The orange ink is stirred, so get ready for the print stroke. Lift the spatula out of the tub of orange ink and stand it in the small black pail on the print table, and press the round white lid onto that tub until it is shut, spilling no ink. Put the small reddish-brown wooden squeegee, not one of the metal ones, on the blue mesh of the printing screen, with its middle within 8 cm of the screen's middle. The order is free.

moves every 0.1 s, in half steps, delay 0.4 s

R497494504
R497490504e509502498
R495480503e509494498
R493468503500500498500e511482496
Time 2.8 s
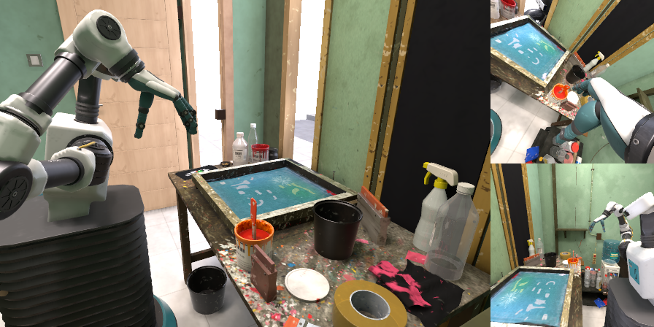C520 R459540408500600500590500544096t515488623i521606624m504606625r487607622l472604602e404546348

R493456503e516472493
R495446503e495448495
R495436503e464420499
R495436505e459416500
R497442506e491440496
R499450506e516462491
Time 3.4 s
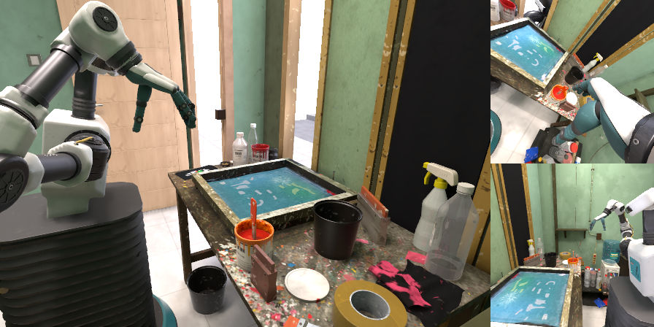C520 R458535408501600500590499544096t515488623i521606624m504606625r487607622l472604602e404542347

R501452504e518464491
R501452504e509458494
R501450506e499450496
R499448506e494446497
R499448506e496448497
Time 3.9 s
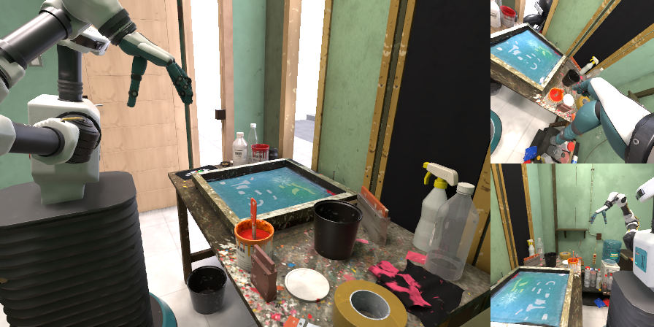C520 R458521408501600500590499544096t515488623i521606624m504606625r487607622l472604602e396523347

R501450506e501452496
R503452507e505456495
R501454506e507460493
R501452506e503456494
R501454506e505456495
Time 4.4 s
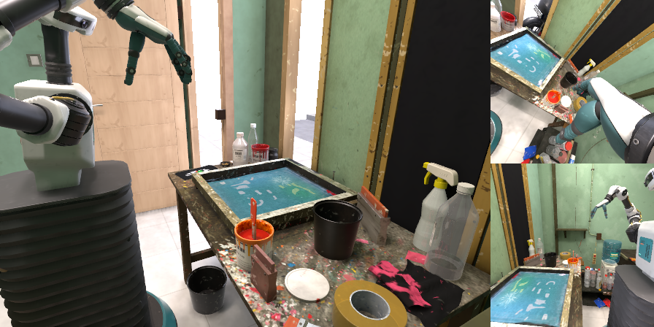C520 R458510407501600500590499544096t515488623i521606624m504606625r487607622l472604602e394508346

R503452507e505456497
R503454507e507456497
R503458507e516468493
R503466507e543496486
R503480507500500502500e549512487
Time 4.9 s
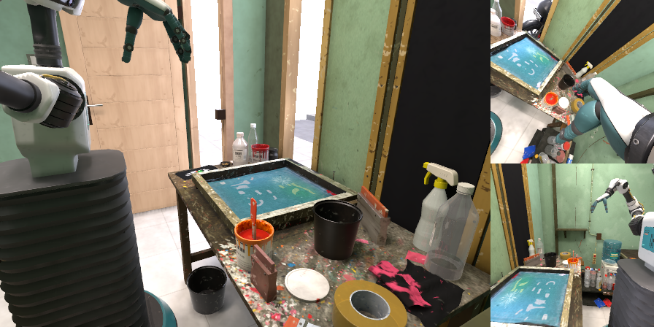C520 R458499408501600500590499544096t515488623i521606624m504606625r487607622l472604602e392494346

Re532512494
hold
hold
hold
hold
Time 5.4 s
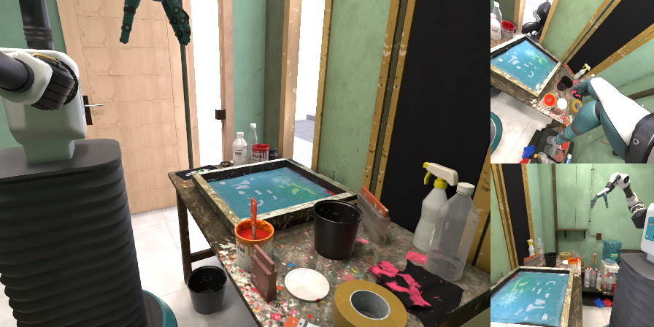C520 R458491408500600501590499544096t515488623i521606624m504606625r487607622l472604602e396488344

hold
R505494505
R513494507498498498500
R524496511499494496500
R540500514497492493500
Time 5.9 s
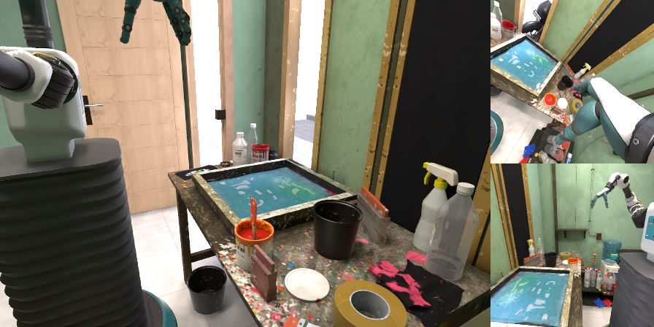C520 R459491408500600500590500544096t515488623i521606624m504606625r487607622l472604602e397488344

R556504515498488491500
R570510517496486487500
R581518521497484485500
R591526523497484485500
R597534526497484483500
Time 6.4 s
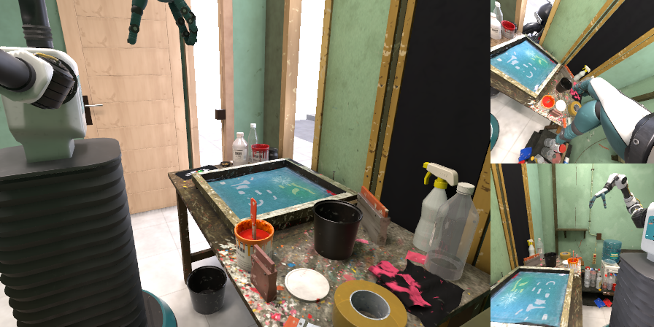C520 R463492409502600499588498547096t515488623i521606624m504606625r487607622l472604602e399488345

R601544527495484483500
R605556528495484481500e569570525
R603568523493488480500e562578528
R600582523493490482500e557596533
R594594520491490482500e548600536
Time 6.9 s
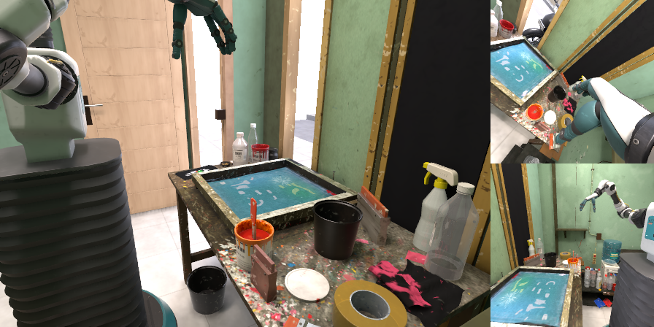C520 R484498412514599498580490558096t515488623i521606624m504606625r487607622l472604602e419499347

R583602515491492484500e534600537
R571608513488494486500e520604532
R557610509488496486500
R546612505486498487500
R533608500485498491500
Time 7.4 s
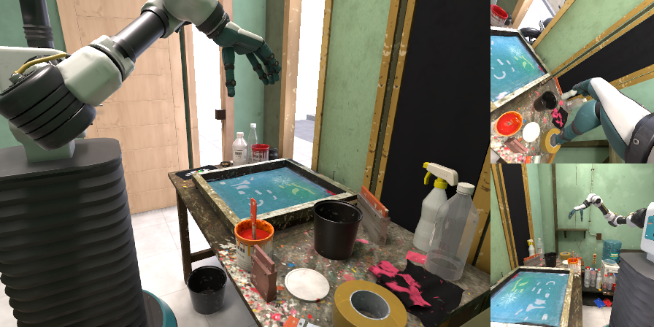C520 R511518417529596495571482568096t515488623i521606624m504606625r487607622l472604602e434521354

R522600500487498493500
R513588498487500493500
R506574499489500496500
R500556498491500496500
R498540500492500499500
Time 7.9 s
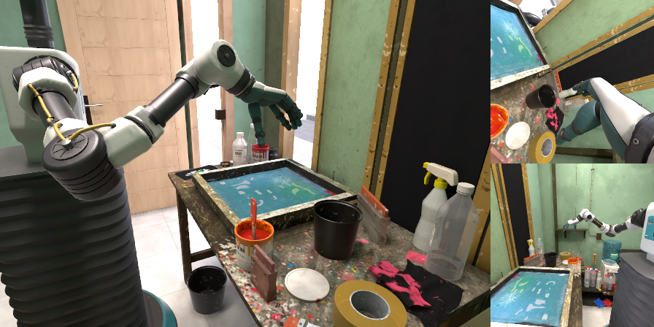C520 R525547417539591487567482572096t515488623i521606624m504606625r487607622l472604602e436545363

R498522500
R498506502498500500500
hold
hold
hold
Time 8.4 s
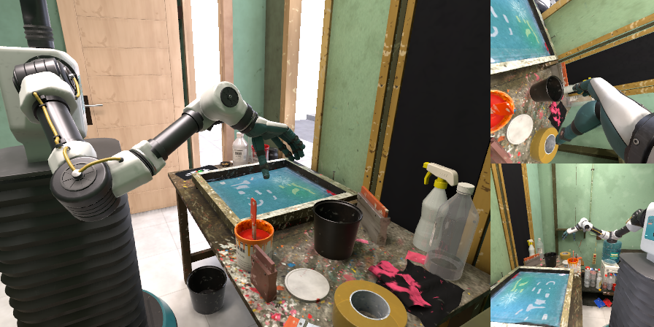C520 R527565416542588479566487574096t515488623i521606624m504606625r487607622l472604602e432558369

R500496502
hold
R491500506498500498500t500511501i500489501m500488500r500488500l500491504
R477504512493502495500
R461512523485502493500t500513501i500487501m500488500r500489500l500493504
R447518533479504490500t500504501i500499500m500499500r500495500l500496502
R440522538476504487500t501520501i500490501m500495500r500494500l501495502
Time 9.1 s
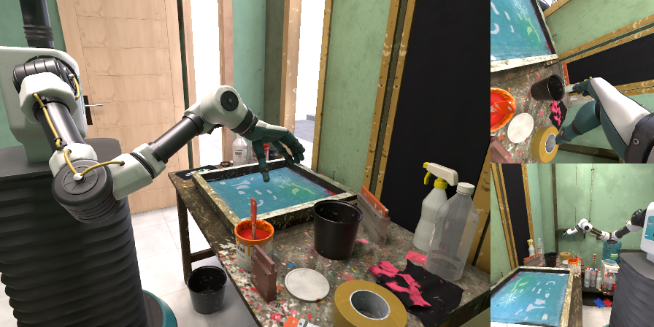C520 R527566416542588478566487574096t515488623i521605624m504606625r487606622l472604602e431559369

R436524539476504487500t500505500i500499500m500499500
R434524538476506487500t501522498i500489500m500493499
R436522535476506487500t499494499i500502499m500498500
R448518529478504490500i500501499m500498500
R461514521483502493500
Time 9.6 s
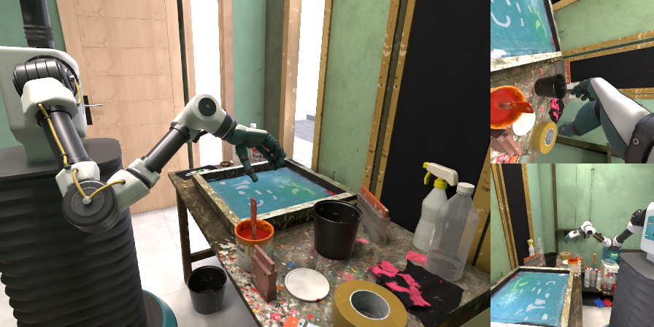C520 R516571422548580464567493574068t515509626i521589626m504593625r488591622l472593608e426573380

R473508513489502496500
R486502508
R495498503
hold
hold
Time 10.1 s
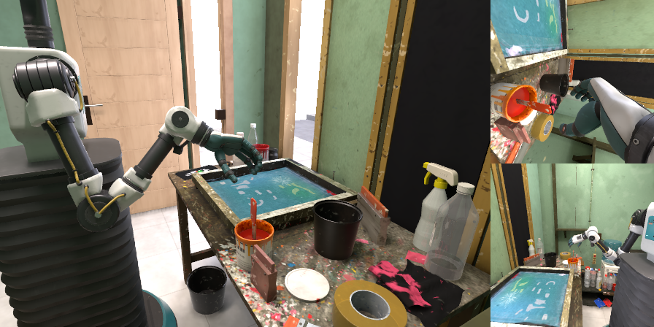C520 R504576429554568450569499572068t515506625i521589625m504589625r488589622l473591608e410593411

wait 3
R497494504
hold
R497494504
hold
hold
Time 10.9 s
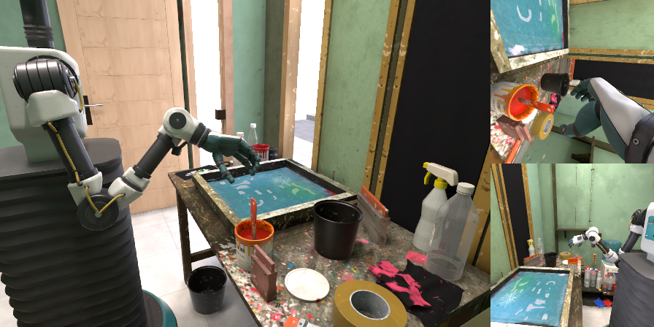C520 R503576429554567448569500572069t514506625i521589625m504589625r488589622l473591608e408594416

R498500502i500498500m500499500r500499500l500497501
R502514498t501511500i500487500m500488500r500488500l500485501
R505528493500498500500
R508536489500496500500t500510500i500488500m500488500r500488500l500488500
R508540489500496500500t500509500i500490500m500488500r500489500l500496500
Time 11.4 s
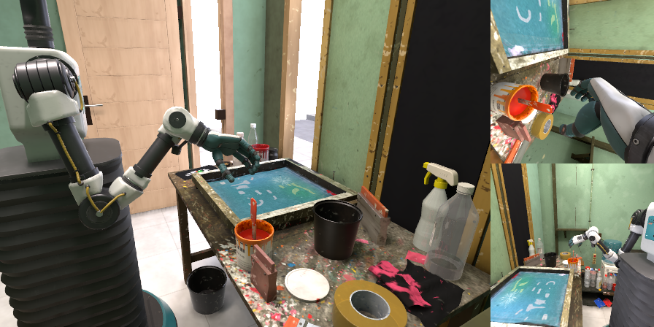C520 R503575429554567448569500572069t514506625i521589625m504589625r488589622l473591608e408594416

R510542490500496500500t500509500i500495500m500495500r500495500l500495500
R510542490t500504500i500495500m500495500r500495500
R510542490500496500500t500504500m500498500
R508540491500496498500t500506498i500496499m500497499
R508534491500496498500t500501500i500500501m500499500
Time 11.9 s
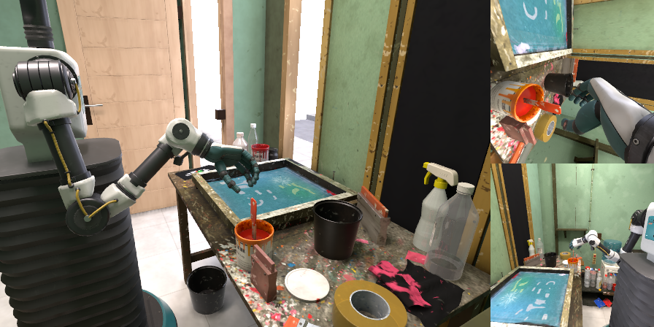C520 R505584427554567450568500573039t515519625i521572625m504572625r488573622l473575609e405594409

R505528495t500501500i500500501
R502516498500498500500i500501500
hold
R500498502
hold
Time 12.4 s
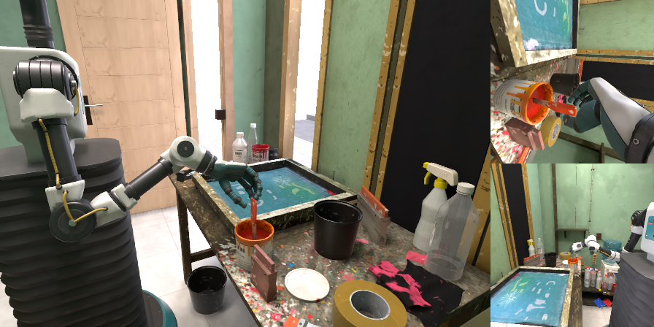C520 R507594424556567451566500575029t515525624i521569626m504569625r488570622l473572609e401593400

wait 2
Rt500505500i500496500m500495500r500495500l500495500
R500498500
Rt500505500m500495500r500495500l500495500
Rt500505500i500496500m500495500r500495500l500495500
Rm500495500r500495500l500495500
Rt500504500i500496500m500495500r500494500l500495500
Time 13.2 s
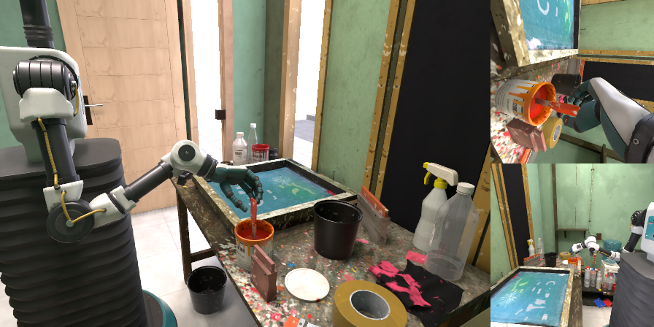C520 R508596424556567452565500576028t515526624i521568625m504568625r488569622l473571609e400592399

Rt500505500i500496500m500495500r500494500l500495500
Ri500496500m500495500r500494500l500495500
Rt500505500i500496500m500495500r500494500l500495500
Rt500505500i500496500m500495500r500495500l500495500
Rt500505500i500496500m500495500l500495500
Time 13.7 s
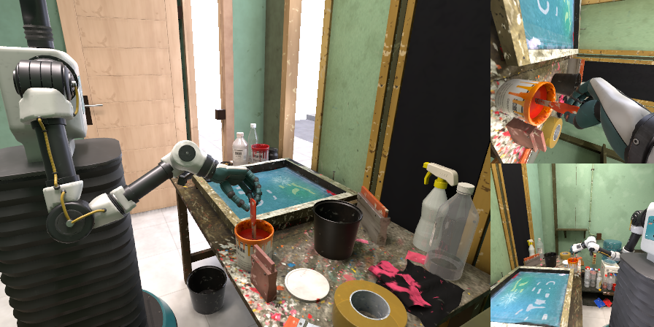C520 R508596424556567452565500576013t515533625i521562625m504560625r488560622l473562609e400592398

Rt500505500i500496500
Rt500503499i500499500m500499499r500497500l500497500
Rt502521491i499491496m500495496
Rt505536480i499483492m501490494
Rt506544471i498476487m501486492r501493497
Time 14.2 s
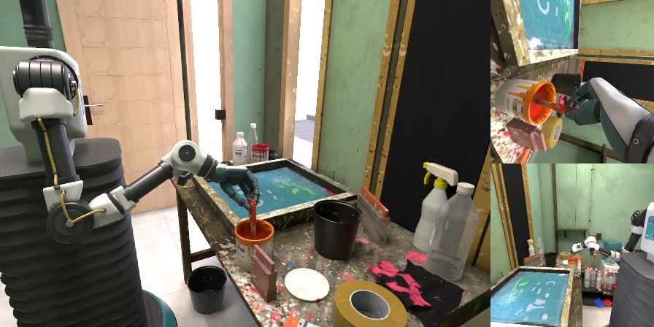C520 R508596424556567452565500576001t515539625i521557625m504553626r488552622l472554609e400592398

Rt506541473r501494497
Rt505540474
Rt504540474
hold
hold
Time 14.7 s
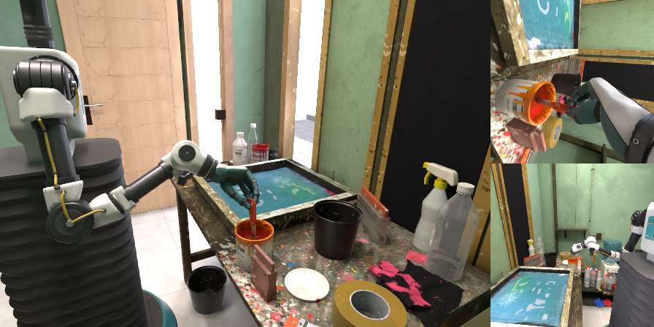C520 R508596424556567452565500576000t517543624i522556625m505553625r487550622l472552609e400592398

hold
hold
hold
hold
R500482502r501494497
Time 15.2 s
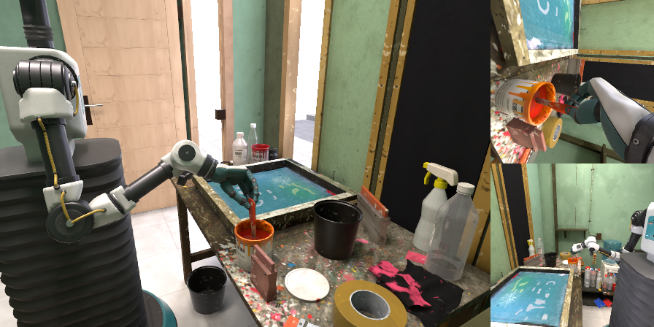C520 R508596424556567452565500576000t517543624i522556625m507553625r487549622l472552609e400592398

R500462502
R500438502
R500424502
R500410502t503540474i497475487m498486492r502496498
R500404502
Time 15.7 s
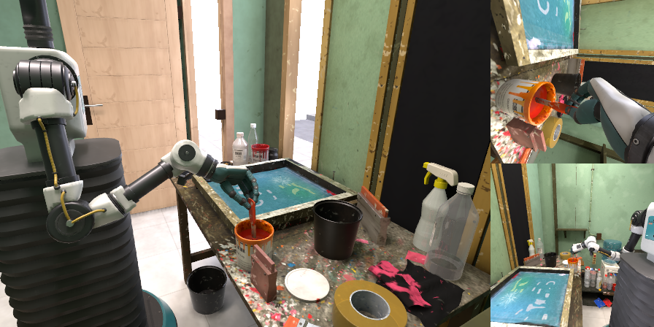C520 R508596424556567452565500576000t518543624i522556625m507553625r487549622l472552609e401592398

R498412502
R498424502m500487493r501494497
R498442502
R500458502
R499476504t503540474i498474486m503490495r500496498
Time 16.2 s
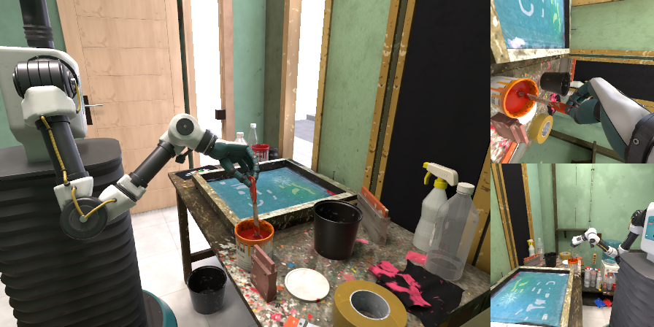C520 R508577424557567452565500576000t517543624i521556625m505552625r488548621l472551609e412589397

hold
Rr500498499
R498498502
Rt502539475m503489494r501499499
hold
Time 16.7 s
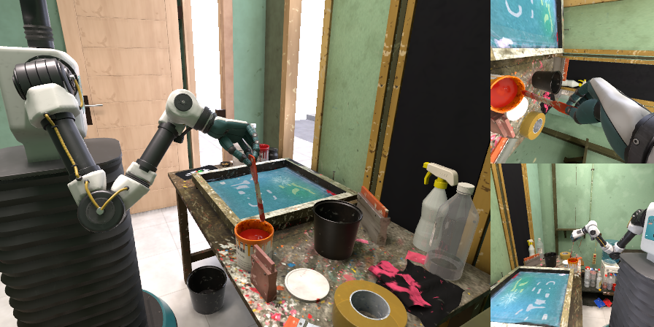C520 R508564424556567452565500576000t517543624i521556625m502550624r488546621l472551609e421585397

Rr501497498
Rt501539475m501488493r501495497
hold
R497496504
hold
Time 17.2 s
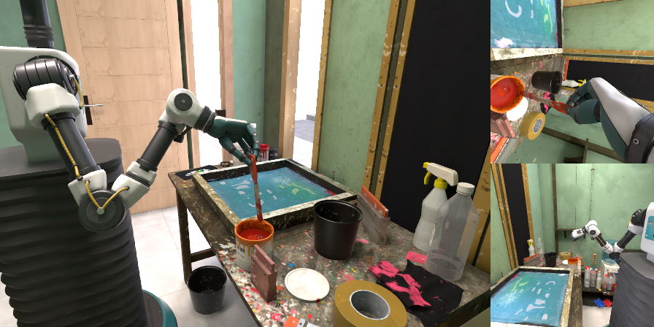C520 R508564424556567452565500576000t517543624i521556625m504551625r488548621l472551609e421585397

hold
hold
hold
hold
Rt500539475i498473485r501497499
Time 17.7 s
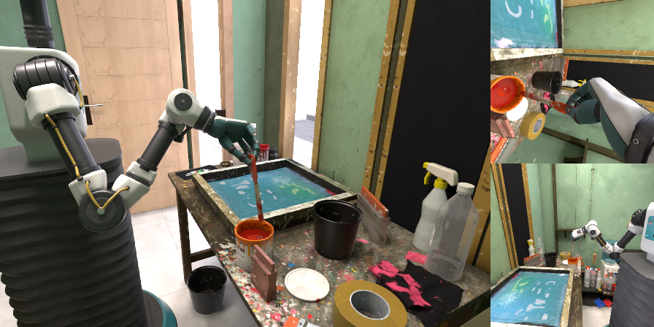C520 R508564424556567452565500576000t517543624i521556625m503551625r488547620l472551609e421585398

hold
hold
hold
hold
hold
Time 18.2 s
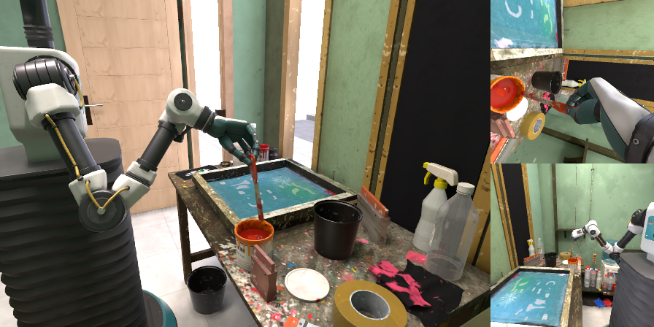C520 R508564424556567452565500576000t517543624i521556625m503551625r488547621l472551609e421585398

hold
hold
hold
hold
hold
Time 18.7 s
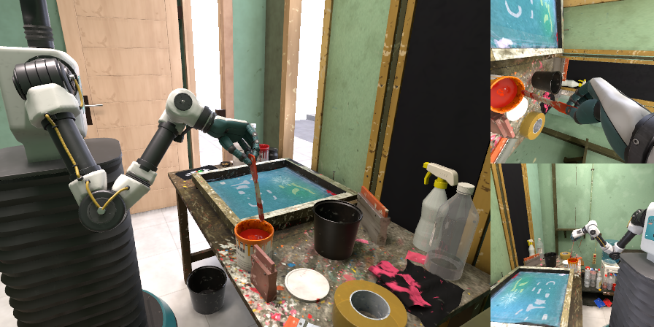C520 R508564424556567452565500576000t516543624i520556625m502551625r489547621l472551609e421585398

hold
hold
Rt499539476i499472485m503488493
hold
hold
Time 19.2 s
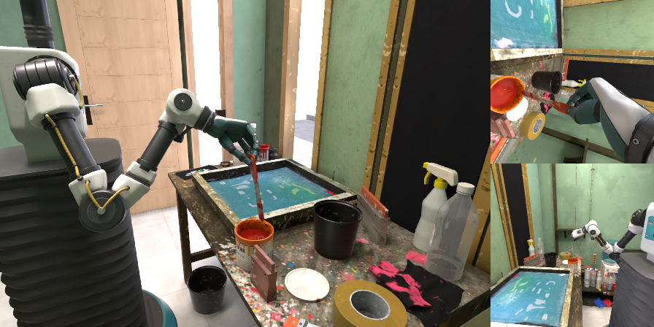C520 R508564424556567452565500576000t516543624i520556625m502551625r489547621l472551609e421585398

hold
hold
hold
hold
Rt499539475m504487492r500498499
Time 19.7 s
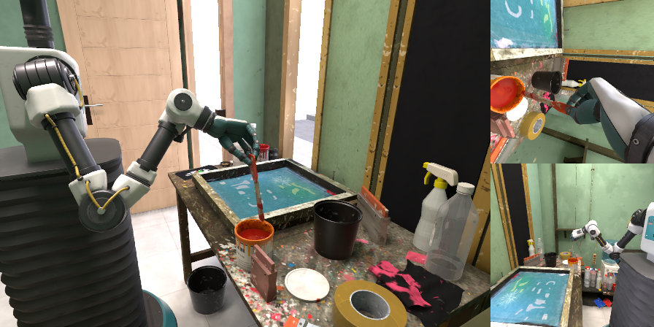C520 R508564424556567452565500576000t516543624i520556625m501551625r489547621l472551609e421585398

hold
hold
hold
hold
hold
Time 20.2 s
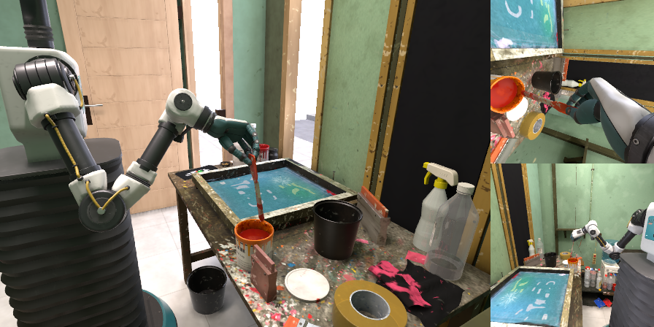C520 R508564424556567452565500576000t516543624i520556625m502551625r488547621l472551609e421585398

hold
hold
hold
hold
hold
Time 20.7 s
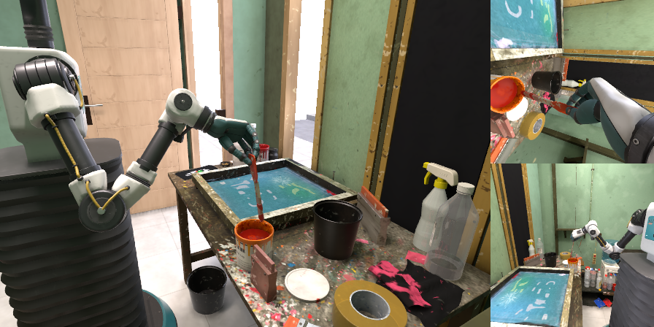C520 R508564424556567452565500576000t516543624i520556625m502551625r488547621l472551609e421585398

R519492508500498500500
R544488512500494502500
R574486518499490504500
R596484520497488504500t498539476i499472484m504486492r500499499
R607482524497486504500
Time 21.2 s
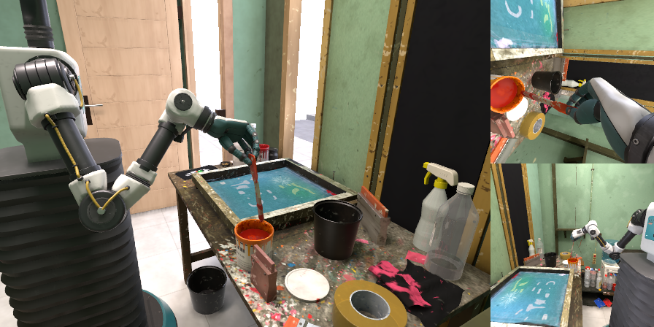C520 R508564424556567452565500576000t516543624i520556625m502551625r488547621l472551609e421585398

R611480525499486504500
R613480525499486504500
R613480525499486504500
R613478525499484504500
R610482523499484504500
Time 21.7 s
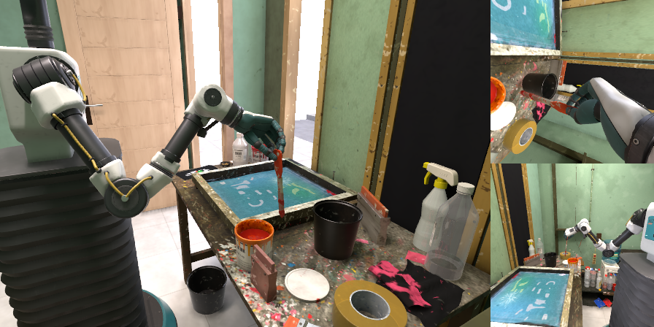C520 R527561428558568456559503581000t515543624i520556625m502551625r488548621l472551609e435579406

R599502515502486500500
R584526506504488499500
R545556490509492496500
R509576475511496494500
R488590467514500492500
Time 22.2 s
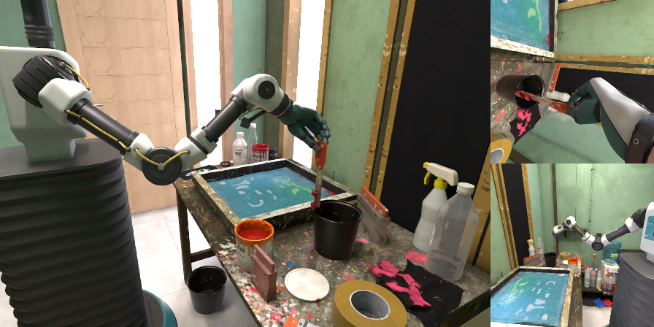C520 R557558434559571463548506588000t515543624i520556625m502551625r488548621l472551609e454563421

R484588468514500492500
R483586470514500492500
R482582474511500494500
R484570477509500496500
R487554481507500495500
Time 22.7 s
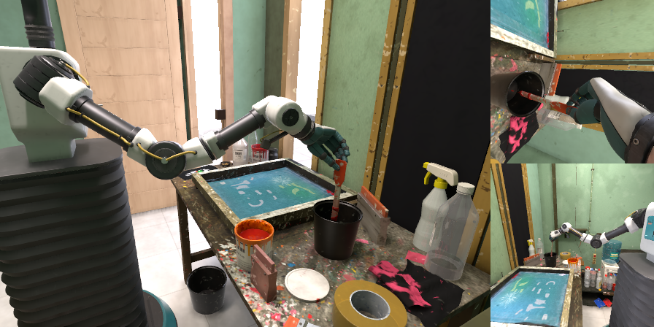C520 R568573431563572472543498590000t515543624i520556625m502551625r488548621l472551609e454562417

R490536486
R491526492502500498500
R494510497t497539476i499472484r500498500
R496502499
hold
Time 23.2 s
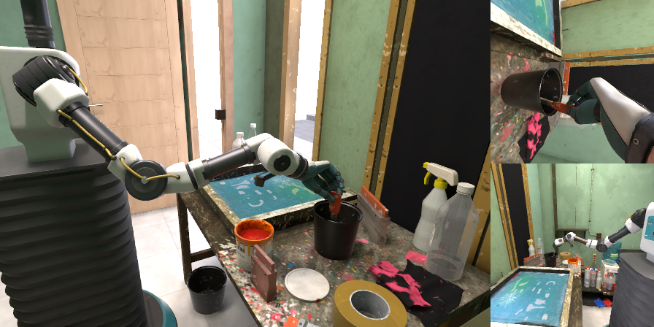C520 R565593424567571478543487590000t515543624i520556625m502551625r488548621l472551609e445570407

Rm503485491r500500499
Rr500501500
hold
Rm501487492r501496498
R496494501
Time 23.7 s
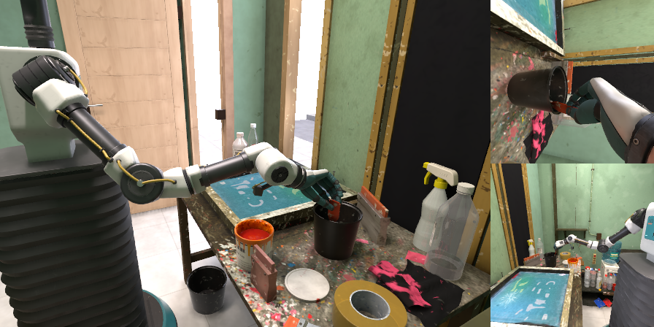C520 R564597423567571479543486589000t515543624i520556625m502551625r487549622l472551609e444571406

Rm500488494r501495498
Ri498474485m496492496
hold
Rt499539475m498489494
Rt500539476i498475486m500486492
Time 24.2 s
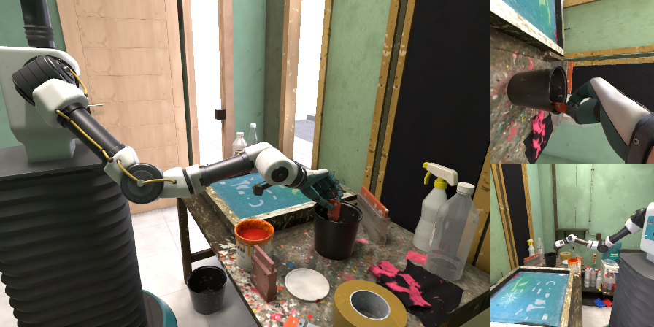C520 R564596423567571479543486589000t515542624i521554624m508553626r487550622l472551609e444571405

hold
hold
hold
hold
hold
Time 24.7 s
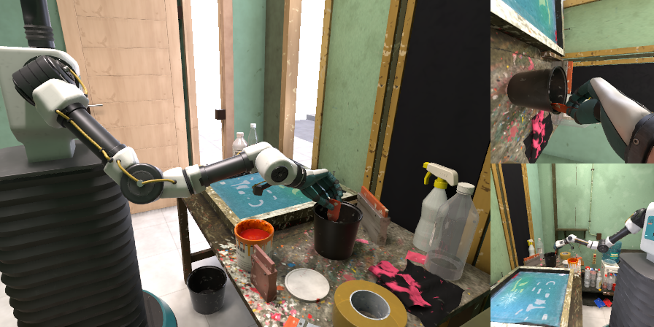C520 R564596423567571479543486589000t514542624i521554624m505553626r487551623l472551609e444571405

hold
R498498500t499525488i499484493m500492496r501496498
R496498501t500505498i500497499m500499499r500499500
R489482504t500498500i500502500m500502500r500502500l500502500
R478462506t499497500i500504500m500504500r500504500l500504500
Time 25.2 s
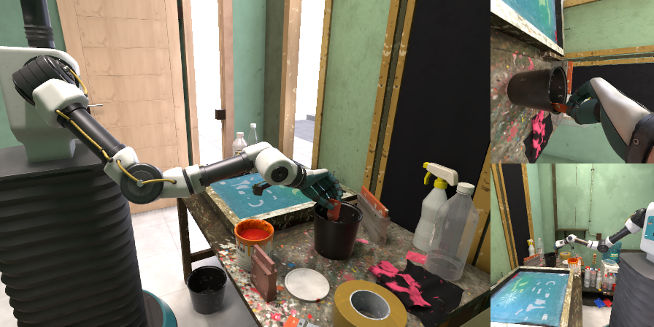C520 R564596423567571479543486589000t514542624i521554624m505553626r487551623l472551609e444571405

R470444507t499491500i500508500m500508500r500510499l500508500
R462438507500502500500t500478499i500521500m500515499r500519500l500522500
R451442503500508502500t501469500i499529501m499526500r500529499l500526501
R436454492497514504500t501467500i499534501m499529501r501533500l500531499
R421476479497524506500i500520500l499523497
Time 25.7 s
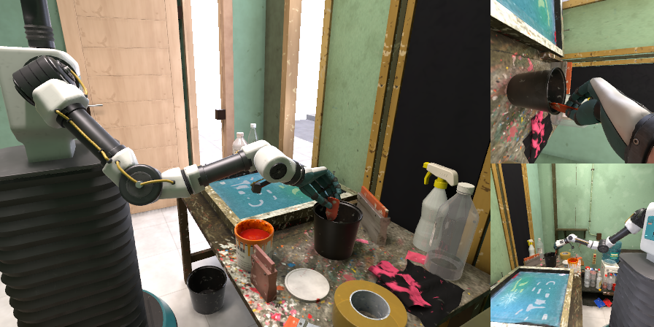C520 R562594424567571479543486589002t515539624i521557625m505555626r487553623l472553609e443572404

R412500469497532506500i500508499m499515499r501513499l501514496
R409516463495536507500
R410520461495536507500l501503499
R412522461495538507500m500501500
R412524459495538507500
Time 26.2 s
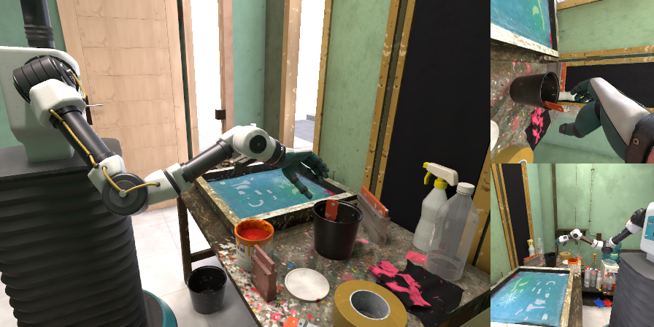C520 R549582422563572472551488585074t515502625i521595626m505588627r487591623l471590609e435576396

R412528459494538509500
R416534460495534507500
R436548463495528505500
R459560470497520506500
R483556481
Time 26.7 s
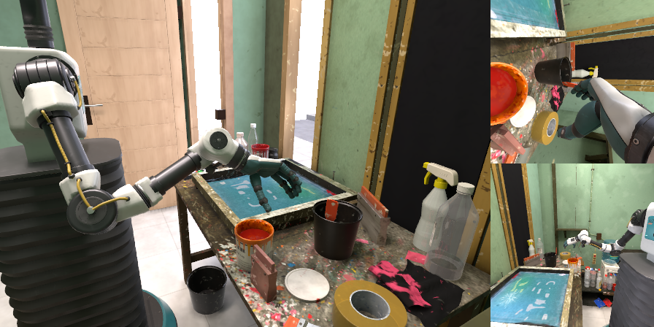C520 R526588412547574452576494565082t515498624i521595625m504595625r488595621l472596607e419582388

R496542489
R501522496
R500506500
hold
hold
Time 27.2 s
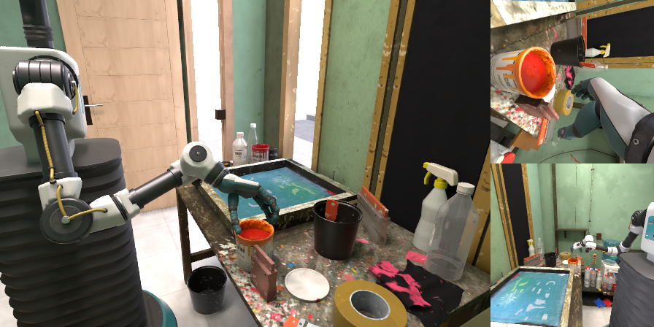C520 R511600403532574442588500548082t515498624i521595625m504595626r488595621l472596606e408585385

hold
hold
R502498502
hold
R500498502
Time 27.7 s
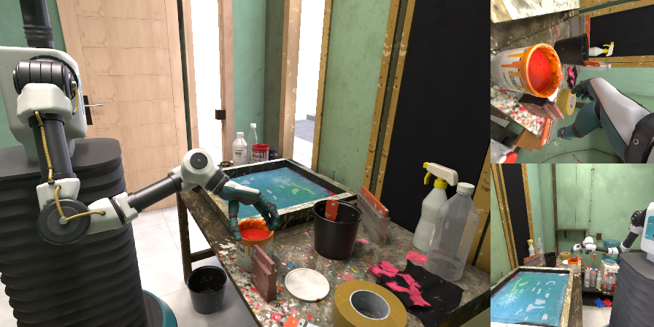C520 R511603402532574441588500548082t515498624i521595625m504595626r488595621l472596606e406585385

hold
hold
R503512496502502500500t500512500i500488500m500489500r500488500l500492503
R506528491506502503500m500488500l500491503
R507538487509500506500t500512500i500489500m500488500r500488500l500491502
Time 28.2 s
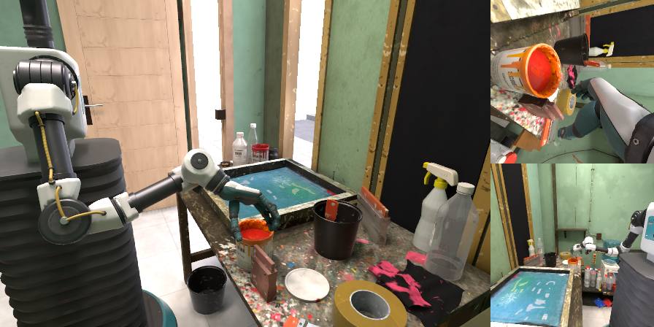C520 R512603402532574441588500548082t515498624i521595625m504595626r488595621l472596606e407585385

R509540485509500506500t500511500i500489500m500488500r500489500l500487500
R509540485509500504500t500509500i500495500m500495500r500495500l500490500
R507540487509500504500t500503500i500495500m500494500r500495500l500496500
R507540487509500504500t500502500i500498500l500499500
R508538487509500506500t500502500i500497500l500499500
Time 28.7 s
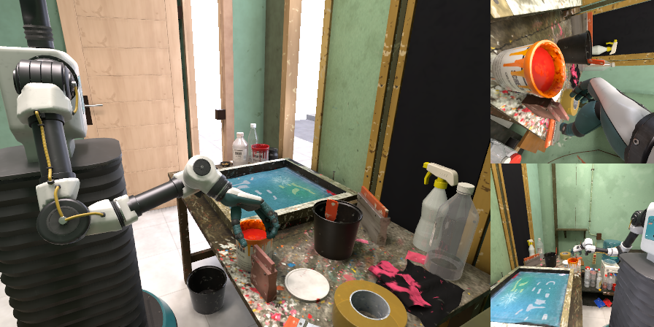C520 R513609400530577444588500547059t515510624i521583625m504584626r488583622l472587609e407585383

R508534487509500504500t501512498i500493499m500496499
R506526491507500503500t500503500i500498500m500499500
R501516496t500499500i500501500m500501500
Rm500502500
hold
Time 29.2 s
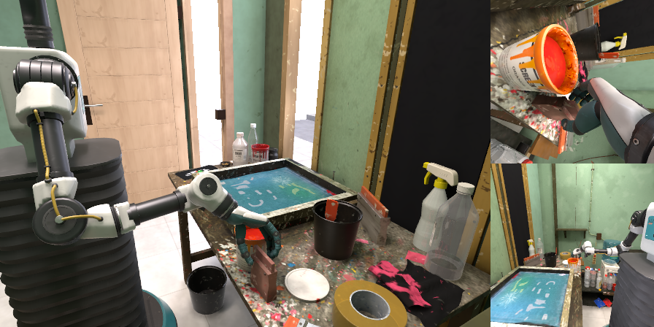C520 R515620397526583450588500547043t515517624i521575626m504575626r488576622l472578609e407583381

hold
hold
R500498500t500512500i500488500m500488500r500488500l500488500
hold
R500498500t500512500i500488500m500488500r500488500l500489500
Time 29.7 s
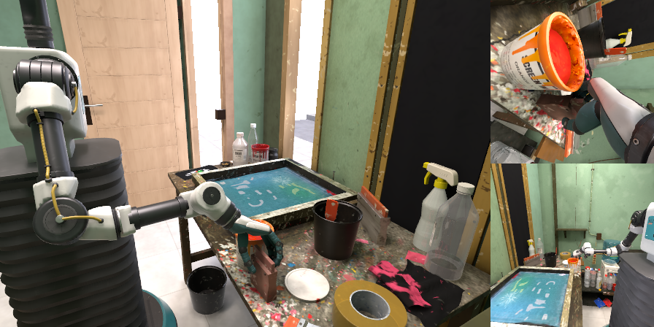C520 R516624395525585453588500547040t515519624i521574625m504575625r488576622l472577609e407583381

Rt500500499i500498500m500499500r500493500l500494500
Rt501509497i500496498m500499498r500499500
Rt502518494i500493497m500498498r500498499
Rt502524493i500490497m500496498r500497499
Rt501521494i499489497
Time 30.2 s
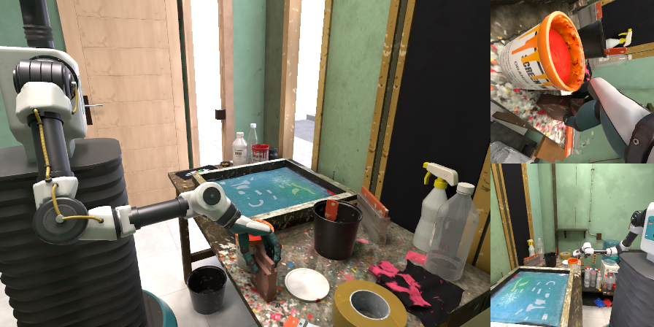C520 R516624395525585453588500547025t515526625i521565626m504565626r488565622l472566609e408583381

Ri499488496m500494498
R498486502i499487496
R498468502
R500440502t500520494
R500416502
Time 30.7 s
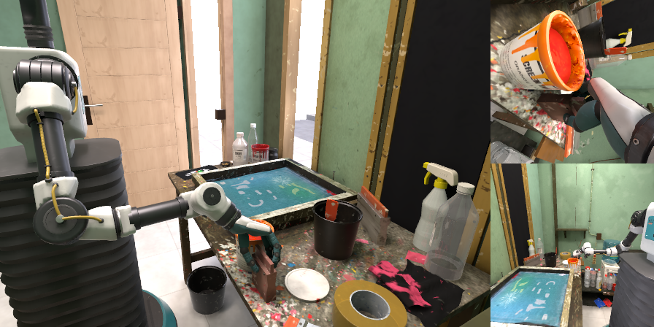C520 R516624395525585453588500547023t516528624i521566626m504566625r487564622l472563609e408583381

R500404502
R498406502
R498420502
R498440502
R500462502
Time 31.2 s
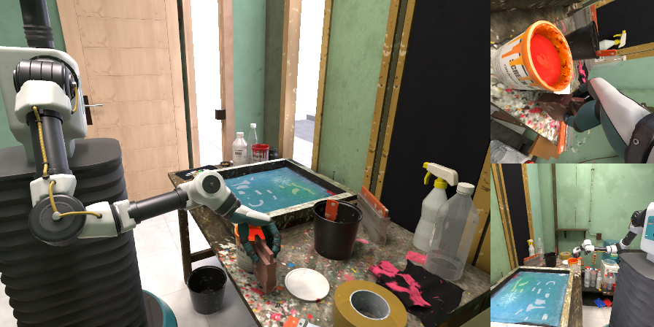C520 R516614395525585453588500547023t516528624i520566625m503565625r487564622l472563609e410579376

R499480504t499520494m501495499r501496498
hold
hold
hold
R499478514500494500500t498520494r500498499
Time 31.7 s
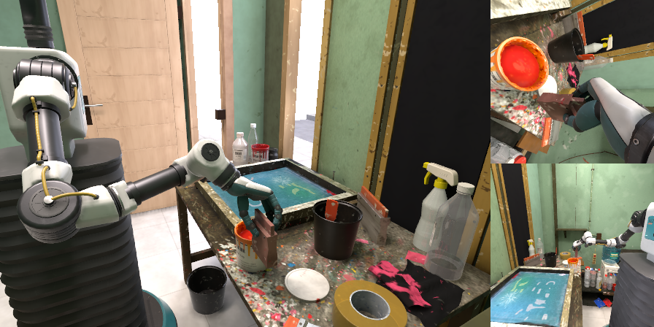C520 R516597395525585453588500547023t516528624i520566625m503565625r487564622l472563609e415568366

R500458531500490500500
R501440557500484500500
R502436578498478500500
R502440598498470500500
R502456608498466500500
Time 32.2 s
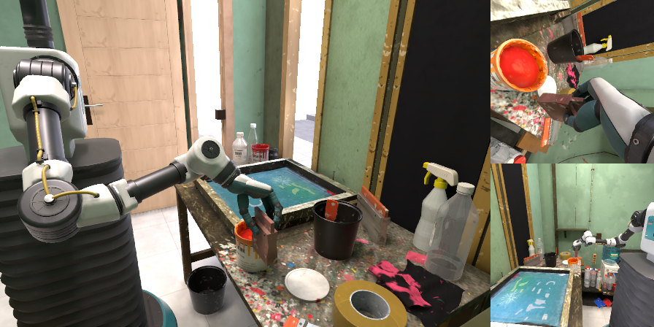C520 R516596396525585453588500548023t516528624i520566625m504565625r488564622l472563609e415567366

R503478615500464502500
R505494617500464502500
R504506619500464500500
R502510618498464500500
R503510616498464500500
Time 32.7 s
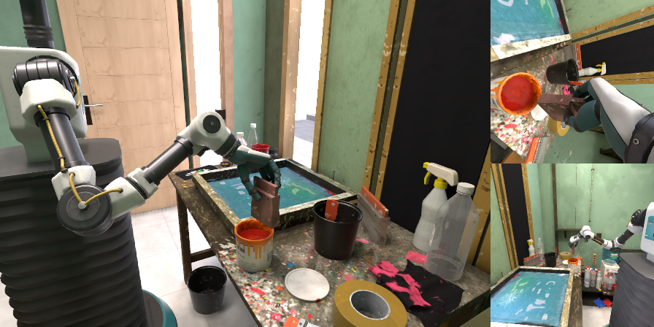C520 R517582416535584459575500566023t515528624i520565625m504565625r487565622l472563609e423578384

R503510616500464500500
R503510615500464500500
R503510615500462500500
R503512615500464500500
R501514614500464500500
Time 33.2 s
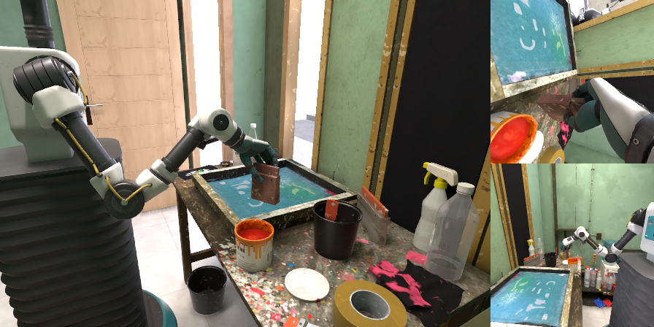C520 R519584446545584471551502586023t515528624i520565625m504565625r487565622l472563609e426587418

R501516614500464500500
R503518615500464500500
R505520615500464500500
R503520615500464500500
R503524613500464500500
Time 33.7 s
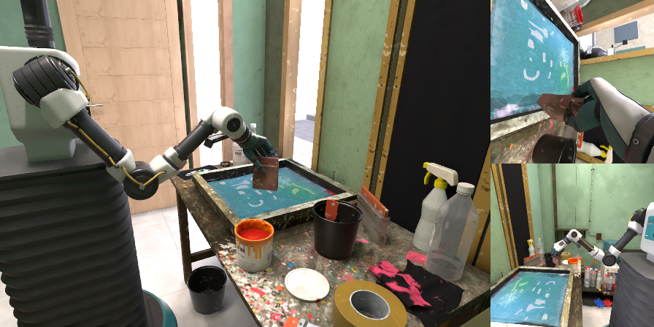C520 R521588476551585486522503598023t515528624i520565625m504565625r487565622l472563609e427584442

R502528606500468500500
R503540590500476500500
R500550573500484500500
R500560553
R499560538
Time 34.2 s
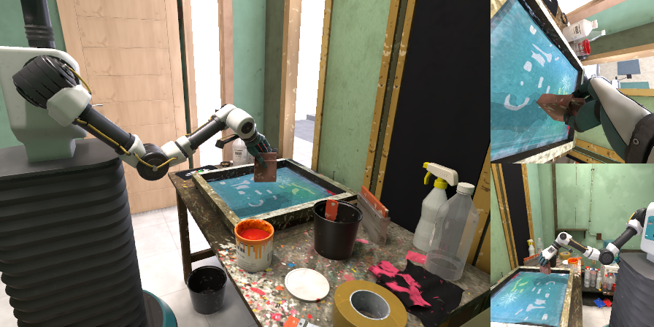C520 R522595506553585502490504599023t515528624i520565625m504565625r487565622l472563609e431574457

R498554522
R498540510
R497526504
R498516500
R498506500
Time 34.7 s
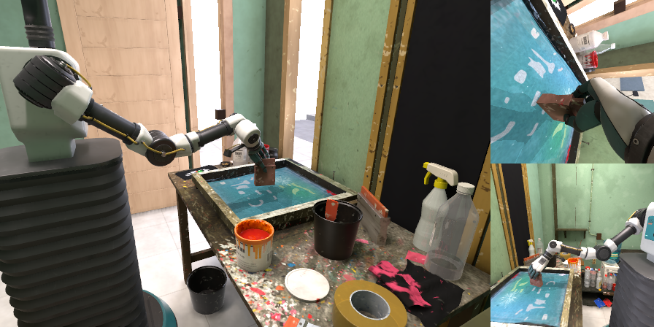C520 R523609524552585509477504597023t515528624i520565625m504565625r487565622l472563609e435566465

hold
hold
hold
hold
hold
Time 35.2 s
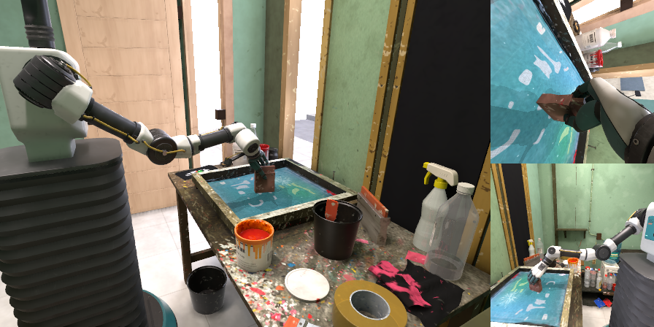C520 R524616525552585509477504597023t515528624i520565625m504565625r487565622l472563609e435566465

R496496499
hold
hold
hold
Rt499517495i501493498m500496498
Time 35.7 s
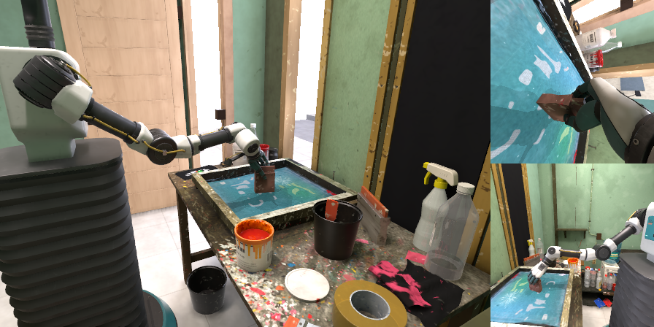C520 R524616525552585509477504597023t515528624i520565625m504565625r487565622l472563609e435566465

Rt498500501i501511500m499507500r501501500l500501500
Rt499470501i501540495m499531498r500516501l498511501
Rt501448492i502557486m500552491r500545495l494533496
Rt501443483i499551482m501554484r500553488l496550484
Rt499464483m501535485r500546483l497546477
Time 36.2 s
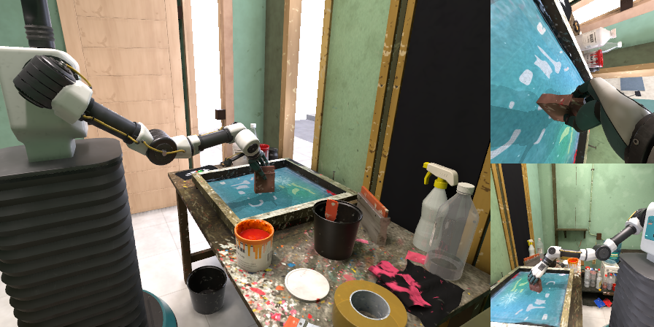C520 R523616525552585509477504597023t515527624i521565625m504565625r487565622l472563609e435566465

Rt498482487i499511492r500525487l501528481
R498498500t500492493m500506496r500512492l503513488
Rr500505496l502506494
R496486499t502505505i500496504m500496504r500496504l503498502
R490464500t501505505r500496504
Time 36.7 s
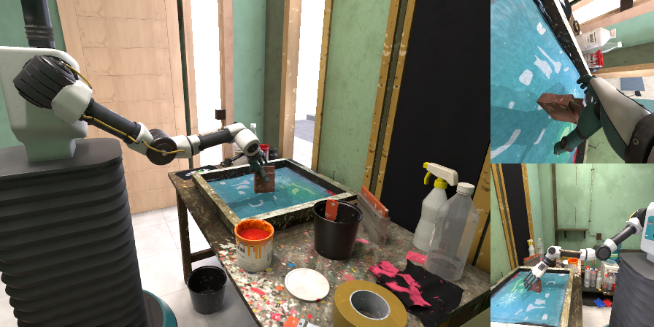C520 R523616525552585509477504597096t515472614i521626610m504624612r487618612l467611597e435566465

R482438499i500496504m500495504r500496504l502496504
R478418498t500503502i500495504m500495504r500495504l501497503
R473408491t500503502i500495504m500496503
R472408478500504502500
R470420454501512504500t500502502
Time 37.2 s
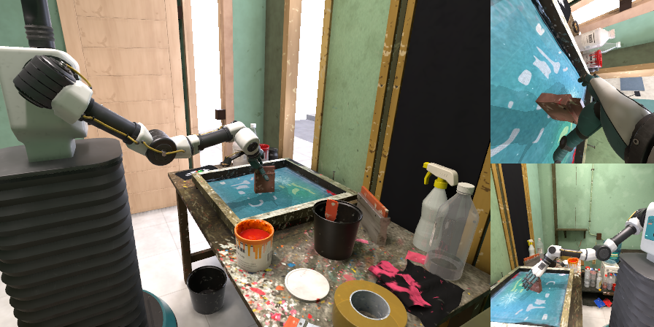C520 R523613525552585509477504597096t515468611i521627610m504626612r487627608l470621588e434567465

R467440425504520509500t500501501i500498501m500498501
R472466401506528511500i500499500m500500501
R480484388508532512500t500502501i500497502m500498501
R491498386508534512500t500501500i500501500m500501500
R499506384506534513500i500501500
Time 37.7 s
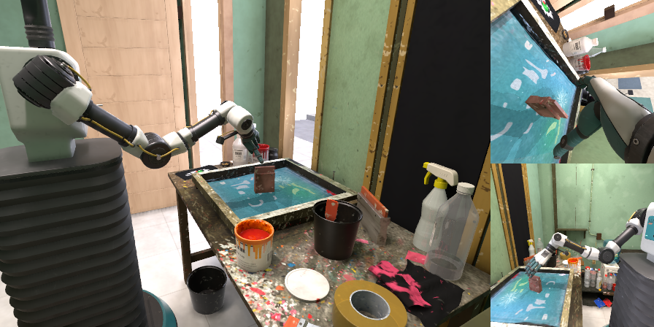C520 R517592520551585508481503598096t515472614i521621615m504621616r487622612l472618591e429570466

R505508385506534513500
R505508385508534514500
R503508385508534514500t500499500
R503510385508534514500
R506510383506534511500
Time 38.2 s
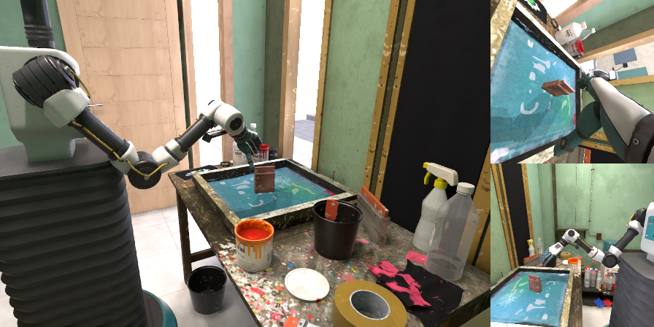C520 R513589492544590501508495600096t515474615i521620615m504621617r487622612l472618591e425582450

R505508385506534511500
R509508386508534512500
R515508387508534514500
R525510389508534514500
R537510391508534514500
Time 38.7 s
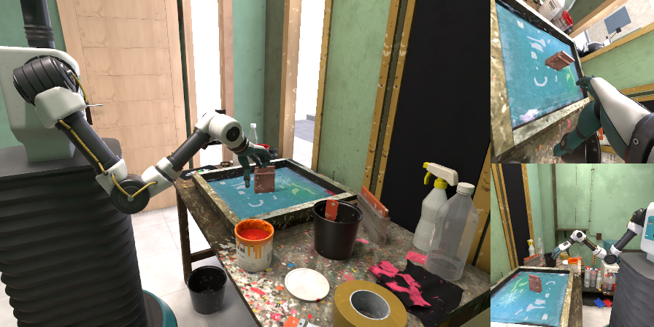C520 R514593462532594496538491592096t515473615i521620615m504621617r487622612l472618591e426587420

R548510397508534512500
R559510401508534512500
R568512407506532511500
R576512410506530509500
R574520420506528509500
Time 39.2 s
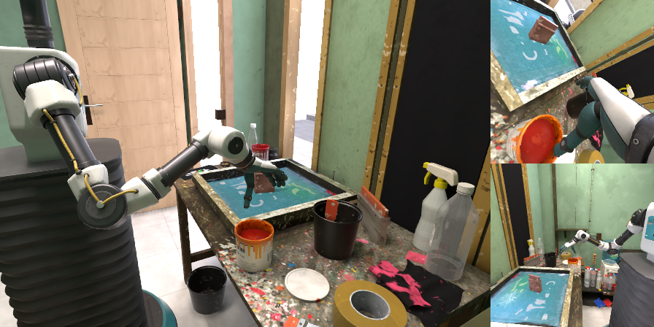C520 R519596433520598494564492576096t515473615i521620615m504621617r487622612l472618591e427577387

R569534425504526509500
R556556439503522507500
R538576458501516504500
R522588478500508502500
R509590494
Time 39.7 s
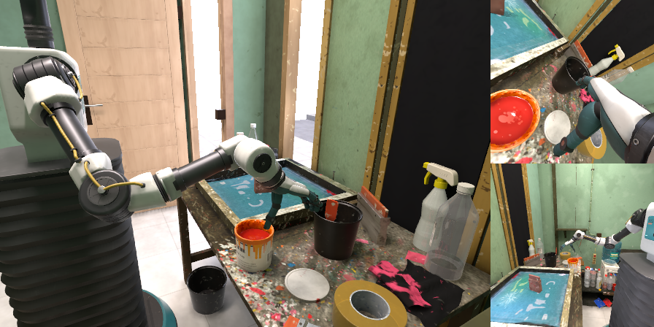C520 R536600409508600498583495555096t515473615i521620615m504621617r487622612l472618591e435568383

R500580502
R495560503498500498500
R495536503
R497514504
hold
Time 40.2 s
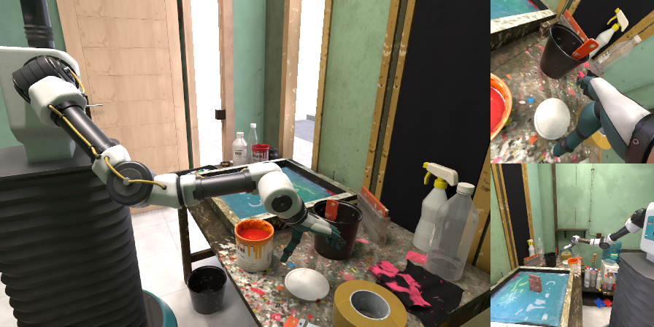C520 R546619399503600499590498544096t515473615i521620615m504621617r487622612l472618591e444567394

hold
hold
hold
R496514499t500503502i500494504m500494504r500495504l500497503
R496532499t500506503
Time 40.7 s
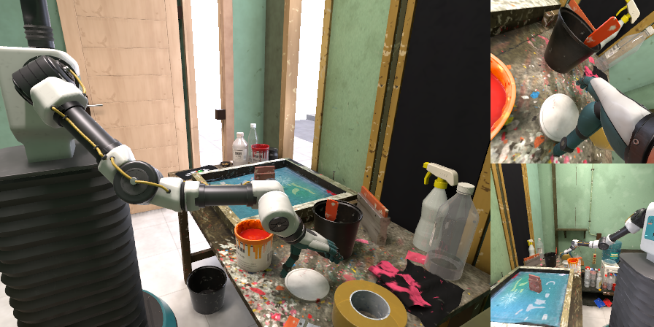C520 R546629399504600499590497544096t515473615i521620615m504621617r487622612l472618591e445568397

R498544500500502502500i500494504m500494504r500495504l500497503
R498540500i500494503m500494503r500494504l500496503
R498534502i500494503m500494503r500494503l500496504
R496524501t500501501i500495503m500494503r500493503l500496504
R494510501t500502502i500496503m500495503r500494503l500495504
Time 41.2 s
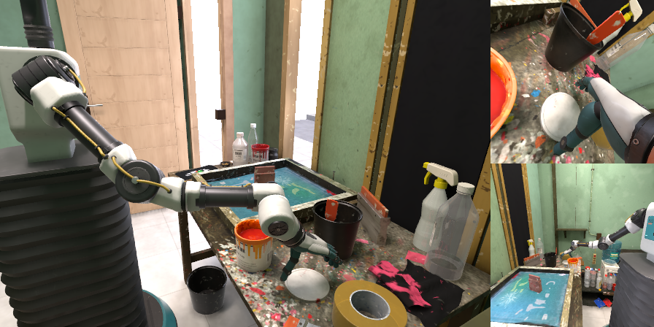C520 R546632399504600499590497544096t515475616i521616618m504617620r487618615l472616593e446567399

Rt500503502i500496502m500496502
R492502500t500499499i500494503m500501500r500496502l500492505
Rt500505501i500497501m500499500r500495501l500495503
Rt500506502
Rt500507503m499499501
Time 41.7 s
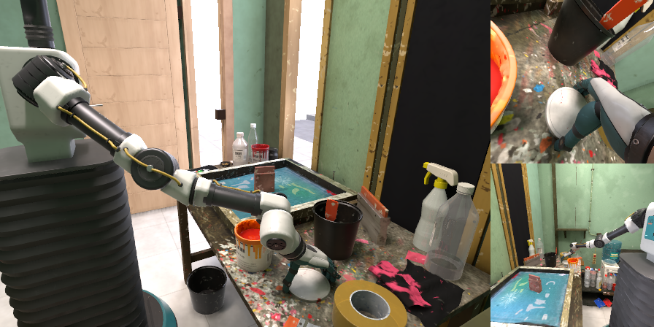C520 R546640399504600499590497544096t515479618i521609623m504609624r488609620l472609599e452562405

Rt499505502i500497501r500499500
Rt499504501
hold
R491500502
R491498502
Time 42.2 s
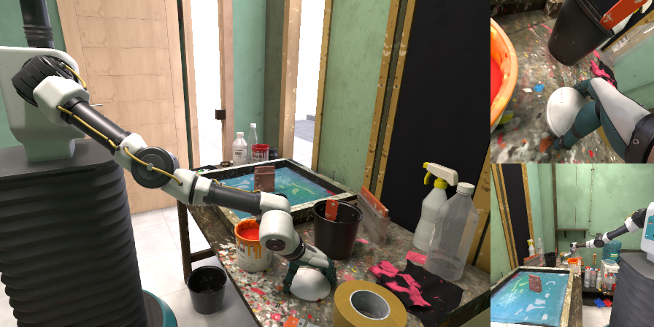C520 R546640399504600499590497544096t516481619i521609623m505609624r487605621l472600604e452562405

hold
hold
R494492501
R494482501
R494462501t498503501m500497501r501497501
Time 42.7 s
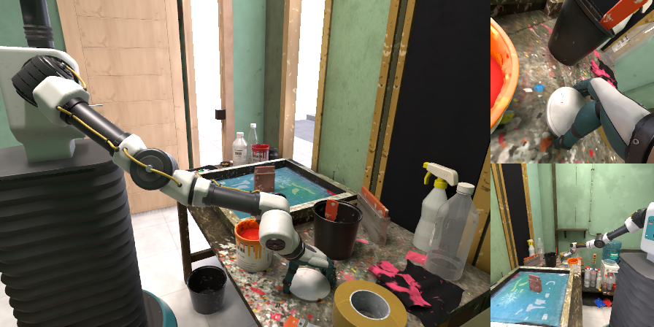C520 R546640399504600499590497544096t516482620i521609623m504610624r487606621l472600604e451563405

R494438501m500497500
R494414501
R496394501t499503501
R493384505500498500500
R488384508500494500500
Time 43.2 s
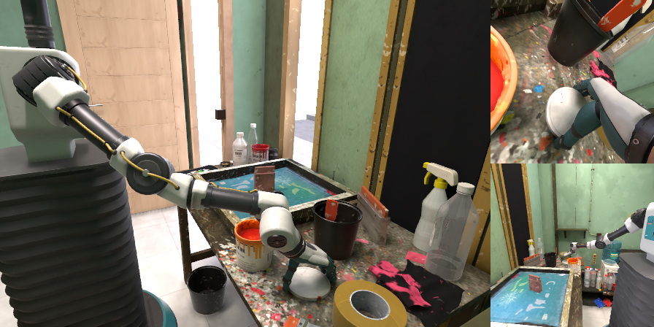C520 R546638399503600499590498544096t516482620i521609623m504610624r487606621l472601604e449565402

R474406518502486500500
R453448532502472500500
R439480543500464500500
R437492545500462500500
R446492539502468500500
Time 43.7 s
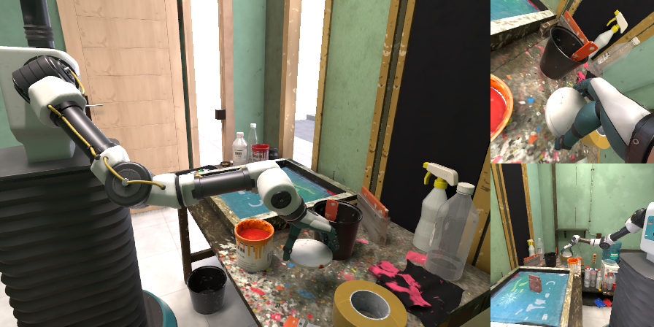C520 R545613399504600498589498545096t515481619i521608623m504609624r488606621l472601604e442567391

R460494527502476500500
R476496518502486502500
hold
hold
hold
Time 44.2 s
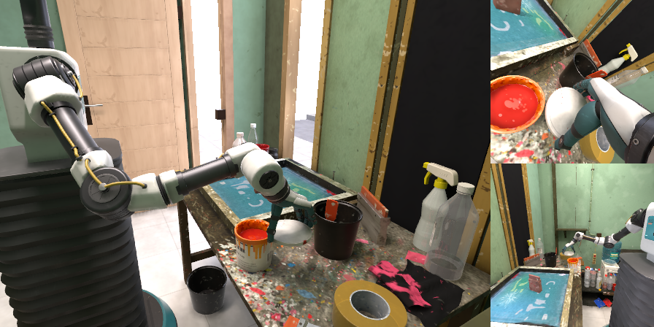C520 R532606409504600499574497567096t515481619i521608623m504609624r488606621l472601604e435567381

hold
R479500514
R460502527
R444504536502500500500
R440506540
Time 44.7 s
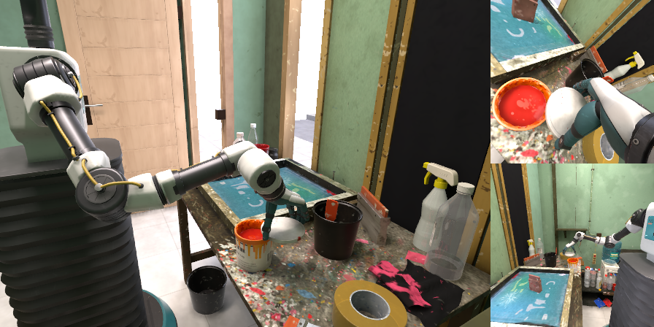C520 R530606411503600500570498572096t515481619i521608623m504609624r488606621l472601604e434567380

R437508543
R441508542502500502500
R458514531t500503501i499497501m501498500r499498501
R476522518502500500500
R488524508
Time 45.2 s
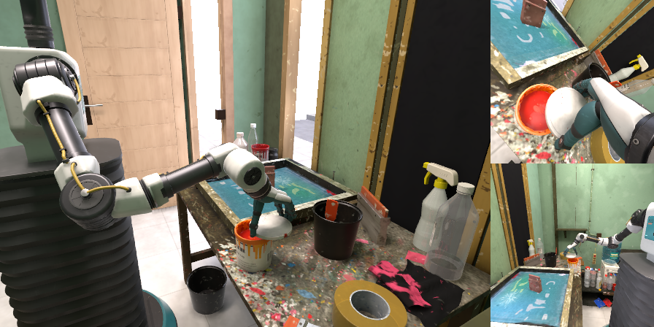C520 R520607417503600501570497572096t515481619i521608623m504609624r488606621l472601604e427569375

R495518503
R498512502
R500510502
hold
hold
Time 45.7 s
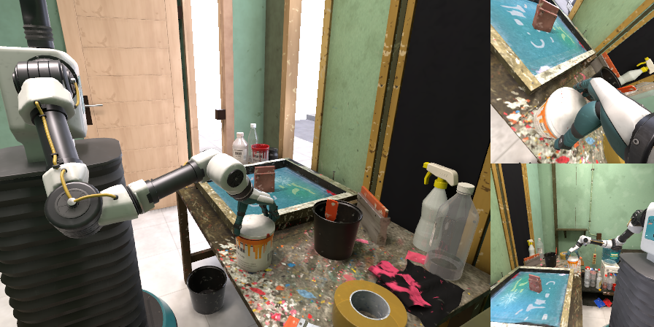C520 R511612424502600502570497572096t515481619i521608623m505609623r487605622l472601604e421573374

Rr501499500
hold
hold
R498500502t499502501i500498501m500499501l500501500
R498502502t500499500i500499500m499500500r499500500
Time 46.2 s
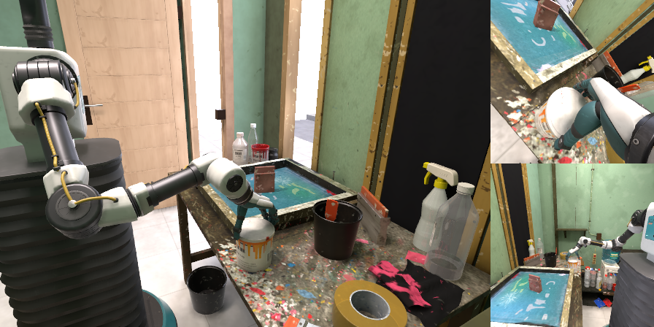C520 R511614424502600502570497572096t516480619i520608623m505609623r487605622l472601604e420574376

Rt500498499i500502499m500502499r499502499l500502499
Rt500496497i500504497m500504497r500504498l500503498
Rt505493495i500510493m500508495r500510494l500510494
Rt496496497r501510494l501509494
Rt499500499i500506496m500505497r500509495
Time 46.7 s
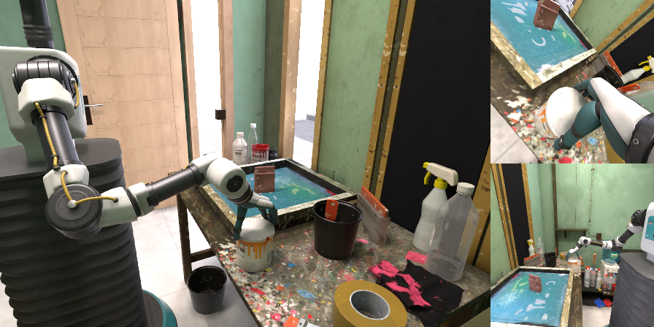C520 R511614424502600502570497572096t515480619i520609623m504609624r487606622l472601604e420574376

Rl500505496
Ri500500501r500502499l499505496
hold
R500492500
R498482498498500502500
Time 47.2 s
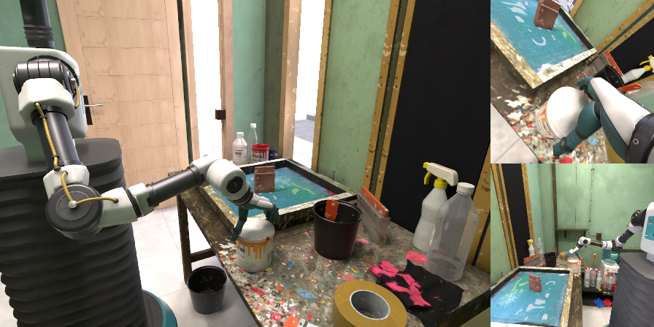C520 R511615424502600502570497572096t515474615i521618616m504617619r487617615l473610598e420574376

R498474498495500503500
R498472500
R498478500498500502500
hold
hold
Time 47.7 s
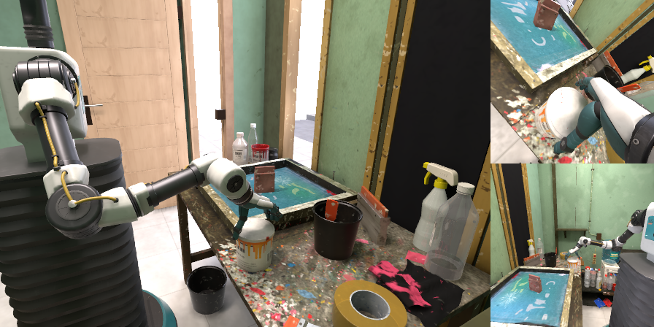C520 R511614423502600502570497572096t515476616i521618617m504618618r487619614l472615594e420573375

hold
hold
hold
R499498504
hold
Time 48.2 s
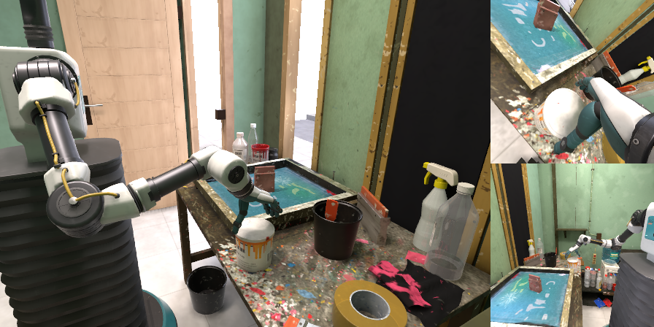C520 R511610423500600500570500572096t515476616i521618617m504618618r487619614l472615594e422572374

hold
hold
Rt500508505i501486508m500489507r500488507l500489508
Rt500512507
Ri500484507m500488506r500488506l500489507
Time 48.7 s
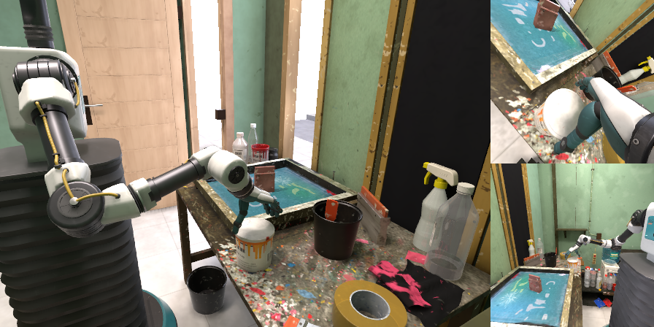C520 R511610423500600500570500572096t515476616i521618617m504618618r487619614l472615594e422572375

Ri500485503m500488502r500489502l500491506
Rt500508503i500489501m500488501r500488501
Rt500510502i500492499m500488500r500488500
Rt500509501i500500499m500495500r500495500l500498501
Ri500499499m500495500r500496500l500498501
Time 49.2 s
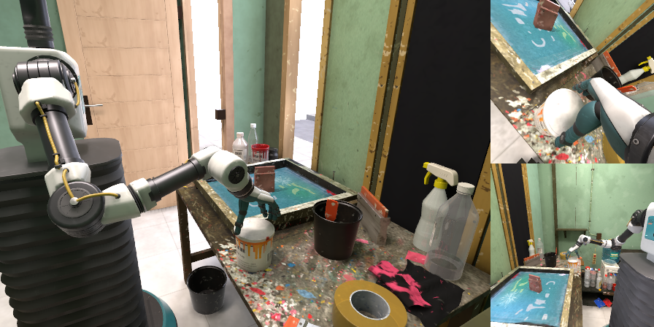C520 R511610423500600500570500572096t515485622i521604625m504607625r487607621l472605602e422572375

Rt500504500i500499500
Rt500505500
Rt500509501i500496501m500498500l501496502
Rt500503500i500499500m499500500l500499500
R500500502i500501500l500497501
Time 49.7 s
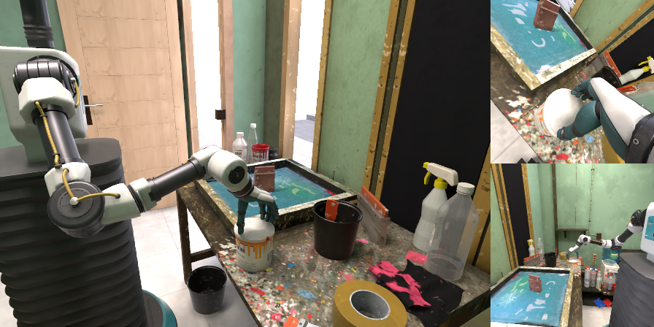C520 R511610423500600500570500572081t515497624i521593625m504594625r487594622l472598606e422572375

R500504502m500501500
R498508502l501498501
R498510500l501498501
R496514499l500499500
R498520500t499500500l500501500
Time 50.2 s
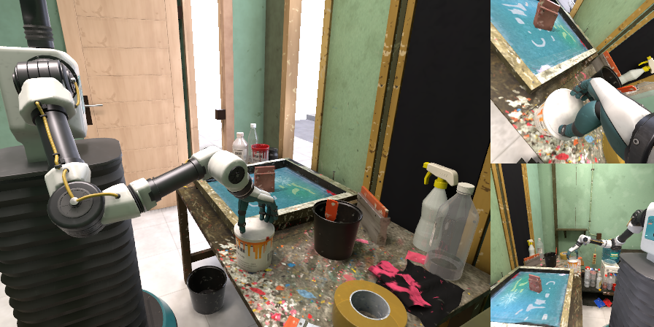C520 R511610423500600500570500572072t515503625i521590626m504591625r487592622l472594607e422572375

R498524500
R496528499l500500501
R496534497m500503501l500499500
R496538497l500499500
R496542497l500502499
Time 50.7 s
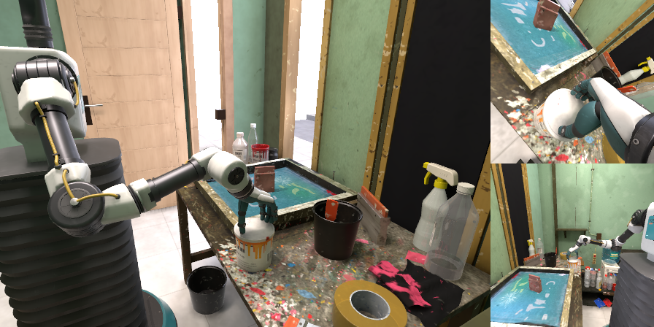C520 R511611424501600500570499572074t515502624i521591626m504590625r487592622l473592608e422573376

R496546497
R504500501500500500500t499502501
Rt499503501m500505501
R504502503i500501499l499503499
R495502503500500500500t500502500
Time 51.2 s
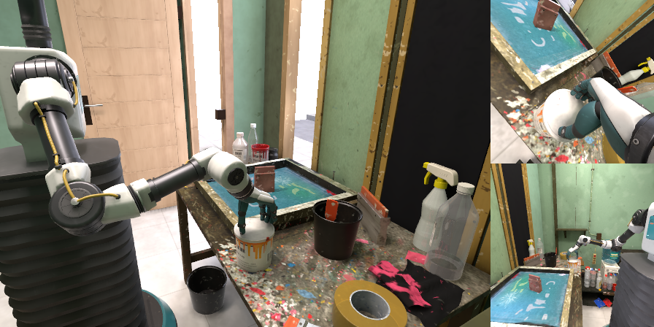C520 R511611424502600500570499572074t515501624i521590626m504590625r487592622l473589609e422574377

Ri500499500
R497502504
R499490504t501488499i500512500m501516499r500512500l499510495
R499470504t501479496i500518497m501525497r500518498l499517491
R502440502499500494500t501482496m501521497l499515492
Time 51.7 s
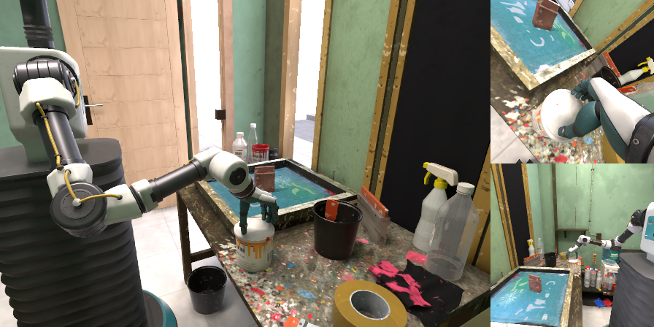C520 R512611423502600500570499572075t515501625i521592625m504591625r487592622l473591609e422573376

R504418501499500484500t500492497m500505498l499511493
R504422501501500474500t500500499m499496500l499504497
R508440501500500465500t500501500l499504498
R510456502501500462500
R512464502501500460500
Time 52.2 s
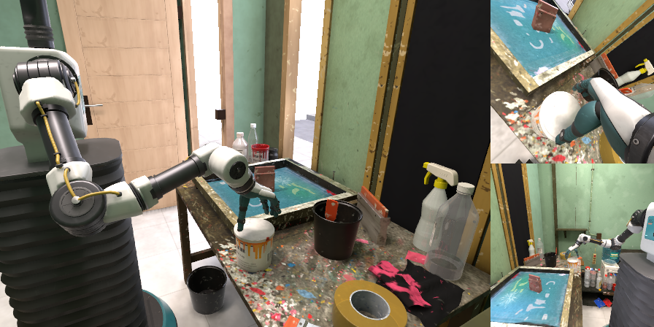C520 R512606424503600500570498572096t515485622i521607623m505614624r487608621l472604603e423571374

R512464502500500457500l500499500
R512466502500500457500
R512468502501500462500
R511470504501498464500
R509474504500498469500
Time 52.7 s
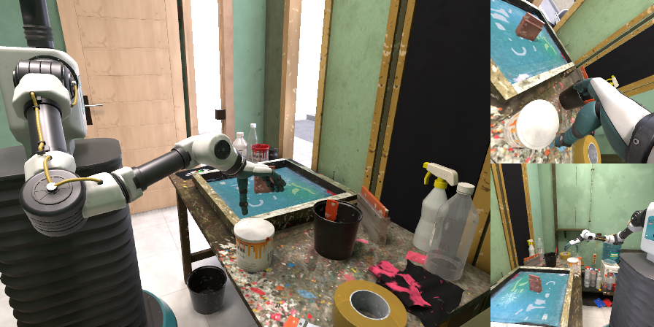C520 R516591424532595500566478571096t515484621i521609622m504610623r487610620l471609599e419562363

R507480503500500478500
R504488501501500486500
hold
R500498502
hold
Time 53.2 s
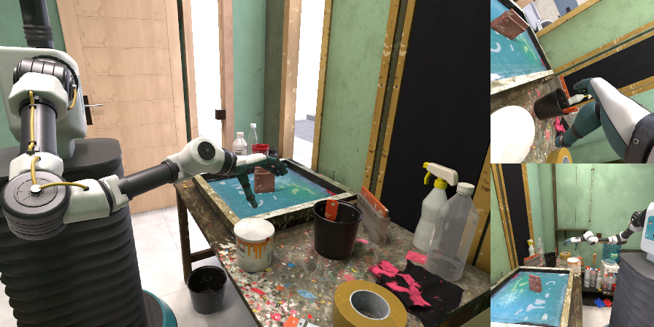C520 R520583424561579501555457572096t515484621i521609622m504610623r487610620l472607600e413562360

hold
hold
hold
hold
hold
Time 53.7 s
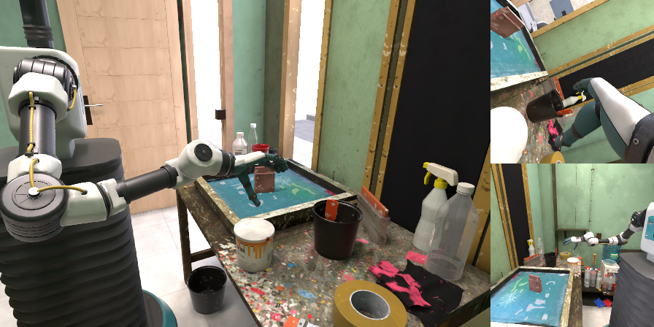C520 R521582424566576501552454572096t515484621i521609622m504610623r487610620l472607600e412563360

hold
hold
hold
hold
hold
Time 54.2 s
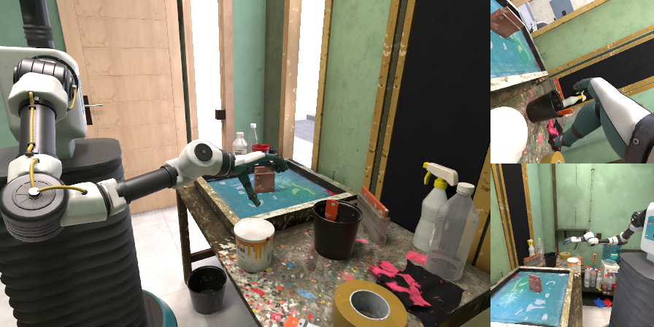C520 R521582424566576501552454572096t515484621i521609622m504610623r487610620l472607600e412563360

hold
hold
hold
hold
hold
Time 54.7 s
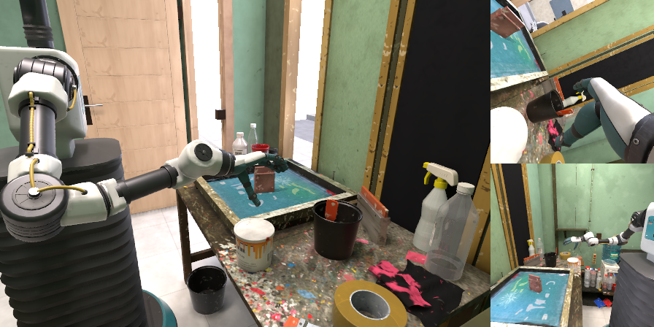C520 R521582424566576501552454572096t515484621i521609622m504610623r487610620l472607600e412563360

hold
hold
hold
hold
hold
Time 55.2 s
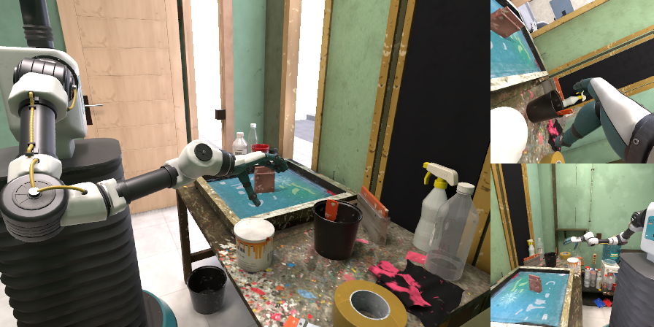C520 R521582424566576501552454572096t515484621i521609622m504610623r487610620l472607600e412563360

done
